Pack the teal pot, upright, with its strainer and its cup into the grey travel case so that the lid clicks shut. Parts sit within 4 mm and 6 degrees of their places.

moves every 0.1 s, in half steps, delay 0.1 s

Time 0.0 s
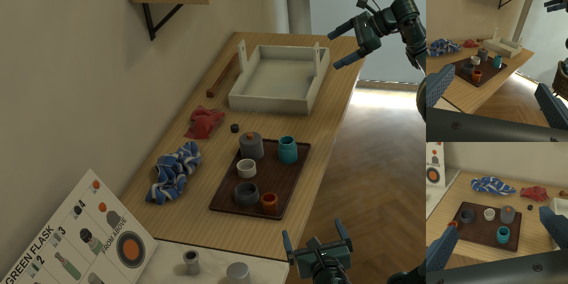C536 R549729644414549513501477597110e622760680 L518766514488507599599497512110e587803448

hold
B501498500
B502494500
B505488500
B507482500
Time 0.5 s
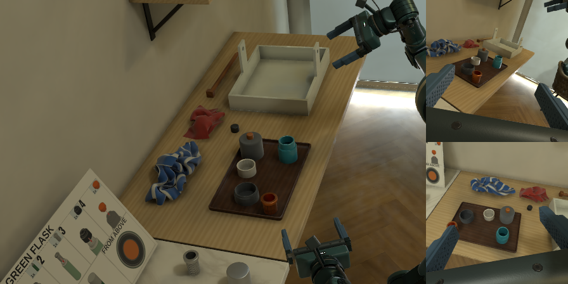C536 R549729646414549513501477597110e620760682 L517766517488507599599497512110e586803450

B510476500
B511472500
B513468500
B514466500
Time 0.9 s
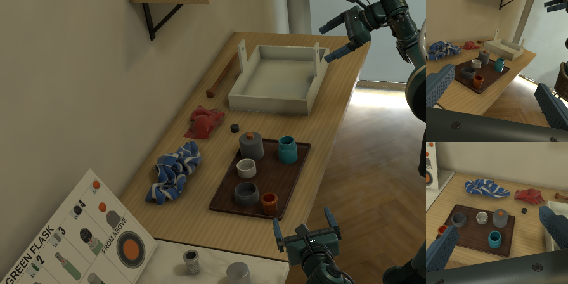C536 R543729658414549513501477597110e615760694 L512766528488507599599497512110e581803461

B514465500
B514464500
B514465500
B513468500
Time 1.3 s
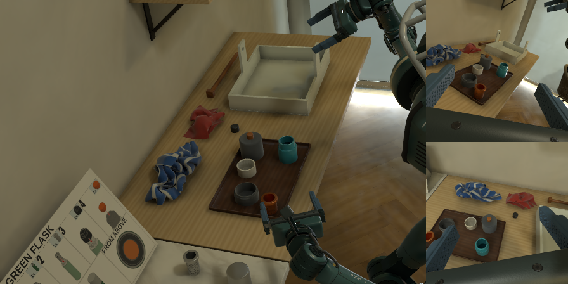C536 R536729673414549513501477597110e608760709 L505766543488507599599497512110e574803477

B512471500
B510475500
B508480500
B506485500
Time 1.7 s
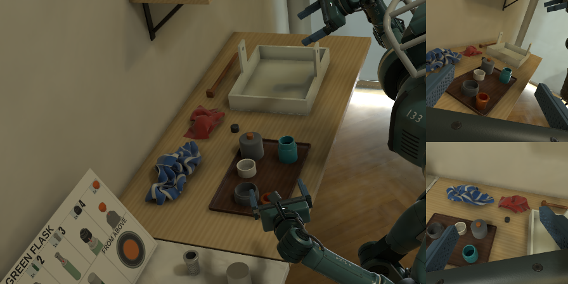C536 R531730684414549513501477597110e604760719 L500766554488507599599496512110e569803487

B504491500
hold
hold
R497520490499492498460
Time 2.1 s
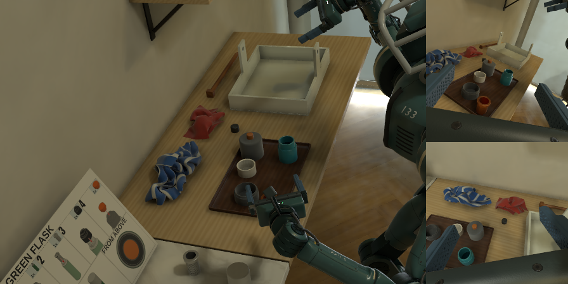C536 R530729686414549513501477597110e602760722 L499766556488507599599497512110e568803490

R490548485497482495460
R483570482496476493461
R482580475494470494500
R483586473494468492500
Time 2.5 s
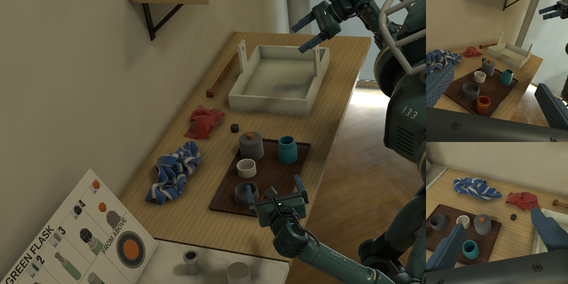C536 R527745681416554494481481596075e608772718 L499766556488507599599497512110e568803490

R483588473495468491500e540558474
R483588473496468493500e542548473
R485590472494466492500e538542473
R486588474494466492500e528532476
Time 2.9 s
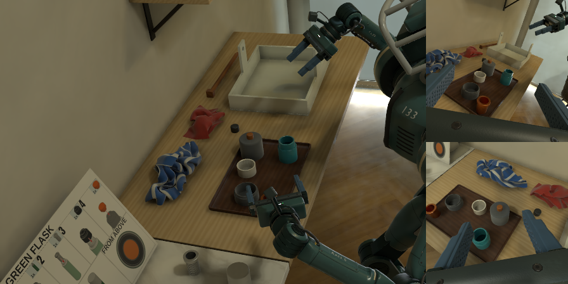C536 R523765675424558472457487589068e616783713 L499766556488507599599497512110e568803490

R484588474495468491500
R484586474495468491500
R486588474495468491500
R487588475494468492500
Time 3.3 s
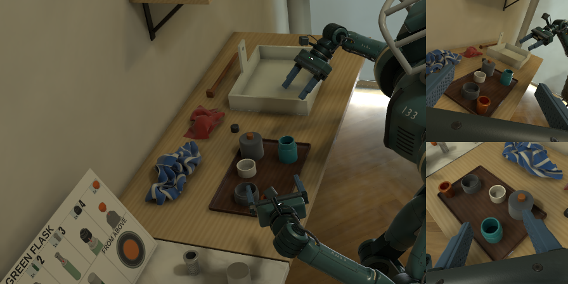C536 R520782670435562455438492578068e619786710 L499766556488507599599497512110e568803490

R487586475494468492500
R486582474496470493500
R484578474497474495500e476490510
R485562476498484496500e481490510
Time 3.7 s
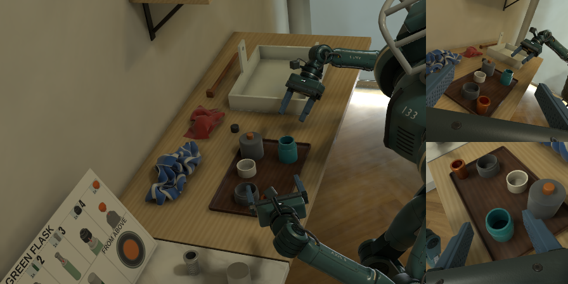C536 R517800665451563440422499563068e616786711 L499766556488507599599497512110e568803490

R485540481
R492520489
hold
R500498500500500500500
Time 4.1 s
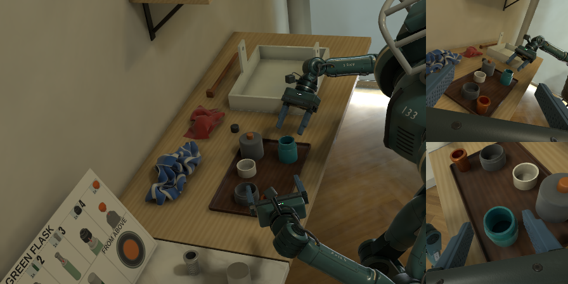C536 R516805662452563439421499561068e614786712 L499766556488507599599497512110e568803490

hold
R500498500500502500500
R504494503500508500500
R510490506500516500500
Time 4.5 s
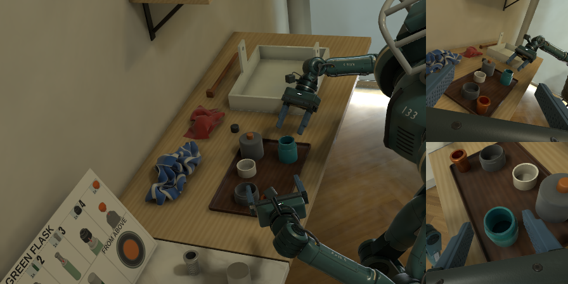C536 R516804663450563440423499564068e615786711 L499766556488507599599497512110e568803490

R515486508500526500500
R514488506502530499500
R502508495501524497500
R484530483499516498500
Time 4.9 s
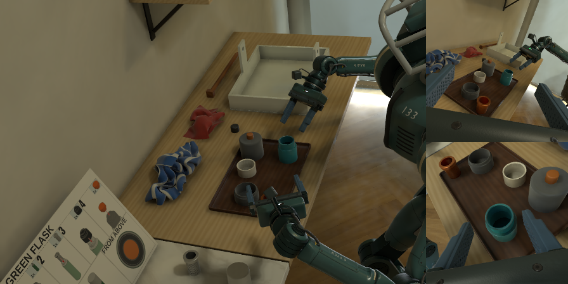C536 R517805662441563451436500577068e621787709 L499766556488507599599497512110e568803490

R473542478
R470544478
R476538481
R484528486
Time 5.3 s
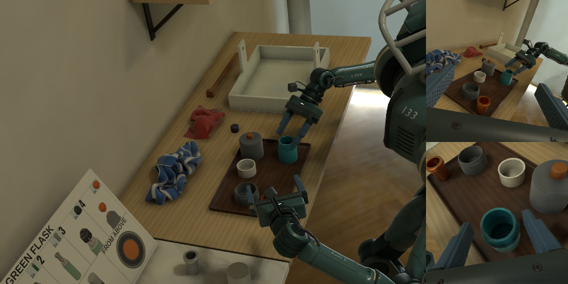C536 R512813658440563452437500578068e616789709 L499766556488507599599496512110e568803490

R492514493
hold
hold
R500500500500500500460
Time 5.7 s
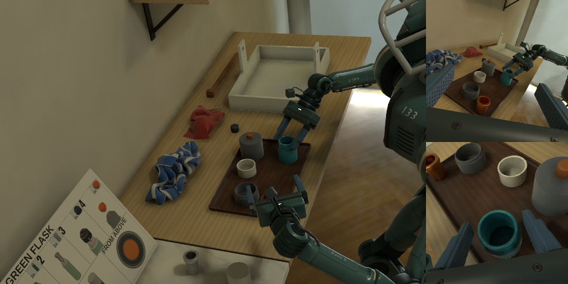C536 R511814658439563452438500578067e615789709 L499766556488507599599497512110e568803490

R500500500500500500460
R500500500500500500460
R500500500500500500460
R500500500500500500490
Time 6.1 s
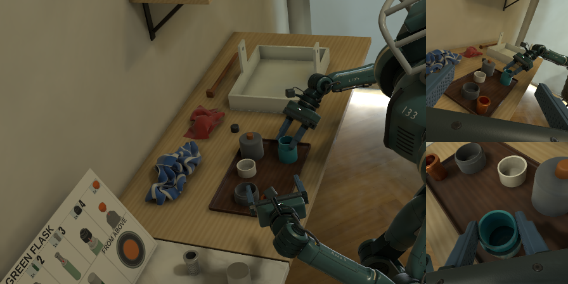C536 R511814658439563452438500578049e615789709 L499766556488507599599497512110e568803490

R500500500500500500490
R500496500500500500490
R500474500
R498448496
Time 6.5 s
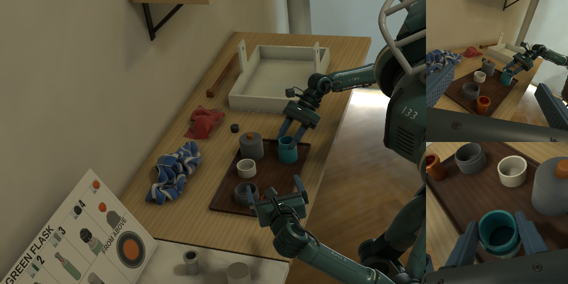C536 R511810657439563452438500578049e614789710 L499766556488507599599497512110e568803490

R485434481
R469434462501498502500
R454460447
R449486439500496500500e411486507
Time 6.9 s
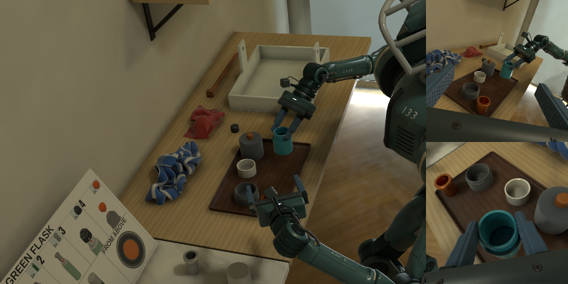C536 R504800649440564452437499578049e601782715 L499766556488507599599497512110e568803490

R445500434498496501500e410532475
R439502424498496501500e403560450
R434504415498496501500
R434502415500496500500
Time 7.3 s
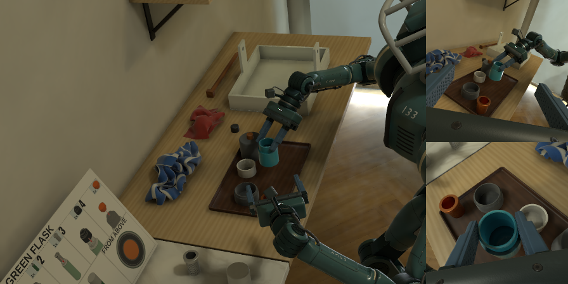C536 R492801635441563450435500576049e581792706 L499766556488507599599497512110e568802490

R435502417500494500500
R438502417
R446504429500496500500
R460502446
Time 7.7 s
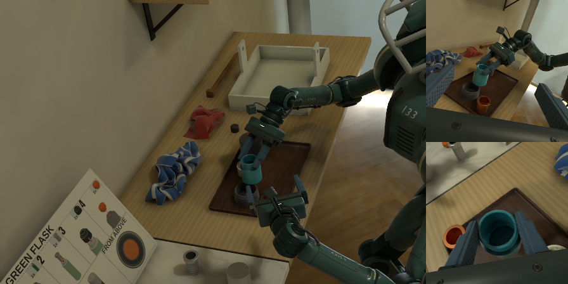C536 R478802618443564448433500574049e563798691 L499766556488507599599496512110e568802490

R478502467
hold
R498500496
hold
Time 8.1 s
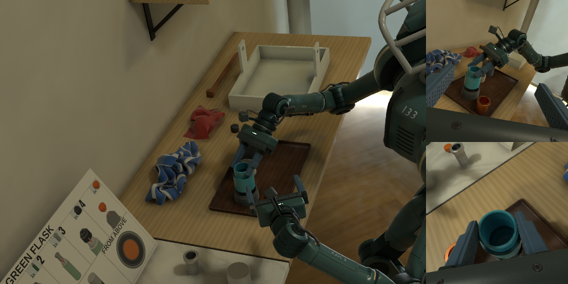C536 R476802615443563448433500574049e559798687 L499766556488507599599497512110e568802490

hold
hold
R501510502
R502522504
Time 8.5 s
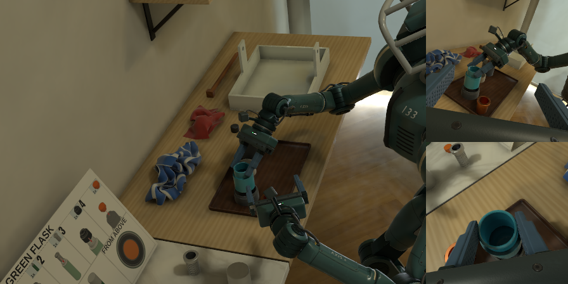C536 R476803615443563448433500574049e560799687 L499766556488507599599497512110e568802490

R501532502
R500536500
R500540500
R500536500
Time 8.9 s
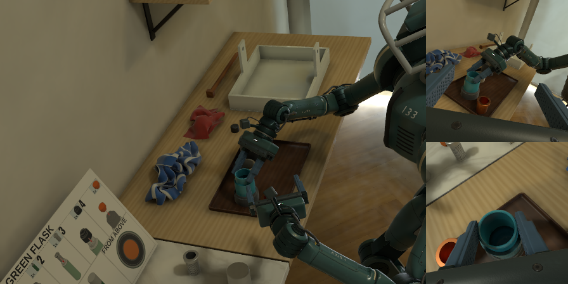C536 R476810615443563448433500574049e563801687 L499766556488507599599497512110e568802490

R500522500
hold
hold
hold
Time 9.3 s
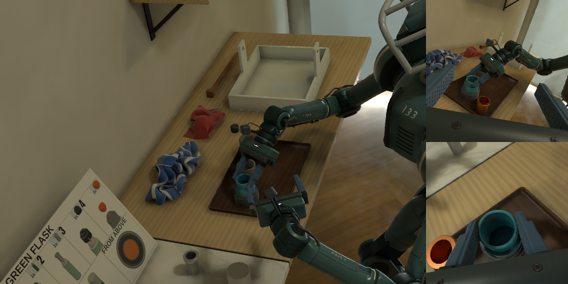C536 R476813615443563448433500574049e564802687 L499766556488507599599497512110e568802490

hold
hold
hold
hold
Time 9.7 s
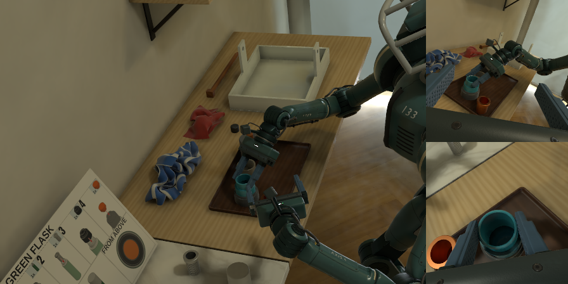C536 R476813615443563448433500574049e564802687 L499766556488507599599497512110e568802490

R500500500500500500519
hold
R501500502
hold
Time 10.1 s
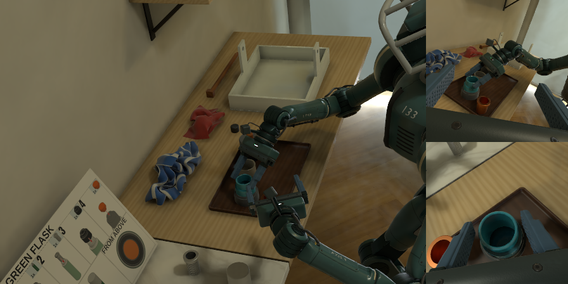C536 R476813615443563448433500574068e564802687 L499766556488507599599497512110e568802490

R506488508
R519468519
R539452522500498500500
R557446513498494501500
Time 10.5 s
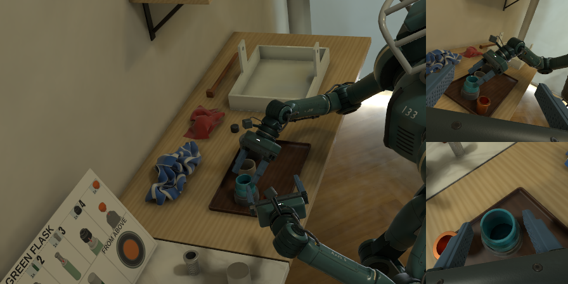C536 R480807618443563448432500574068e565799691 L499766556488507599599497512110e568802490

R570458487498486501497
R576482455499480503500
R566510437498478501500
R539534436498482501500
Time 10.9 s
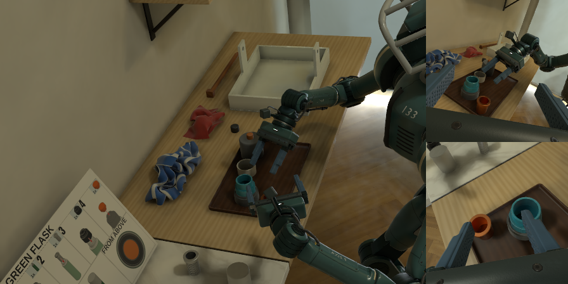C536 R496803609450562439423500563065e569799694 L499766556488507599599497512110e568802490

R513546448500490500500
R495546464500496500500
R490534481
R494516492
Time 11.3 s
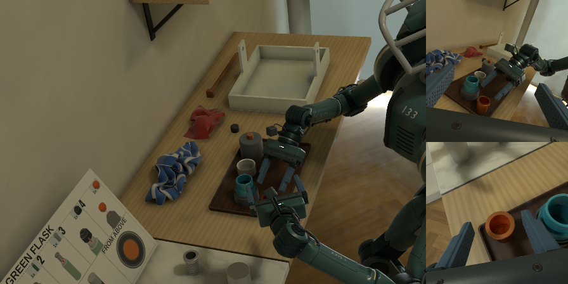C536 R496812603452562438421500561065e569804689 L499766556488507599599497512110e568802490

hold
hold
hold
R494516494
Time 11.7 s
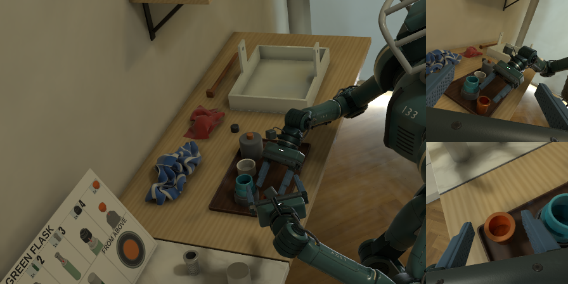C536 R496812602452562438421500561065e569804689 L499766556488507599599497512110e568802490

R489530488
R488532486
R492524489
R496514493
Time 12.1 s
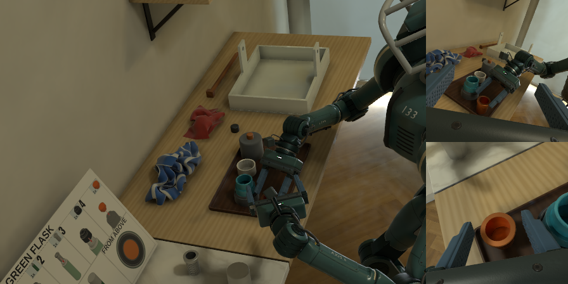C536 R494818600452562438421500561065e569806686 L499766556488507599599497512110e568802490

hold
hold
R500500500499500498460
R500500500499500498460
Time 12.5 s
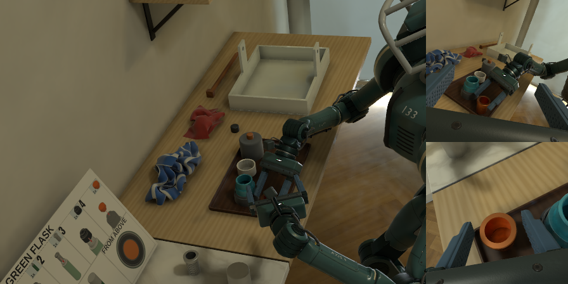C536 R494819600452562438421500561058e569806685 L499766556488507599599497512110e568802490

R500498500500500500460
R500498500500500500460
R500500500500500500490
R500500500500500500490
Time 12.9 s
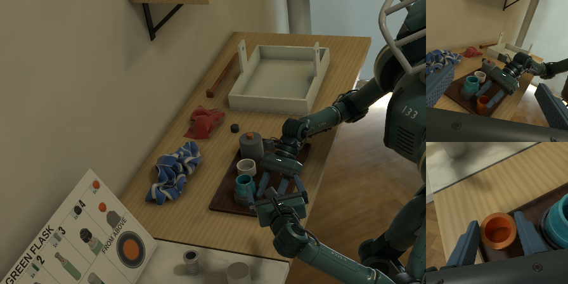C536 R494818600452562438421500561047e569806685 L499766556488507599599497512110e568802490

R500496500500500500490
R500474500
R500446500
R501422502
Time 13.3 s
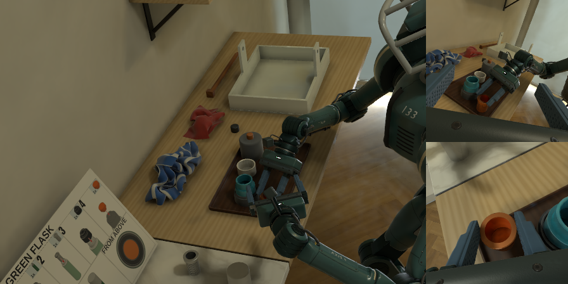C536 R494813600452562438421500561047e567805685 L499766556488507599599497512110e568802490

R497410504
R479418520500506500500e460476497
R457436539500512500500
R439468555500518500500
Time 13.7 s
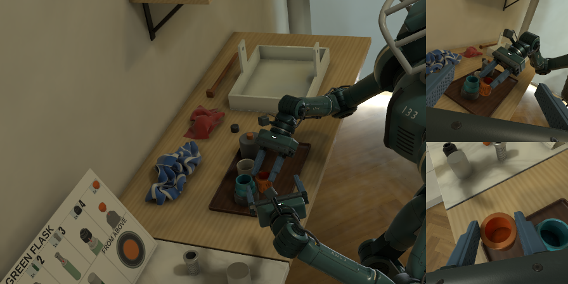C536 R489796604450562440424500564047e559800685 L499766556488507599599496512110e568803490

R431494562500520500500
R444506552500518500500
R459504538501512502500
R479502520501506502500
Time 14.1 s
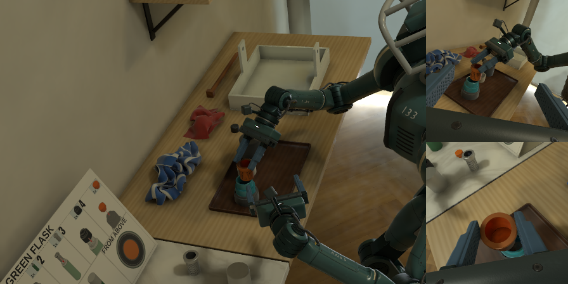C536 R477795615442562447432500574047e558797687 L499766556488507599599497512110e568803490

R492502506
hold
hold
hold
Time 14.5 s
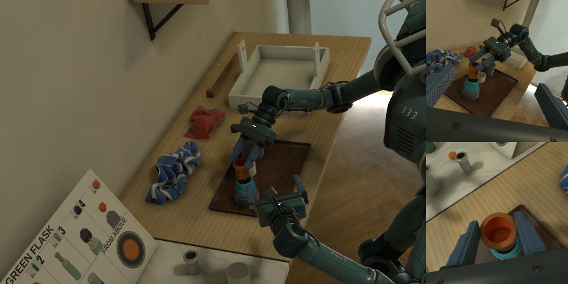C536 R476796616442562447433500574047e558797687 L499766556488507599599497512110e568803490

hold
R502508499
R502518499
R500526500
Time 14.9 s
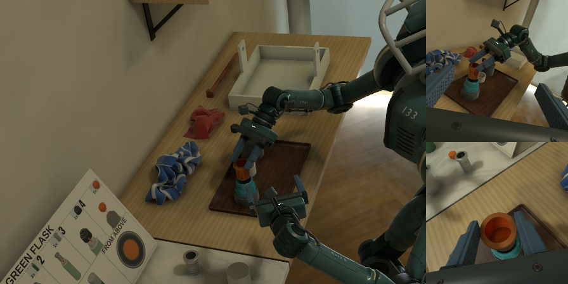C536 R476798615442562447433500574047e559798687 L499766556488507599599497512110e568803490

R498528501
R500534500
R500540500
R500538500500502500500
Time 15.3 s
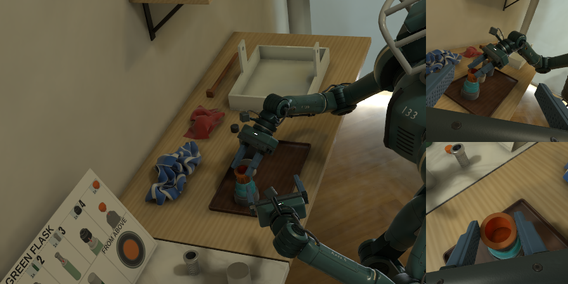C536 R476805615442562447432500574047e562800687 L499766556488507599599497512110e568803490

R500532500
R500518500
R500506500
hold
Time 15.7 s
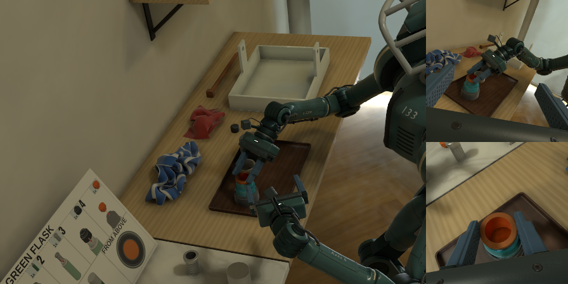C536 R476809615441562448433500574047e563802687 L499766556488507599599497512110e568803490

hold
R500502500500500500519
hold
hold
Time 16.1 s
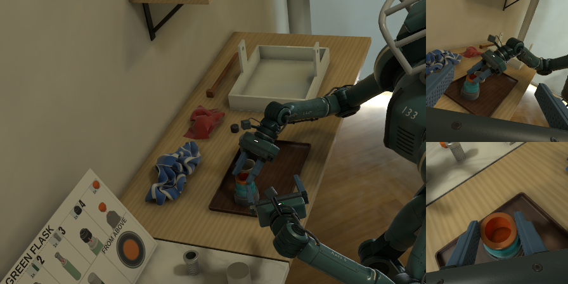C536 R476809615441562447433500574056e563802687 L499766556488507599599497512110e568803490

hold
hold
R500498500
R506488508
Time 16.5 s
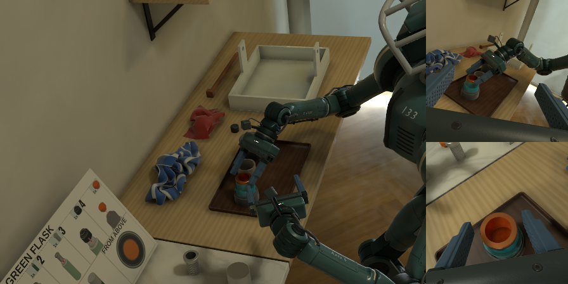C536 R477809615442562447433500574066e563802687 L499766556488507599599497512110e568803490

R518470517
R531454529500502500509
R536444538500508500500
R530454539500518500500
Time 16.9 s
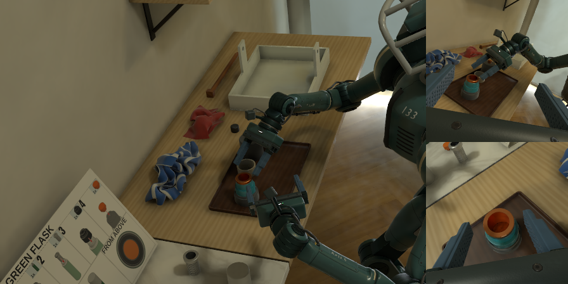C536 R482800621440562449435499576075e566798693 L499766556488507599599497512110e568803490

R515478528499528498500
R501496520500534500500
R498504517500536500500
R499506519500536500500
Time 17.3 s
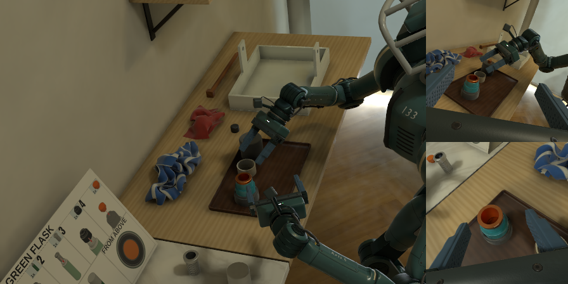C536 R484798626430561464455500589075e568800693 L499766556488507599599497512110e568803490

R498504517500536500500
R498504517502536499500
R500504518500536500500
R502504517500536500500e487500489
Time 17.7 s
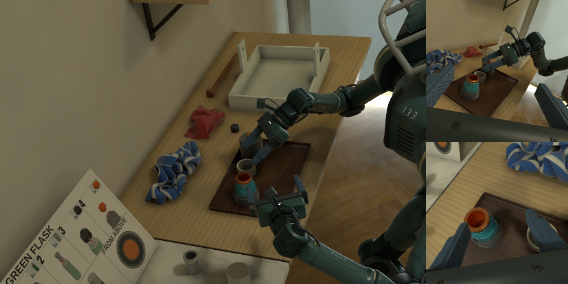C536 R484798630423561484480500598075e567804688 L499766556488507599599497512110e568803490

R500504513503534501500e462446531
R499502514503534501500e441398559
R501504522500536500500e440390550
R503506523500538500500e447410524
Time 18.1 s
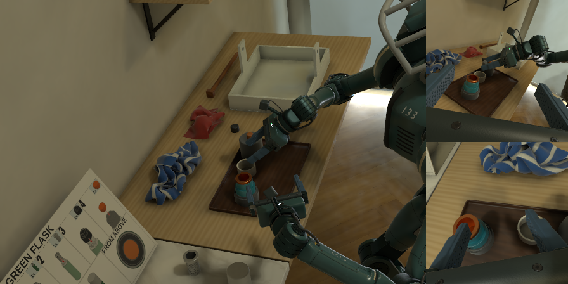C536 R484799634421561508510499600075e557787696 L499766556488507599599497512110e568803490

R504506520500536500500e455440501
R503504519500536500500e459460488
R505504518500536500500e464476479
R505502518500536500500e469488476
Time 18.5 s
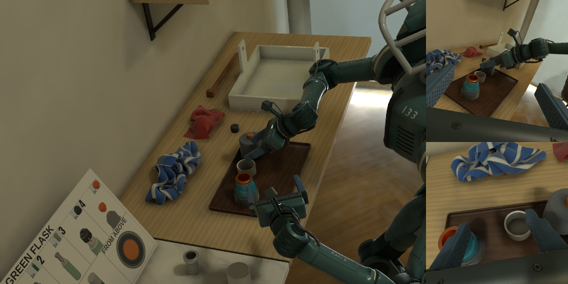C536 R485800638425560527533499594075e548777694 L499766556488507599599496512110e568803490

R507504517499536498500e472492472
R503512519500534500500e475492475
R497522520500532500500e480492479
R491538521500526500500e486492487
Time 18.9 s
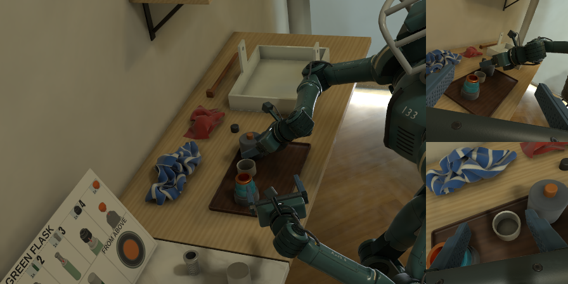C536 R485803642434560545556500583075e543776689 L499766556488507599599497512110e568803490

R484550520500514500500e492484498
R480556518e496482505
R481550515e496482505
R487534509500500500500e496490502
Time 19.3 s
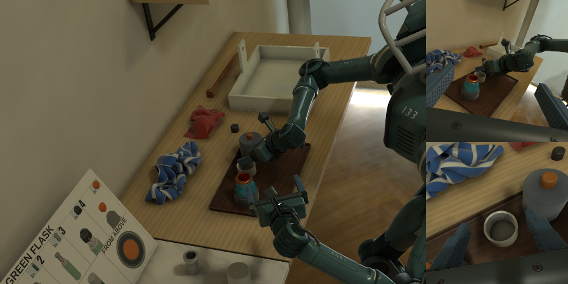C536 R481815647437560549561500579075e541772689 L499766556488507599599496512110e568803490

R496514505e498496501
hold
hold
R500500500
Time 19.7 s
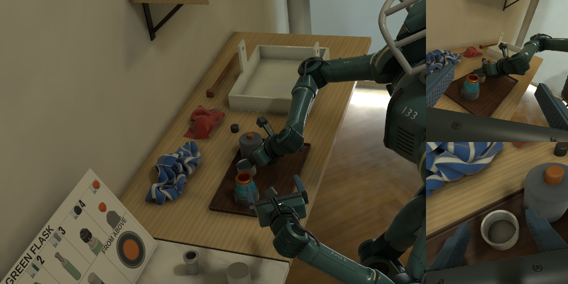C536 R481816647437560549561500579075e541772689 L499766556488507599599497512110e568803490

R498508501498500496500
R494520506494500494500e499490503
R490530507493500490500e496478505
R489534508490500490500e496476505
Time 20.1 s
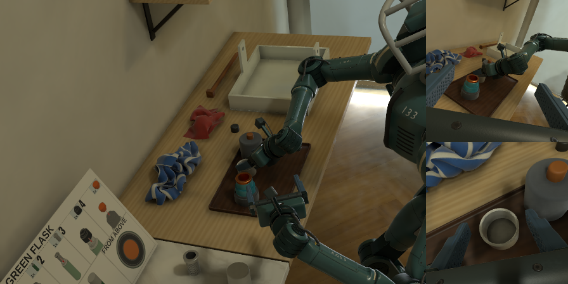C536 R479819648440564547561500579075e541769689 L499766556488507599599497512110e568803490

R490532507493500490500e497486504
R492526506e501500502
R495518503e499502498
hold
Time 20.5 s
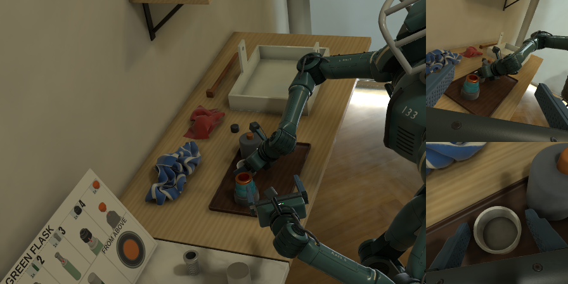C536 R478825649443568545561500579075e540768689 L499766556488507599599497512110e568803490

hold
R500500500
R500500500500500500460
R500500500500500500460
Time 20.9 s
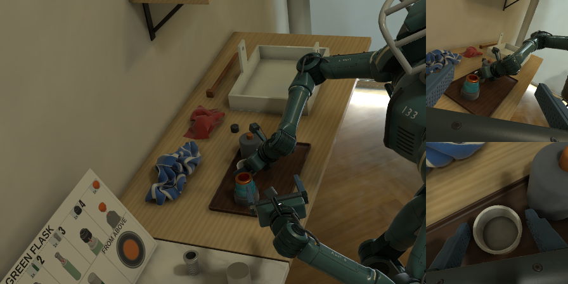C536 R478825649443568545561500579070e540768689 L499766556488507599599497512110e568803490

R500500500500500500460
R500500500500500500460
R500500500500500500460
R500500500500500500490
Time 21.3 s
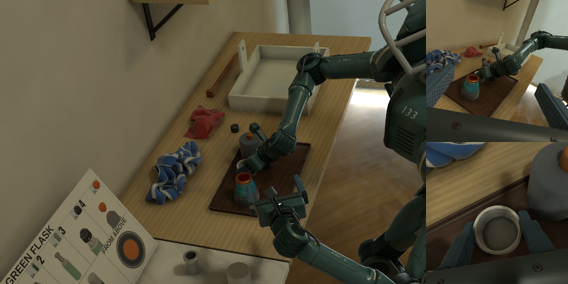C536 R478825649443568545561500579057e540768689 L499766556488507599599497512110e568803490

R500484500500500500490
R500458500500500500490
R500428500
R500406500498500501500
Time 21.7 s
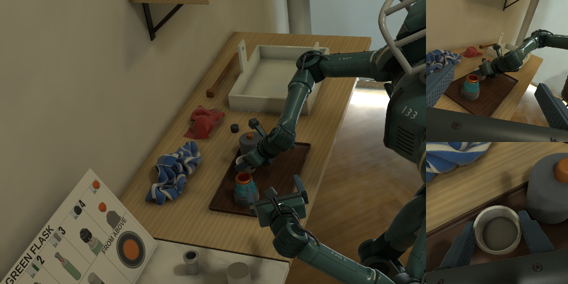C536 R478814649442568545561500579057e540765691 L499766556488507599599497512110e568803490

R501398488493500499500
R502404470483502498500
R502428449475502495500
R501458434468502495500
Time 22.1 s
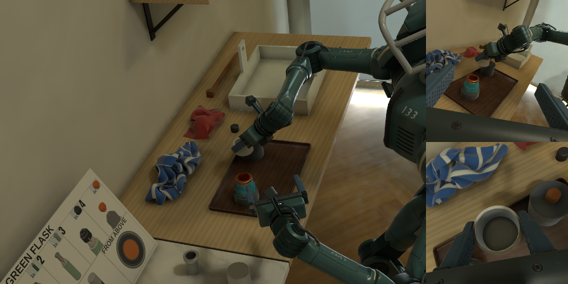C536 R478797643444574537562508578057e539758691 L499766556488507599599497512110e568803490

R501480429464504496500e484496479 L500502500504498498467
R502486427462504497500 L497504499511496492500
R502484427463504495500 L494508497520492487500
R504484427463502495500 L493510495526490484500
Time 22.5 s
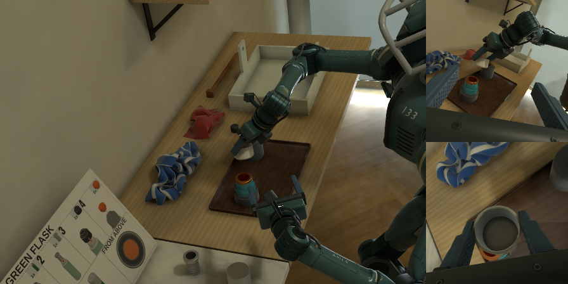C536 R478793625448584514565528570057e535758686 L498767556484498599598488515086e571805491

R503484426461502496500 L493512495528488480500
R502484427461502496500 L493510495530488480500
R502484427463504495500 L493512495530488480500
R502482427463504495500 L493512495530488480500
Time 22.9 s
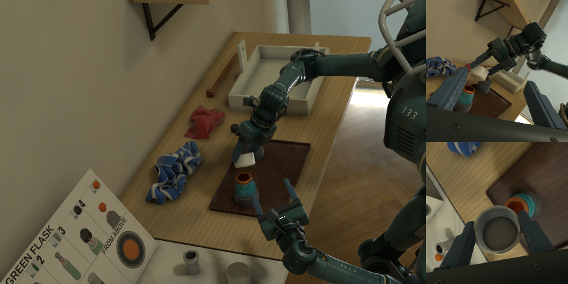C536 R479789609451587492568544558057e533761681 L497770555474479594593470519077e578812496

R502482427461502496500 L492512493530488480500
R502482427461502496500 L492514493530488480500
R503480428464504496500e493512479 L492514493529488482500
R502480427464504496500e493512479 L491514491529488482500
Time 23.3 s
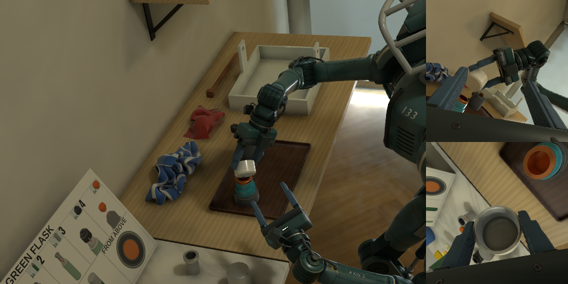C536 R479785594453583469571556542057e531764676 L495772553462464585586453518077e586818503

R502478427461502496500 L491514491530488480500
R502478427461502496500 L491514491530488480500
R503478428461504496500 L491514491530488480500
R503478428463504495500 L491516491530488480500
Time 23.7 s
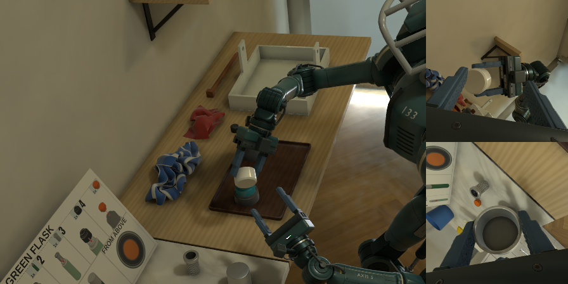C536 R479781578455573448574563523057e530769671 L493776551449453572576436513077e593822511

R501478429464502496500 L491516491530488480500
R500476432464502496500 L491516491529488482500
R500478441467504497500 L494514492526490484500
R502486456476504497500 L494510494518492488500
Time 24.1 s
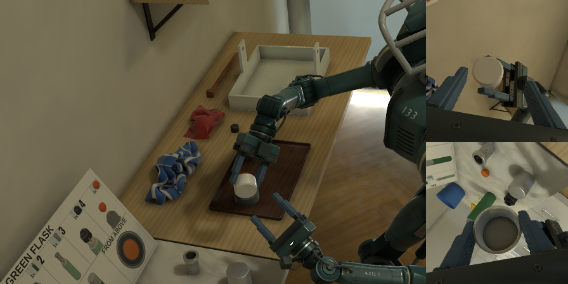C536 R479776564456559433576564506057e530775664 L491779550437447557567425504077e599825520

R503490471484502500500 L498506496511496492500
R501496488493500499500 L499502498
hold
hold
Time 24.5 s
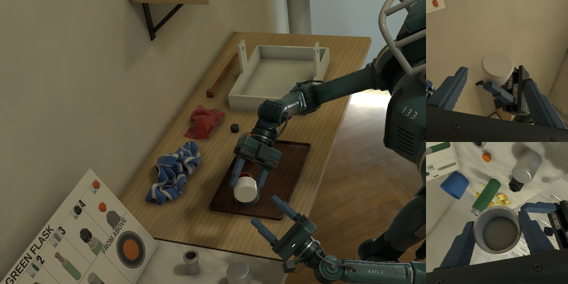C536 R480775562456556430577564502057e530777662 L491779549435447555565424503077e600825522

hold
hold
hold
L499500503
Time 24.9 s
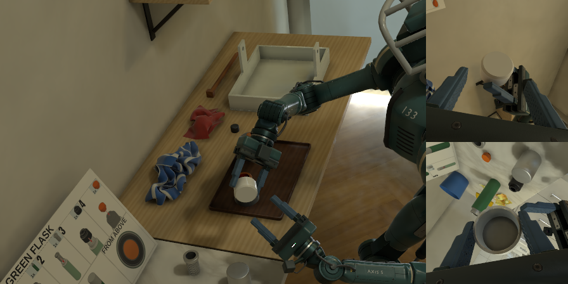C536 R480775562456556430577564503057e530777662 L491779549435447555565424503077e600825521

hold
hold
hold
L484486513
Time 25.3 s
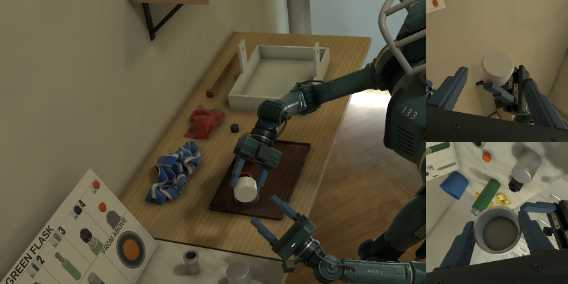C536 R480775562456556430577564503057e530777662 L491779549435447555565424503077e600825522

L468472529
L460466535
L460466535
L466470530
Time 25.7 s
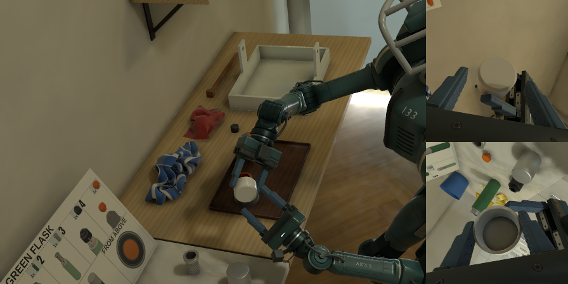C536 R480775562456556430577564503057e530777662 L482772557436447555565424503077e591824522

L476478522
L486488512
Le498498508
hold
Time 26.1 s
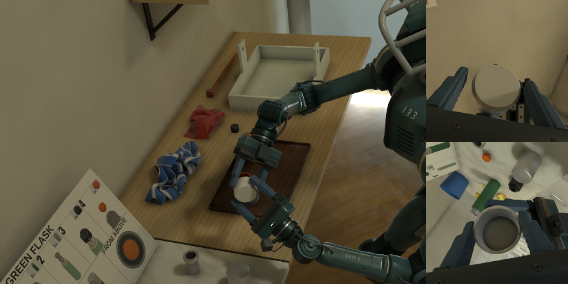C536 R480775562456556430577564503057e530777662 L479770559435447555565424503077e586823523

hold
hold
L500500500500500500460
L500500500500500500460
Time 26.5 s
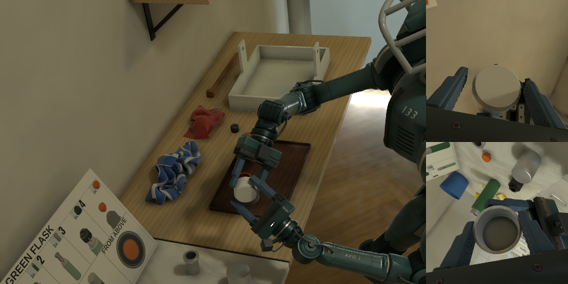C536 R480775562456556430577564503057e530777662 L479770559435447555565424503075e587823524

L500500500500500500460
L500500500500500500460
L500500500500500500460
L500500500500500500490
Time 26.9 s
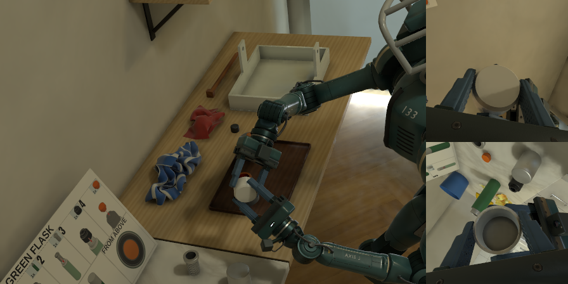C536 R480775562456556430577564503057e530777662 L479770559435447555565424503057e587823524

L500500500500500500490
L500500500500500500490
hold
hold
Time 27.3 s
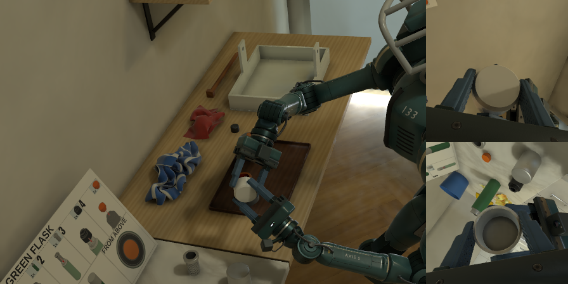C536 R480775562456556430577564503057e530777662 L479770559435447555565424503057e587823524

hold
hold
R500500500500500500521
hold
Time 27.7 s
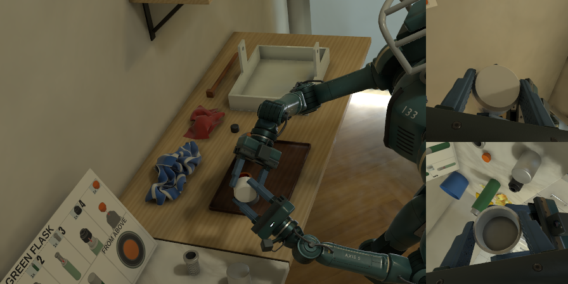C536 R480775562456556430577564503059e530777662 L479770559435447555565424503057e587823524

hold
hold
hold
hold
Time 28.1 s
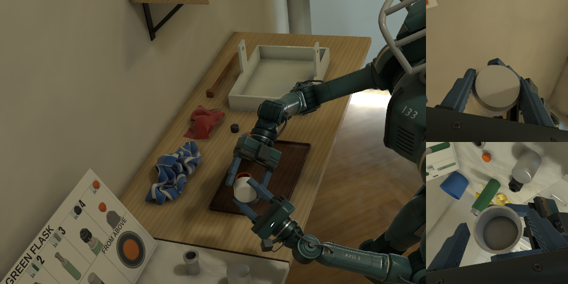C536 R480775562456556430577564503078e530776662 L479770559435447555565424503057e587823524

R507492510
R518478529
R529462550501498502500 L501500506496500500500
R535456570503496505500 L500504521487500500500
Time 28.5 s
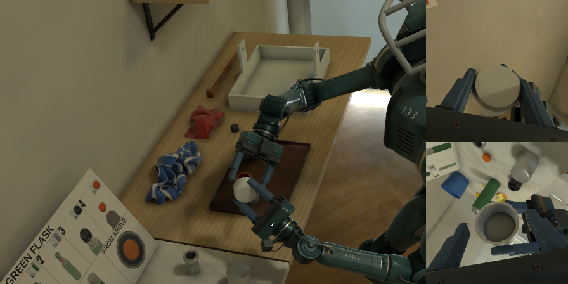C536 R484770570456556430576565504078e531775667 L479770560435449556565424505057e587823523

R531468574508492511500 L498510535476502502500
R513492568514486518500e521484561 L499514546469504501500
R501508561518480522500e524486558 L499516548464504501500
R496516556519480524500e526492554 L498514551465502503500
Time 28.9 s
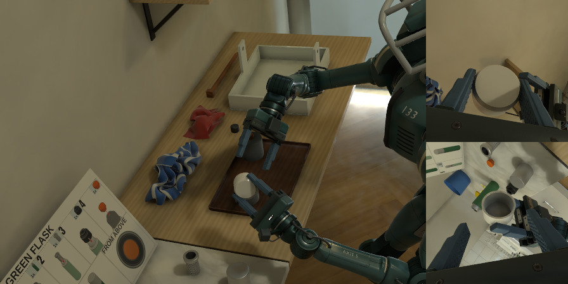C536 R487768582456557431567572516078e536772680 L479773569437461567565427519057e583820515

R496516556519480524500 L498514551465504503500
R496518556520480525500 L499518553462504502500
R496516556519480526500 L499518550462504502500
R497516558518480525500 L499516548462504502500
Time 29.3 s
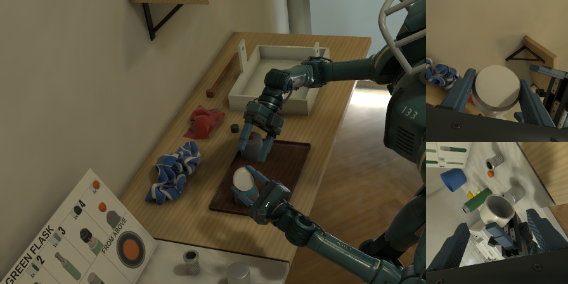C536 R486772596454558433546580538078e542771691 L478777581439482577567437538057e574814503

R496516556519480524500 L499516548464504501500
R496516556519480524500 L499518548464504501500
R496516556518480525500 L499518548462504502500
R496516556518480525500 L498518547463504504500
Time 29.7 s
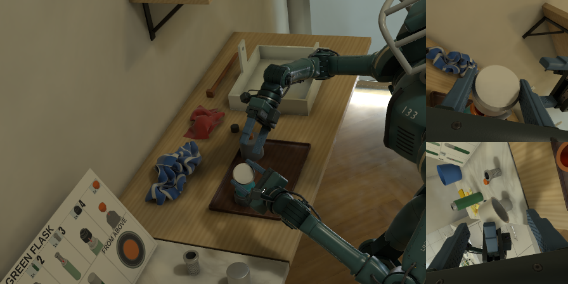C536 R486775607454560434528580553078e550770700 L478780590441500581569448550057e565808502

R496516556519480524500 L498518547464502501500
R496516556519482524500 L498518547464502501500
R496516556518482525500 L497516545464504501500
R496516556518480525500 L498516547462504502500
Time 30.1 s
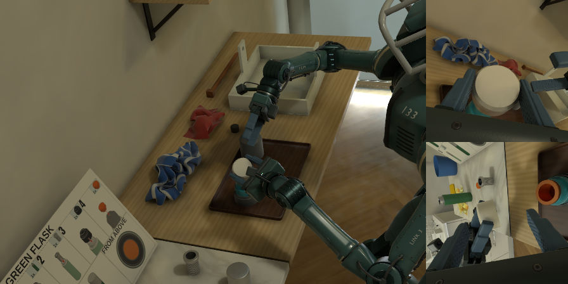C536 R485778619452560436505575566078e558769707 L477784600443521579571464561057e557805509

R496514556519480524500 L498516547463502504500
R496516556519480524500 L498518544465502503500
R496516556519480526500 L498518544464504501500
R496516556519480526500 L497516545462504502500
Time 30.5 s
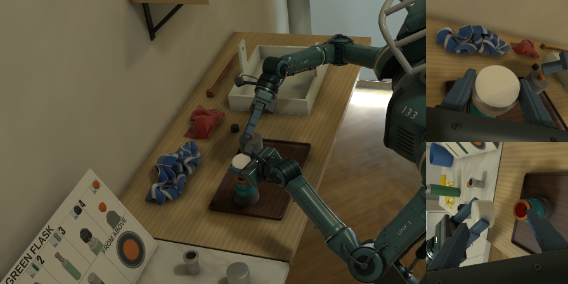C536 R484781631451560437481563575078e567767712 L476788610444541572572482567057e549799517

R496516556519482524500 L497522542464504501500
R496516556519482524500 L499534537467502502500
R496516556518480525500 L501544527476502502500
R496516556519480526500 L500548513
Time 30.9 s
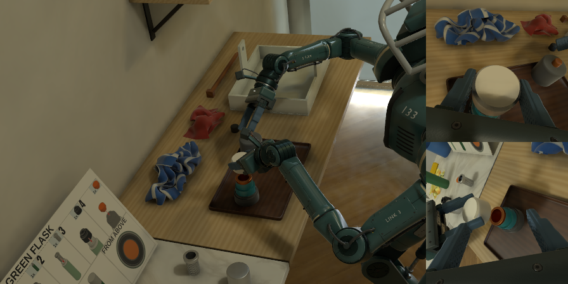C536 R483785643449560438460547579078e574764716 L476795618444556561574499568057e543794525

R495516555520480525500 L500538504496500500500
R495514555519480524500 L500518500500500500500
R496514556518480525500
R496516556519480526500
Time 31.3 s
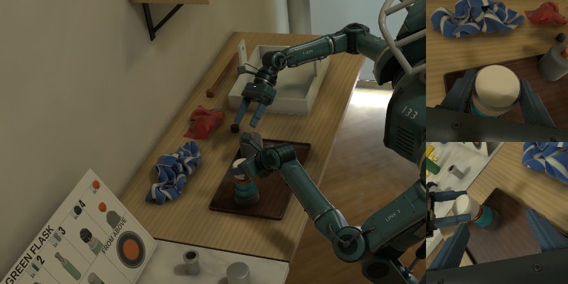C536 R482788656447559439442527577078e580762718 L476800618445557561574500567057e544795526

R497516554520482525500 L500500500
R497514554519482524500
R498512547516484521500
R498510535511488517500
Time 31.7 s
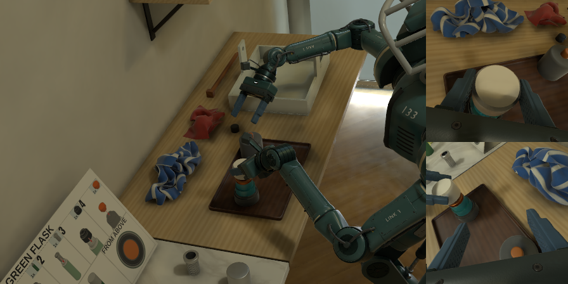C536 R482791667445558440429505570078e584760720 L476800618445557561574500567057e544795526

R498506522507492510500
hold
hold
hold
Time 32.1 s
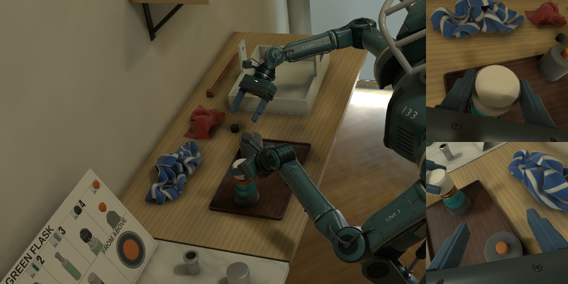C536 R481792670444557440426500568078e585760720 L476800618445557561574500567057e544795526

hold
hold
R500502500
Re501490502
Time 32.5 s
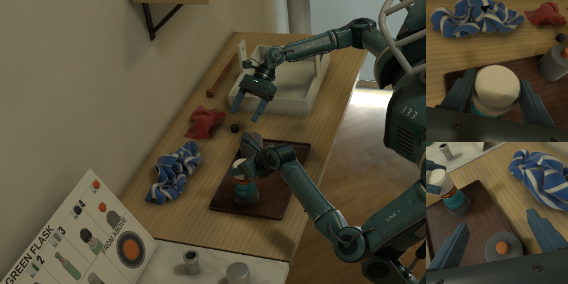C536 R481792669444557440426500568078e585760720 L476800618445557561574500567057e544795526

hold
hold
hold
hold
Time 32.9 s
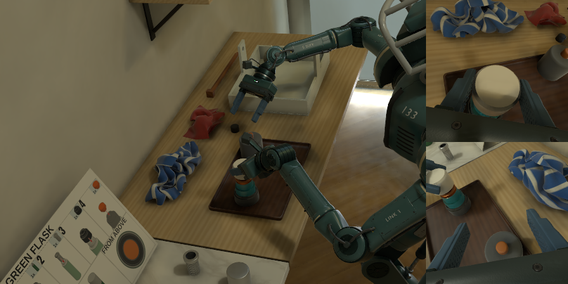C536 R481792670444557440426500568078e584758720 L476800618445557561574500567057e544795526

L499510498
L498522496497500499500
L498532496
L497534499
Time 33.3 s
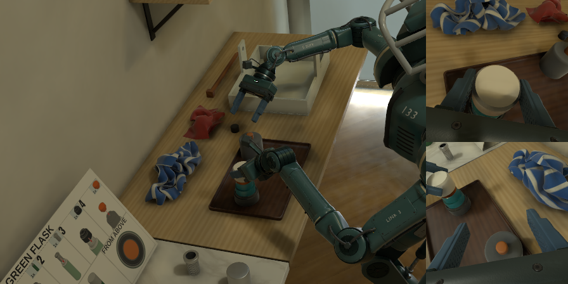C536 R481792670444557440426500568078e584758720 L476804618445558560574500567057e545797525

L500536500
L500536500
L500522500
hold
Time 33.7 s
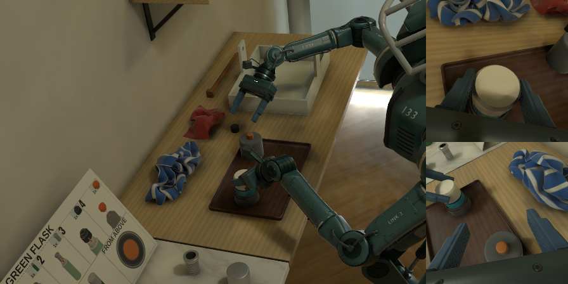C536 R481792670444557440426500568078e584758720 L475811618445558560574501567057e547799525

L503500501
hold
L500500500
hold
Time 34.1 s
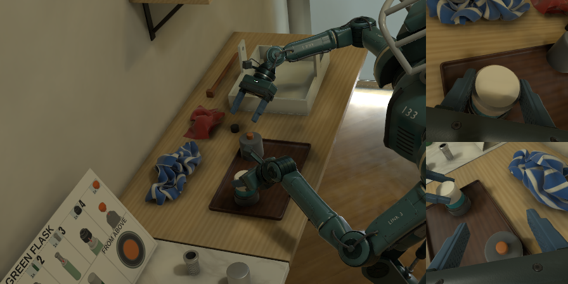C536 R481792670444557440426500568078e584758720 L476811618445558560574501567057e547799525

L500500500500500500520
hold
hold
hold
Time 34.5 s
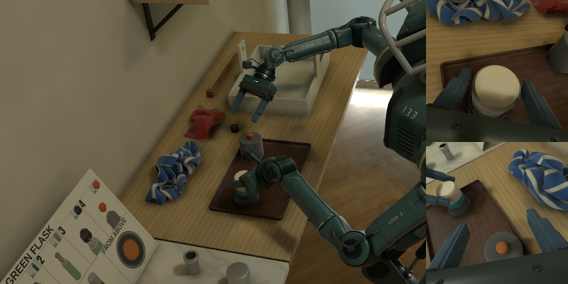C536 R481792670444557440426500568078e584758720 L476811618445558560574501567077e547799525

hold
hold
R506508503502504499512 L505490493
R515522508503514496500 L516472480
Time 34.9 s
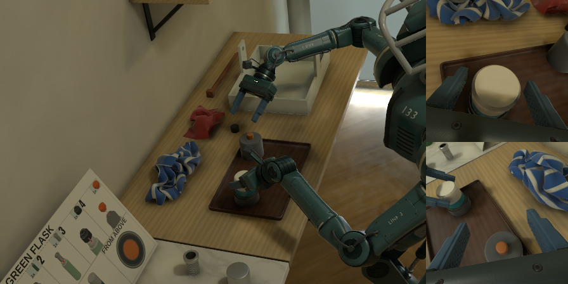C536 R482793670444558441427500569084e585758720 L476810618445558560574501567077e547799525

R526536511503522496500 L525456466
R534544516504530495500 L530446454500498500500
R532542517504528495500 L530450441
R525534514503522496500 L522462422500498500500
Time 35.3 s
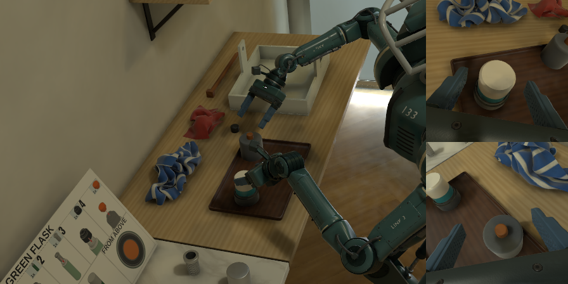C536 R488801673436561454441500581090e592750722 L482799608444558560573501568077e548798516

R515522508504514498500 L514476411502496499500
R506510503502506499500 L507482403502494499500
L505486402500494500500
L505488402
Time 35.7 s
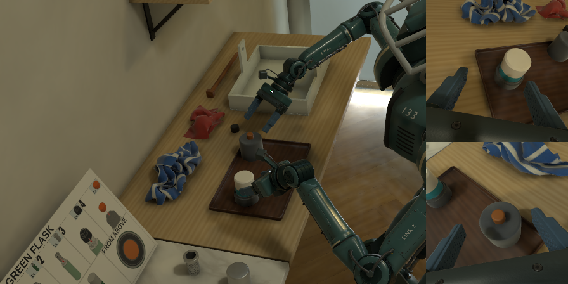C536 R490804674433562458447499585090e594748722 L485795588442557558571500571077e554797499

L504488405500496500500
L504486405500494500500
L504488418
L502492440499496498500
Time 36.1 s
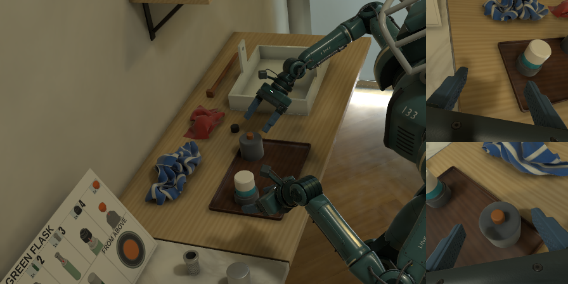C536 R490803674433562458447499585090e594748722 L486792568440557556569500573077e562793485

L501496463
hold
L501500497
hold
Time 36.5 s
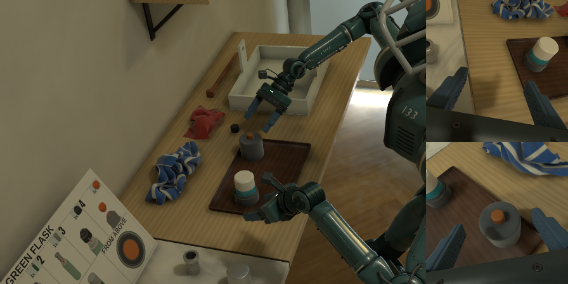C536 R490804674433562458447499585090e594748722 L486791563440558555568500574077e564792482

hold
R493516495500502500500
R484532488500506500500
R479544486500506500500
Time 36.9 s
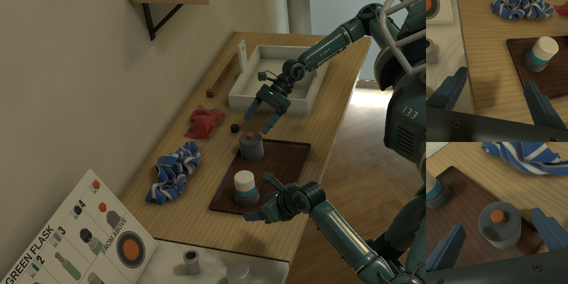C536 R488807673433562459448500585090e592751722 L486792563440558555568500574077e564792482

R477544487500506500500
R477544487500508500500
R479542486
R484532491502504499500
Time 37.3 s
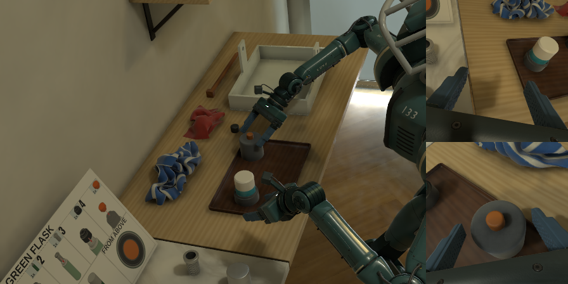C536 R484816670431562462452500588090e586761720 L486792563440558555568500574077e564792482

R487522493
R494512497
hold
hold
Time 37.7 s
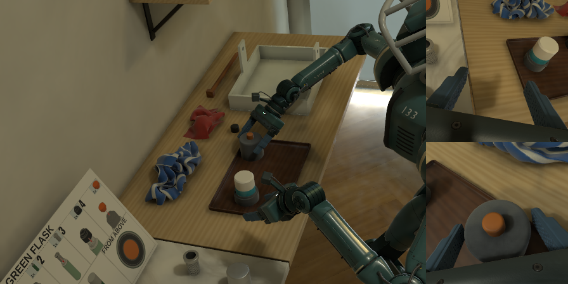C536 R482819669431562463453499588090e585764719 L486792563440558555568500574077e564792482

R500500500500500500460
R500500500500500500460
R500500500500500500460
R500500500500500500460
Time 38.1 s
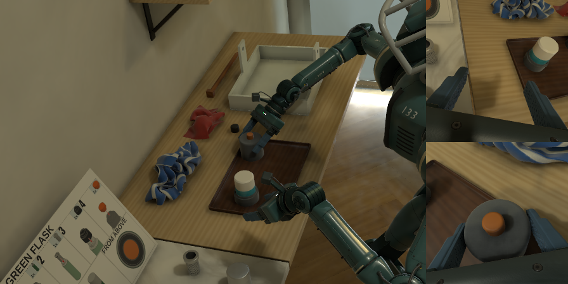C536 R482819669431562463453499588074e585764719 L486792563440558555568500574077e564792482

R500500500500500500490
R500500500500500500490
R500496500500500500490
R500472500
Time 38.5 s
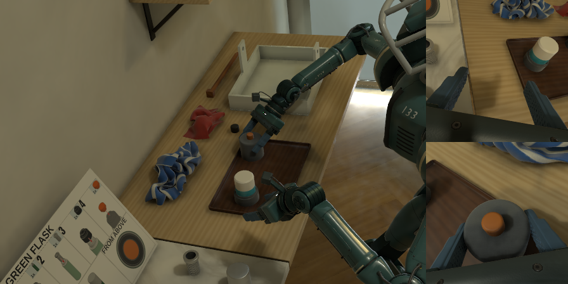C536 R482819669431562463453499588073e585764719 L486792563440558555568500574077e564792482

R500444500
R500418500
R501404497
R498404483498498501500
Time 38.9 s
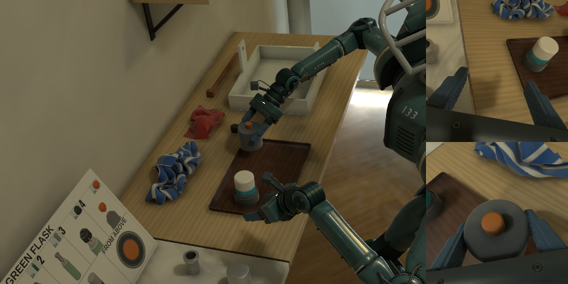C536 R482803669431562464453499588073e587758721 L486792563440558555568500574077e564792482

R494416463
R491448432500498500500
R488484409500496500500
R485502395500496500500
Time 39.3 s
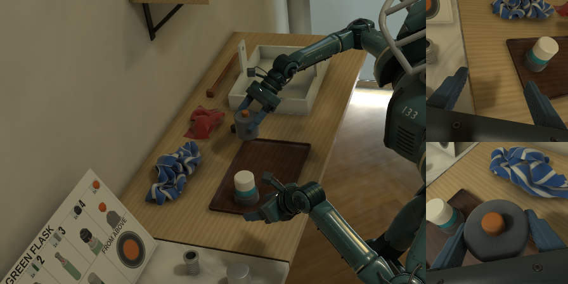C536 R480792653432562461451500587073e580763718 L486792563440558555568500574077e564792482

R487504394500496500500
R488502393500496500500
R487502396500496500500
R488504397500496500500
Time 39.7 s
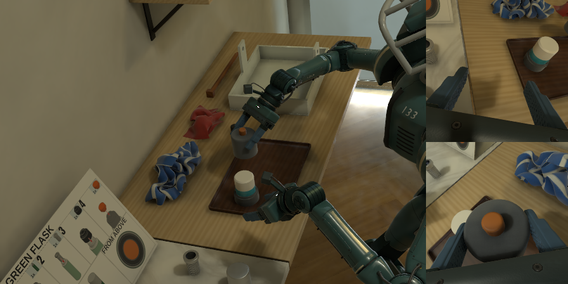C536 R477793633433562460449500586073e564776708 L486792563440558555568500574077e564792482

R489504404
R491504423500498500500
R494502446
R497500472498498501500
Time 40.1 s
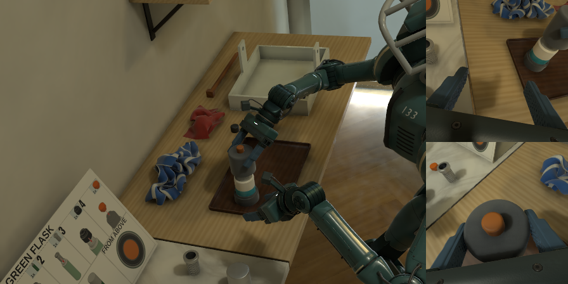C536 R475794615433562459447500585073e553782696 L486792563440558555568500574077e564792482

hold
R500500500 L500500500
hold
R500504500
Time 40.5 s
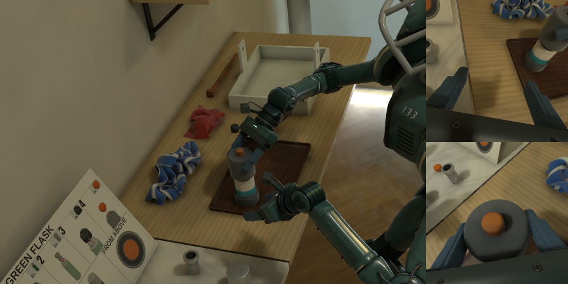C536 R475794615433562458447500585073e553783696 L486792563440558555568500574077e564792482

R501518502
R501538502
R500556500
R500564500e516518500
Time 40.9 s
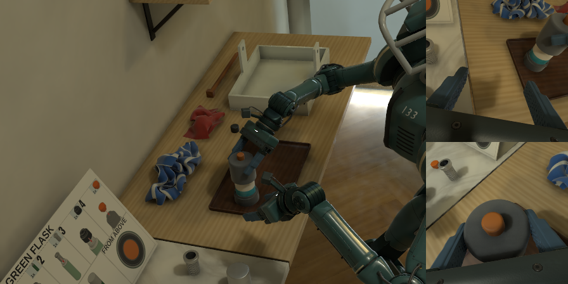C536 R475801615433562458447500585073e555785696 L486792563440558555568500574077e564792482

R500558500
R501546502
R500536500
R502530499
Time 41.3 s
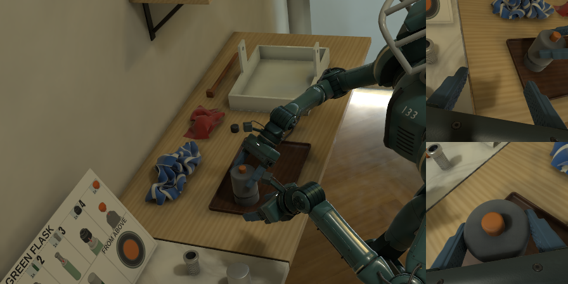C536 R475812615433561458447500585073e558789695 L486792563440558555568500574077e564792482

R502526499
R502532499502500499500
R500534500
hold
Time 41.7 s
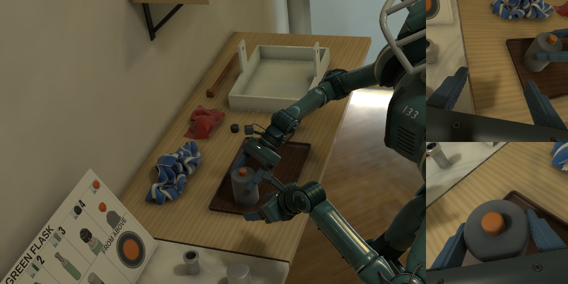C536 R475812615432560458447499585073e559789695 L486791563440558555568500574077e564792482

hold
R503520501
R503506501
R502492499
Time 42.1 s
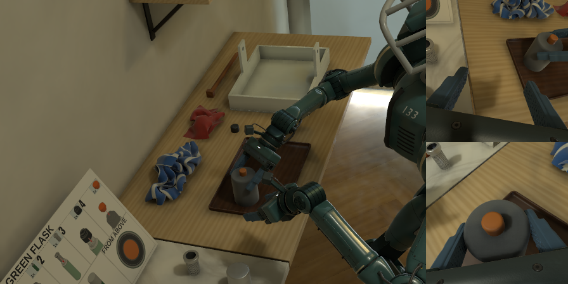C536 R475812615432561458447499585073e559789695 L486792563440558555568500574077e564792482

R502480499
R500480500
R500488500
hold
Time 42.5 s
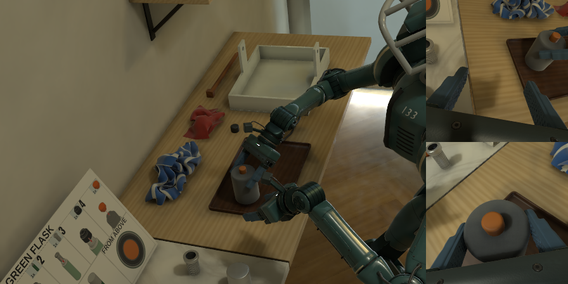C536 R475810615433562459447499585073e557788695 L486792563440558555568500574077e564792482

hold
hold
R500504500
R500510500
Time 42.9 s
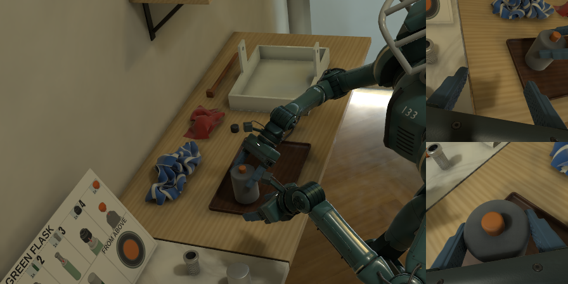C536 R475810615433562458447499585073e557788695 L486792563440558555568500574077e564792482

R500514500
R502512499
R502508499
R503504501499500498521
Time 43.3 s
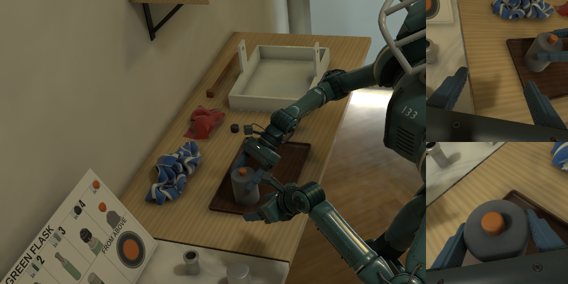C536 R475812615433561458447499585073e558789695 L486791563440558555568500574077e564792482

hold
R500502500
hold
R501498502
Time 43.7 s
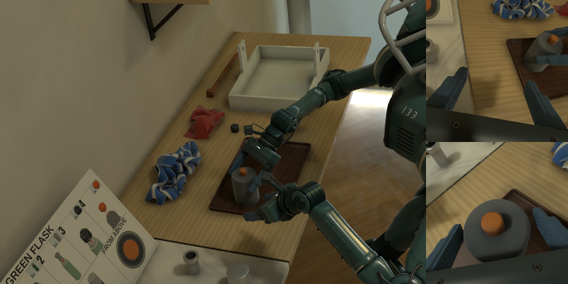C536 R475812615433562458447500585094e558789695 L486792563440558555568500574077e564792482

R511484508
R524466515
R533450523
R537442530e517460541
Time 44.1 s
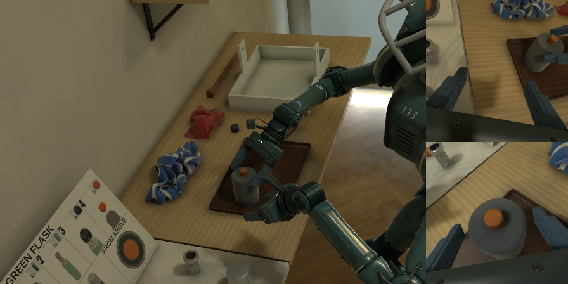C536 R480806618433562458447500585094e560786699 L486792563440558555568500574077e564792482

R536440542
R533442550
R532448556
R528452557
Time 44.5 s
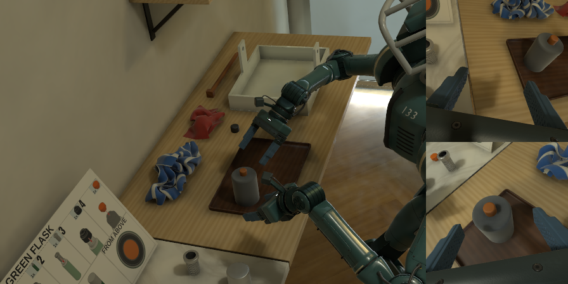C536 R487793628433562458447500585094e567775709 L486792563440558555568500574077e564792482

R520464546
R512474532
R506488515
R501496506
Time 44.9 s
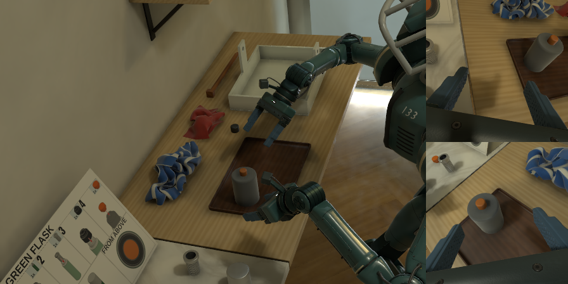C536 R491787635434562458447500585094e573768715 L486792563440558555568500574077e564792482

hold
R500500500
hold
hold
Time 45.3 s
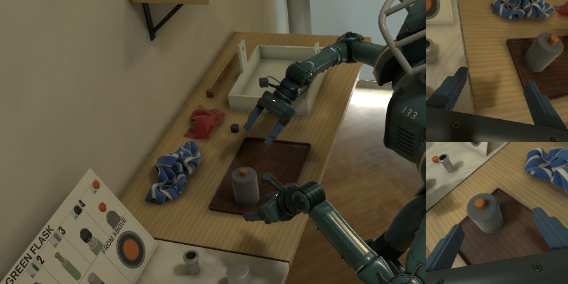C536 R491787635434562458447500585094e573768715 L486792563440558555568500574077e564792482

hold
hold
hold
hold
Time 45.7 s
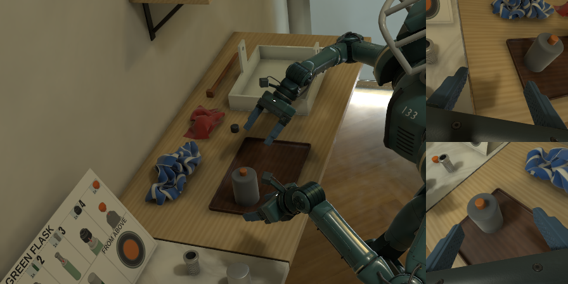C536 R491787635434562458447500585094e573768715 L486792563440558555568500574077e564792482

hold
hold
hold
hold
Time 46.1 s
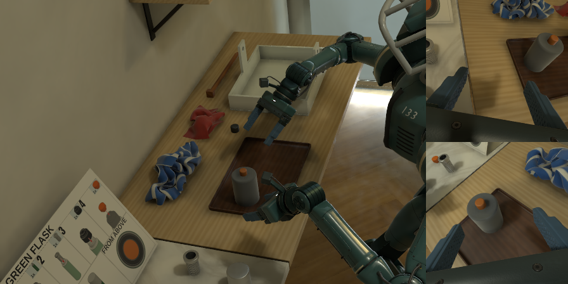C536 R491787635434562458447500585094e573768715 L486792563440558555568500574077e564792482

hold
hold
hold
hold
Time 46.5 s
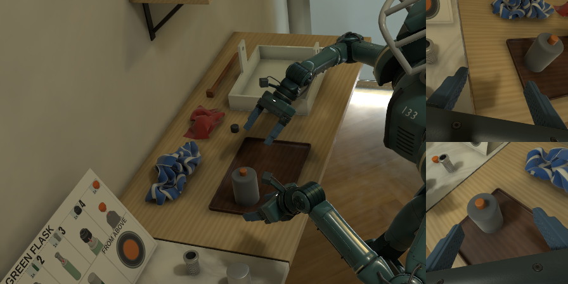C536 R491787635434562458447500585094e573768715 L486792563440558555568500574077e564792482

done
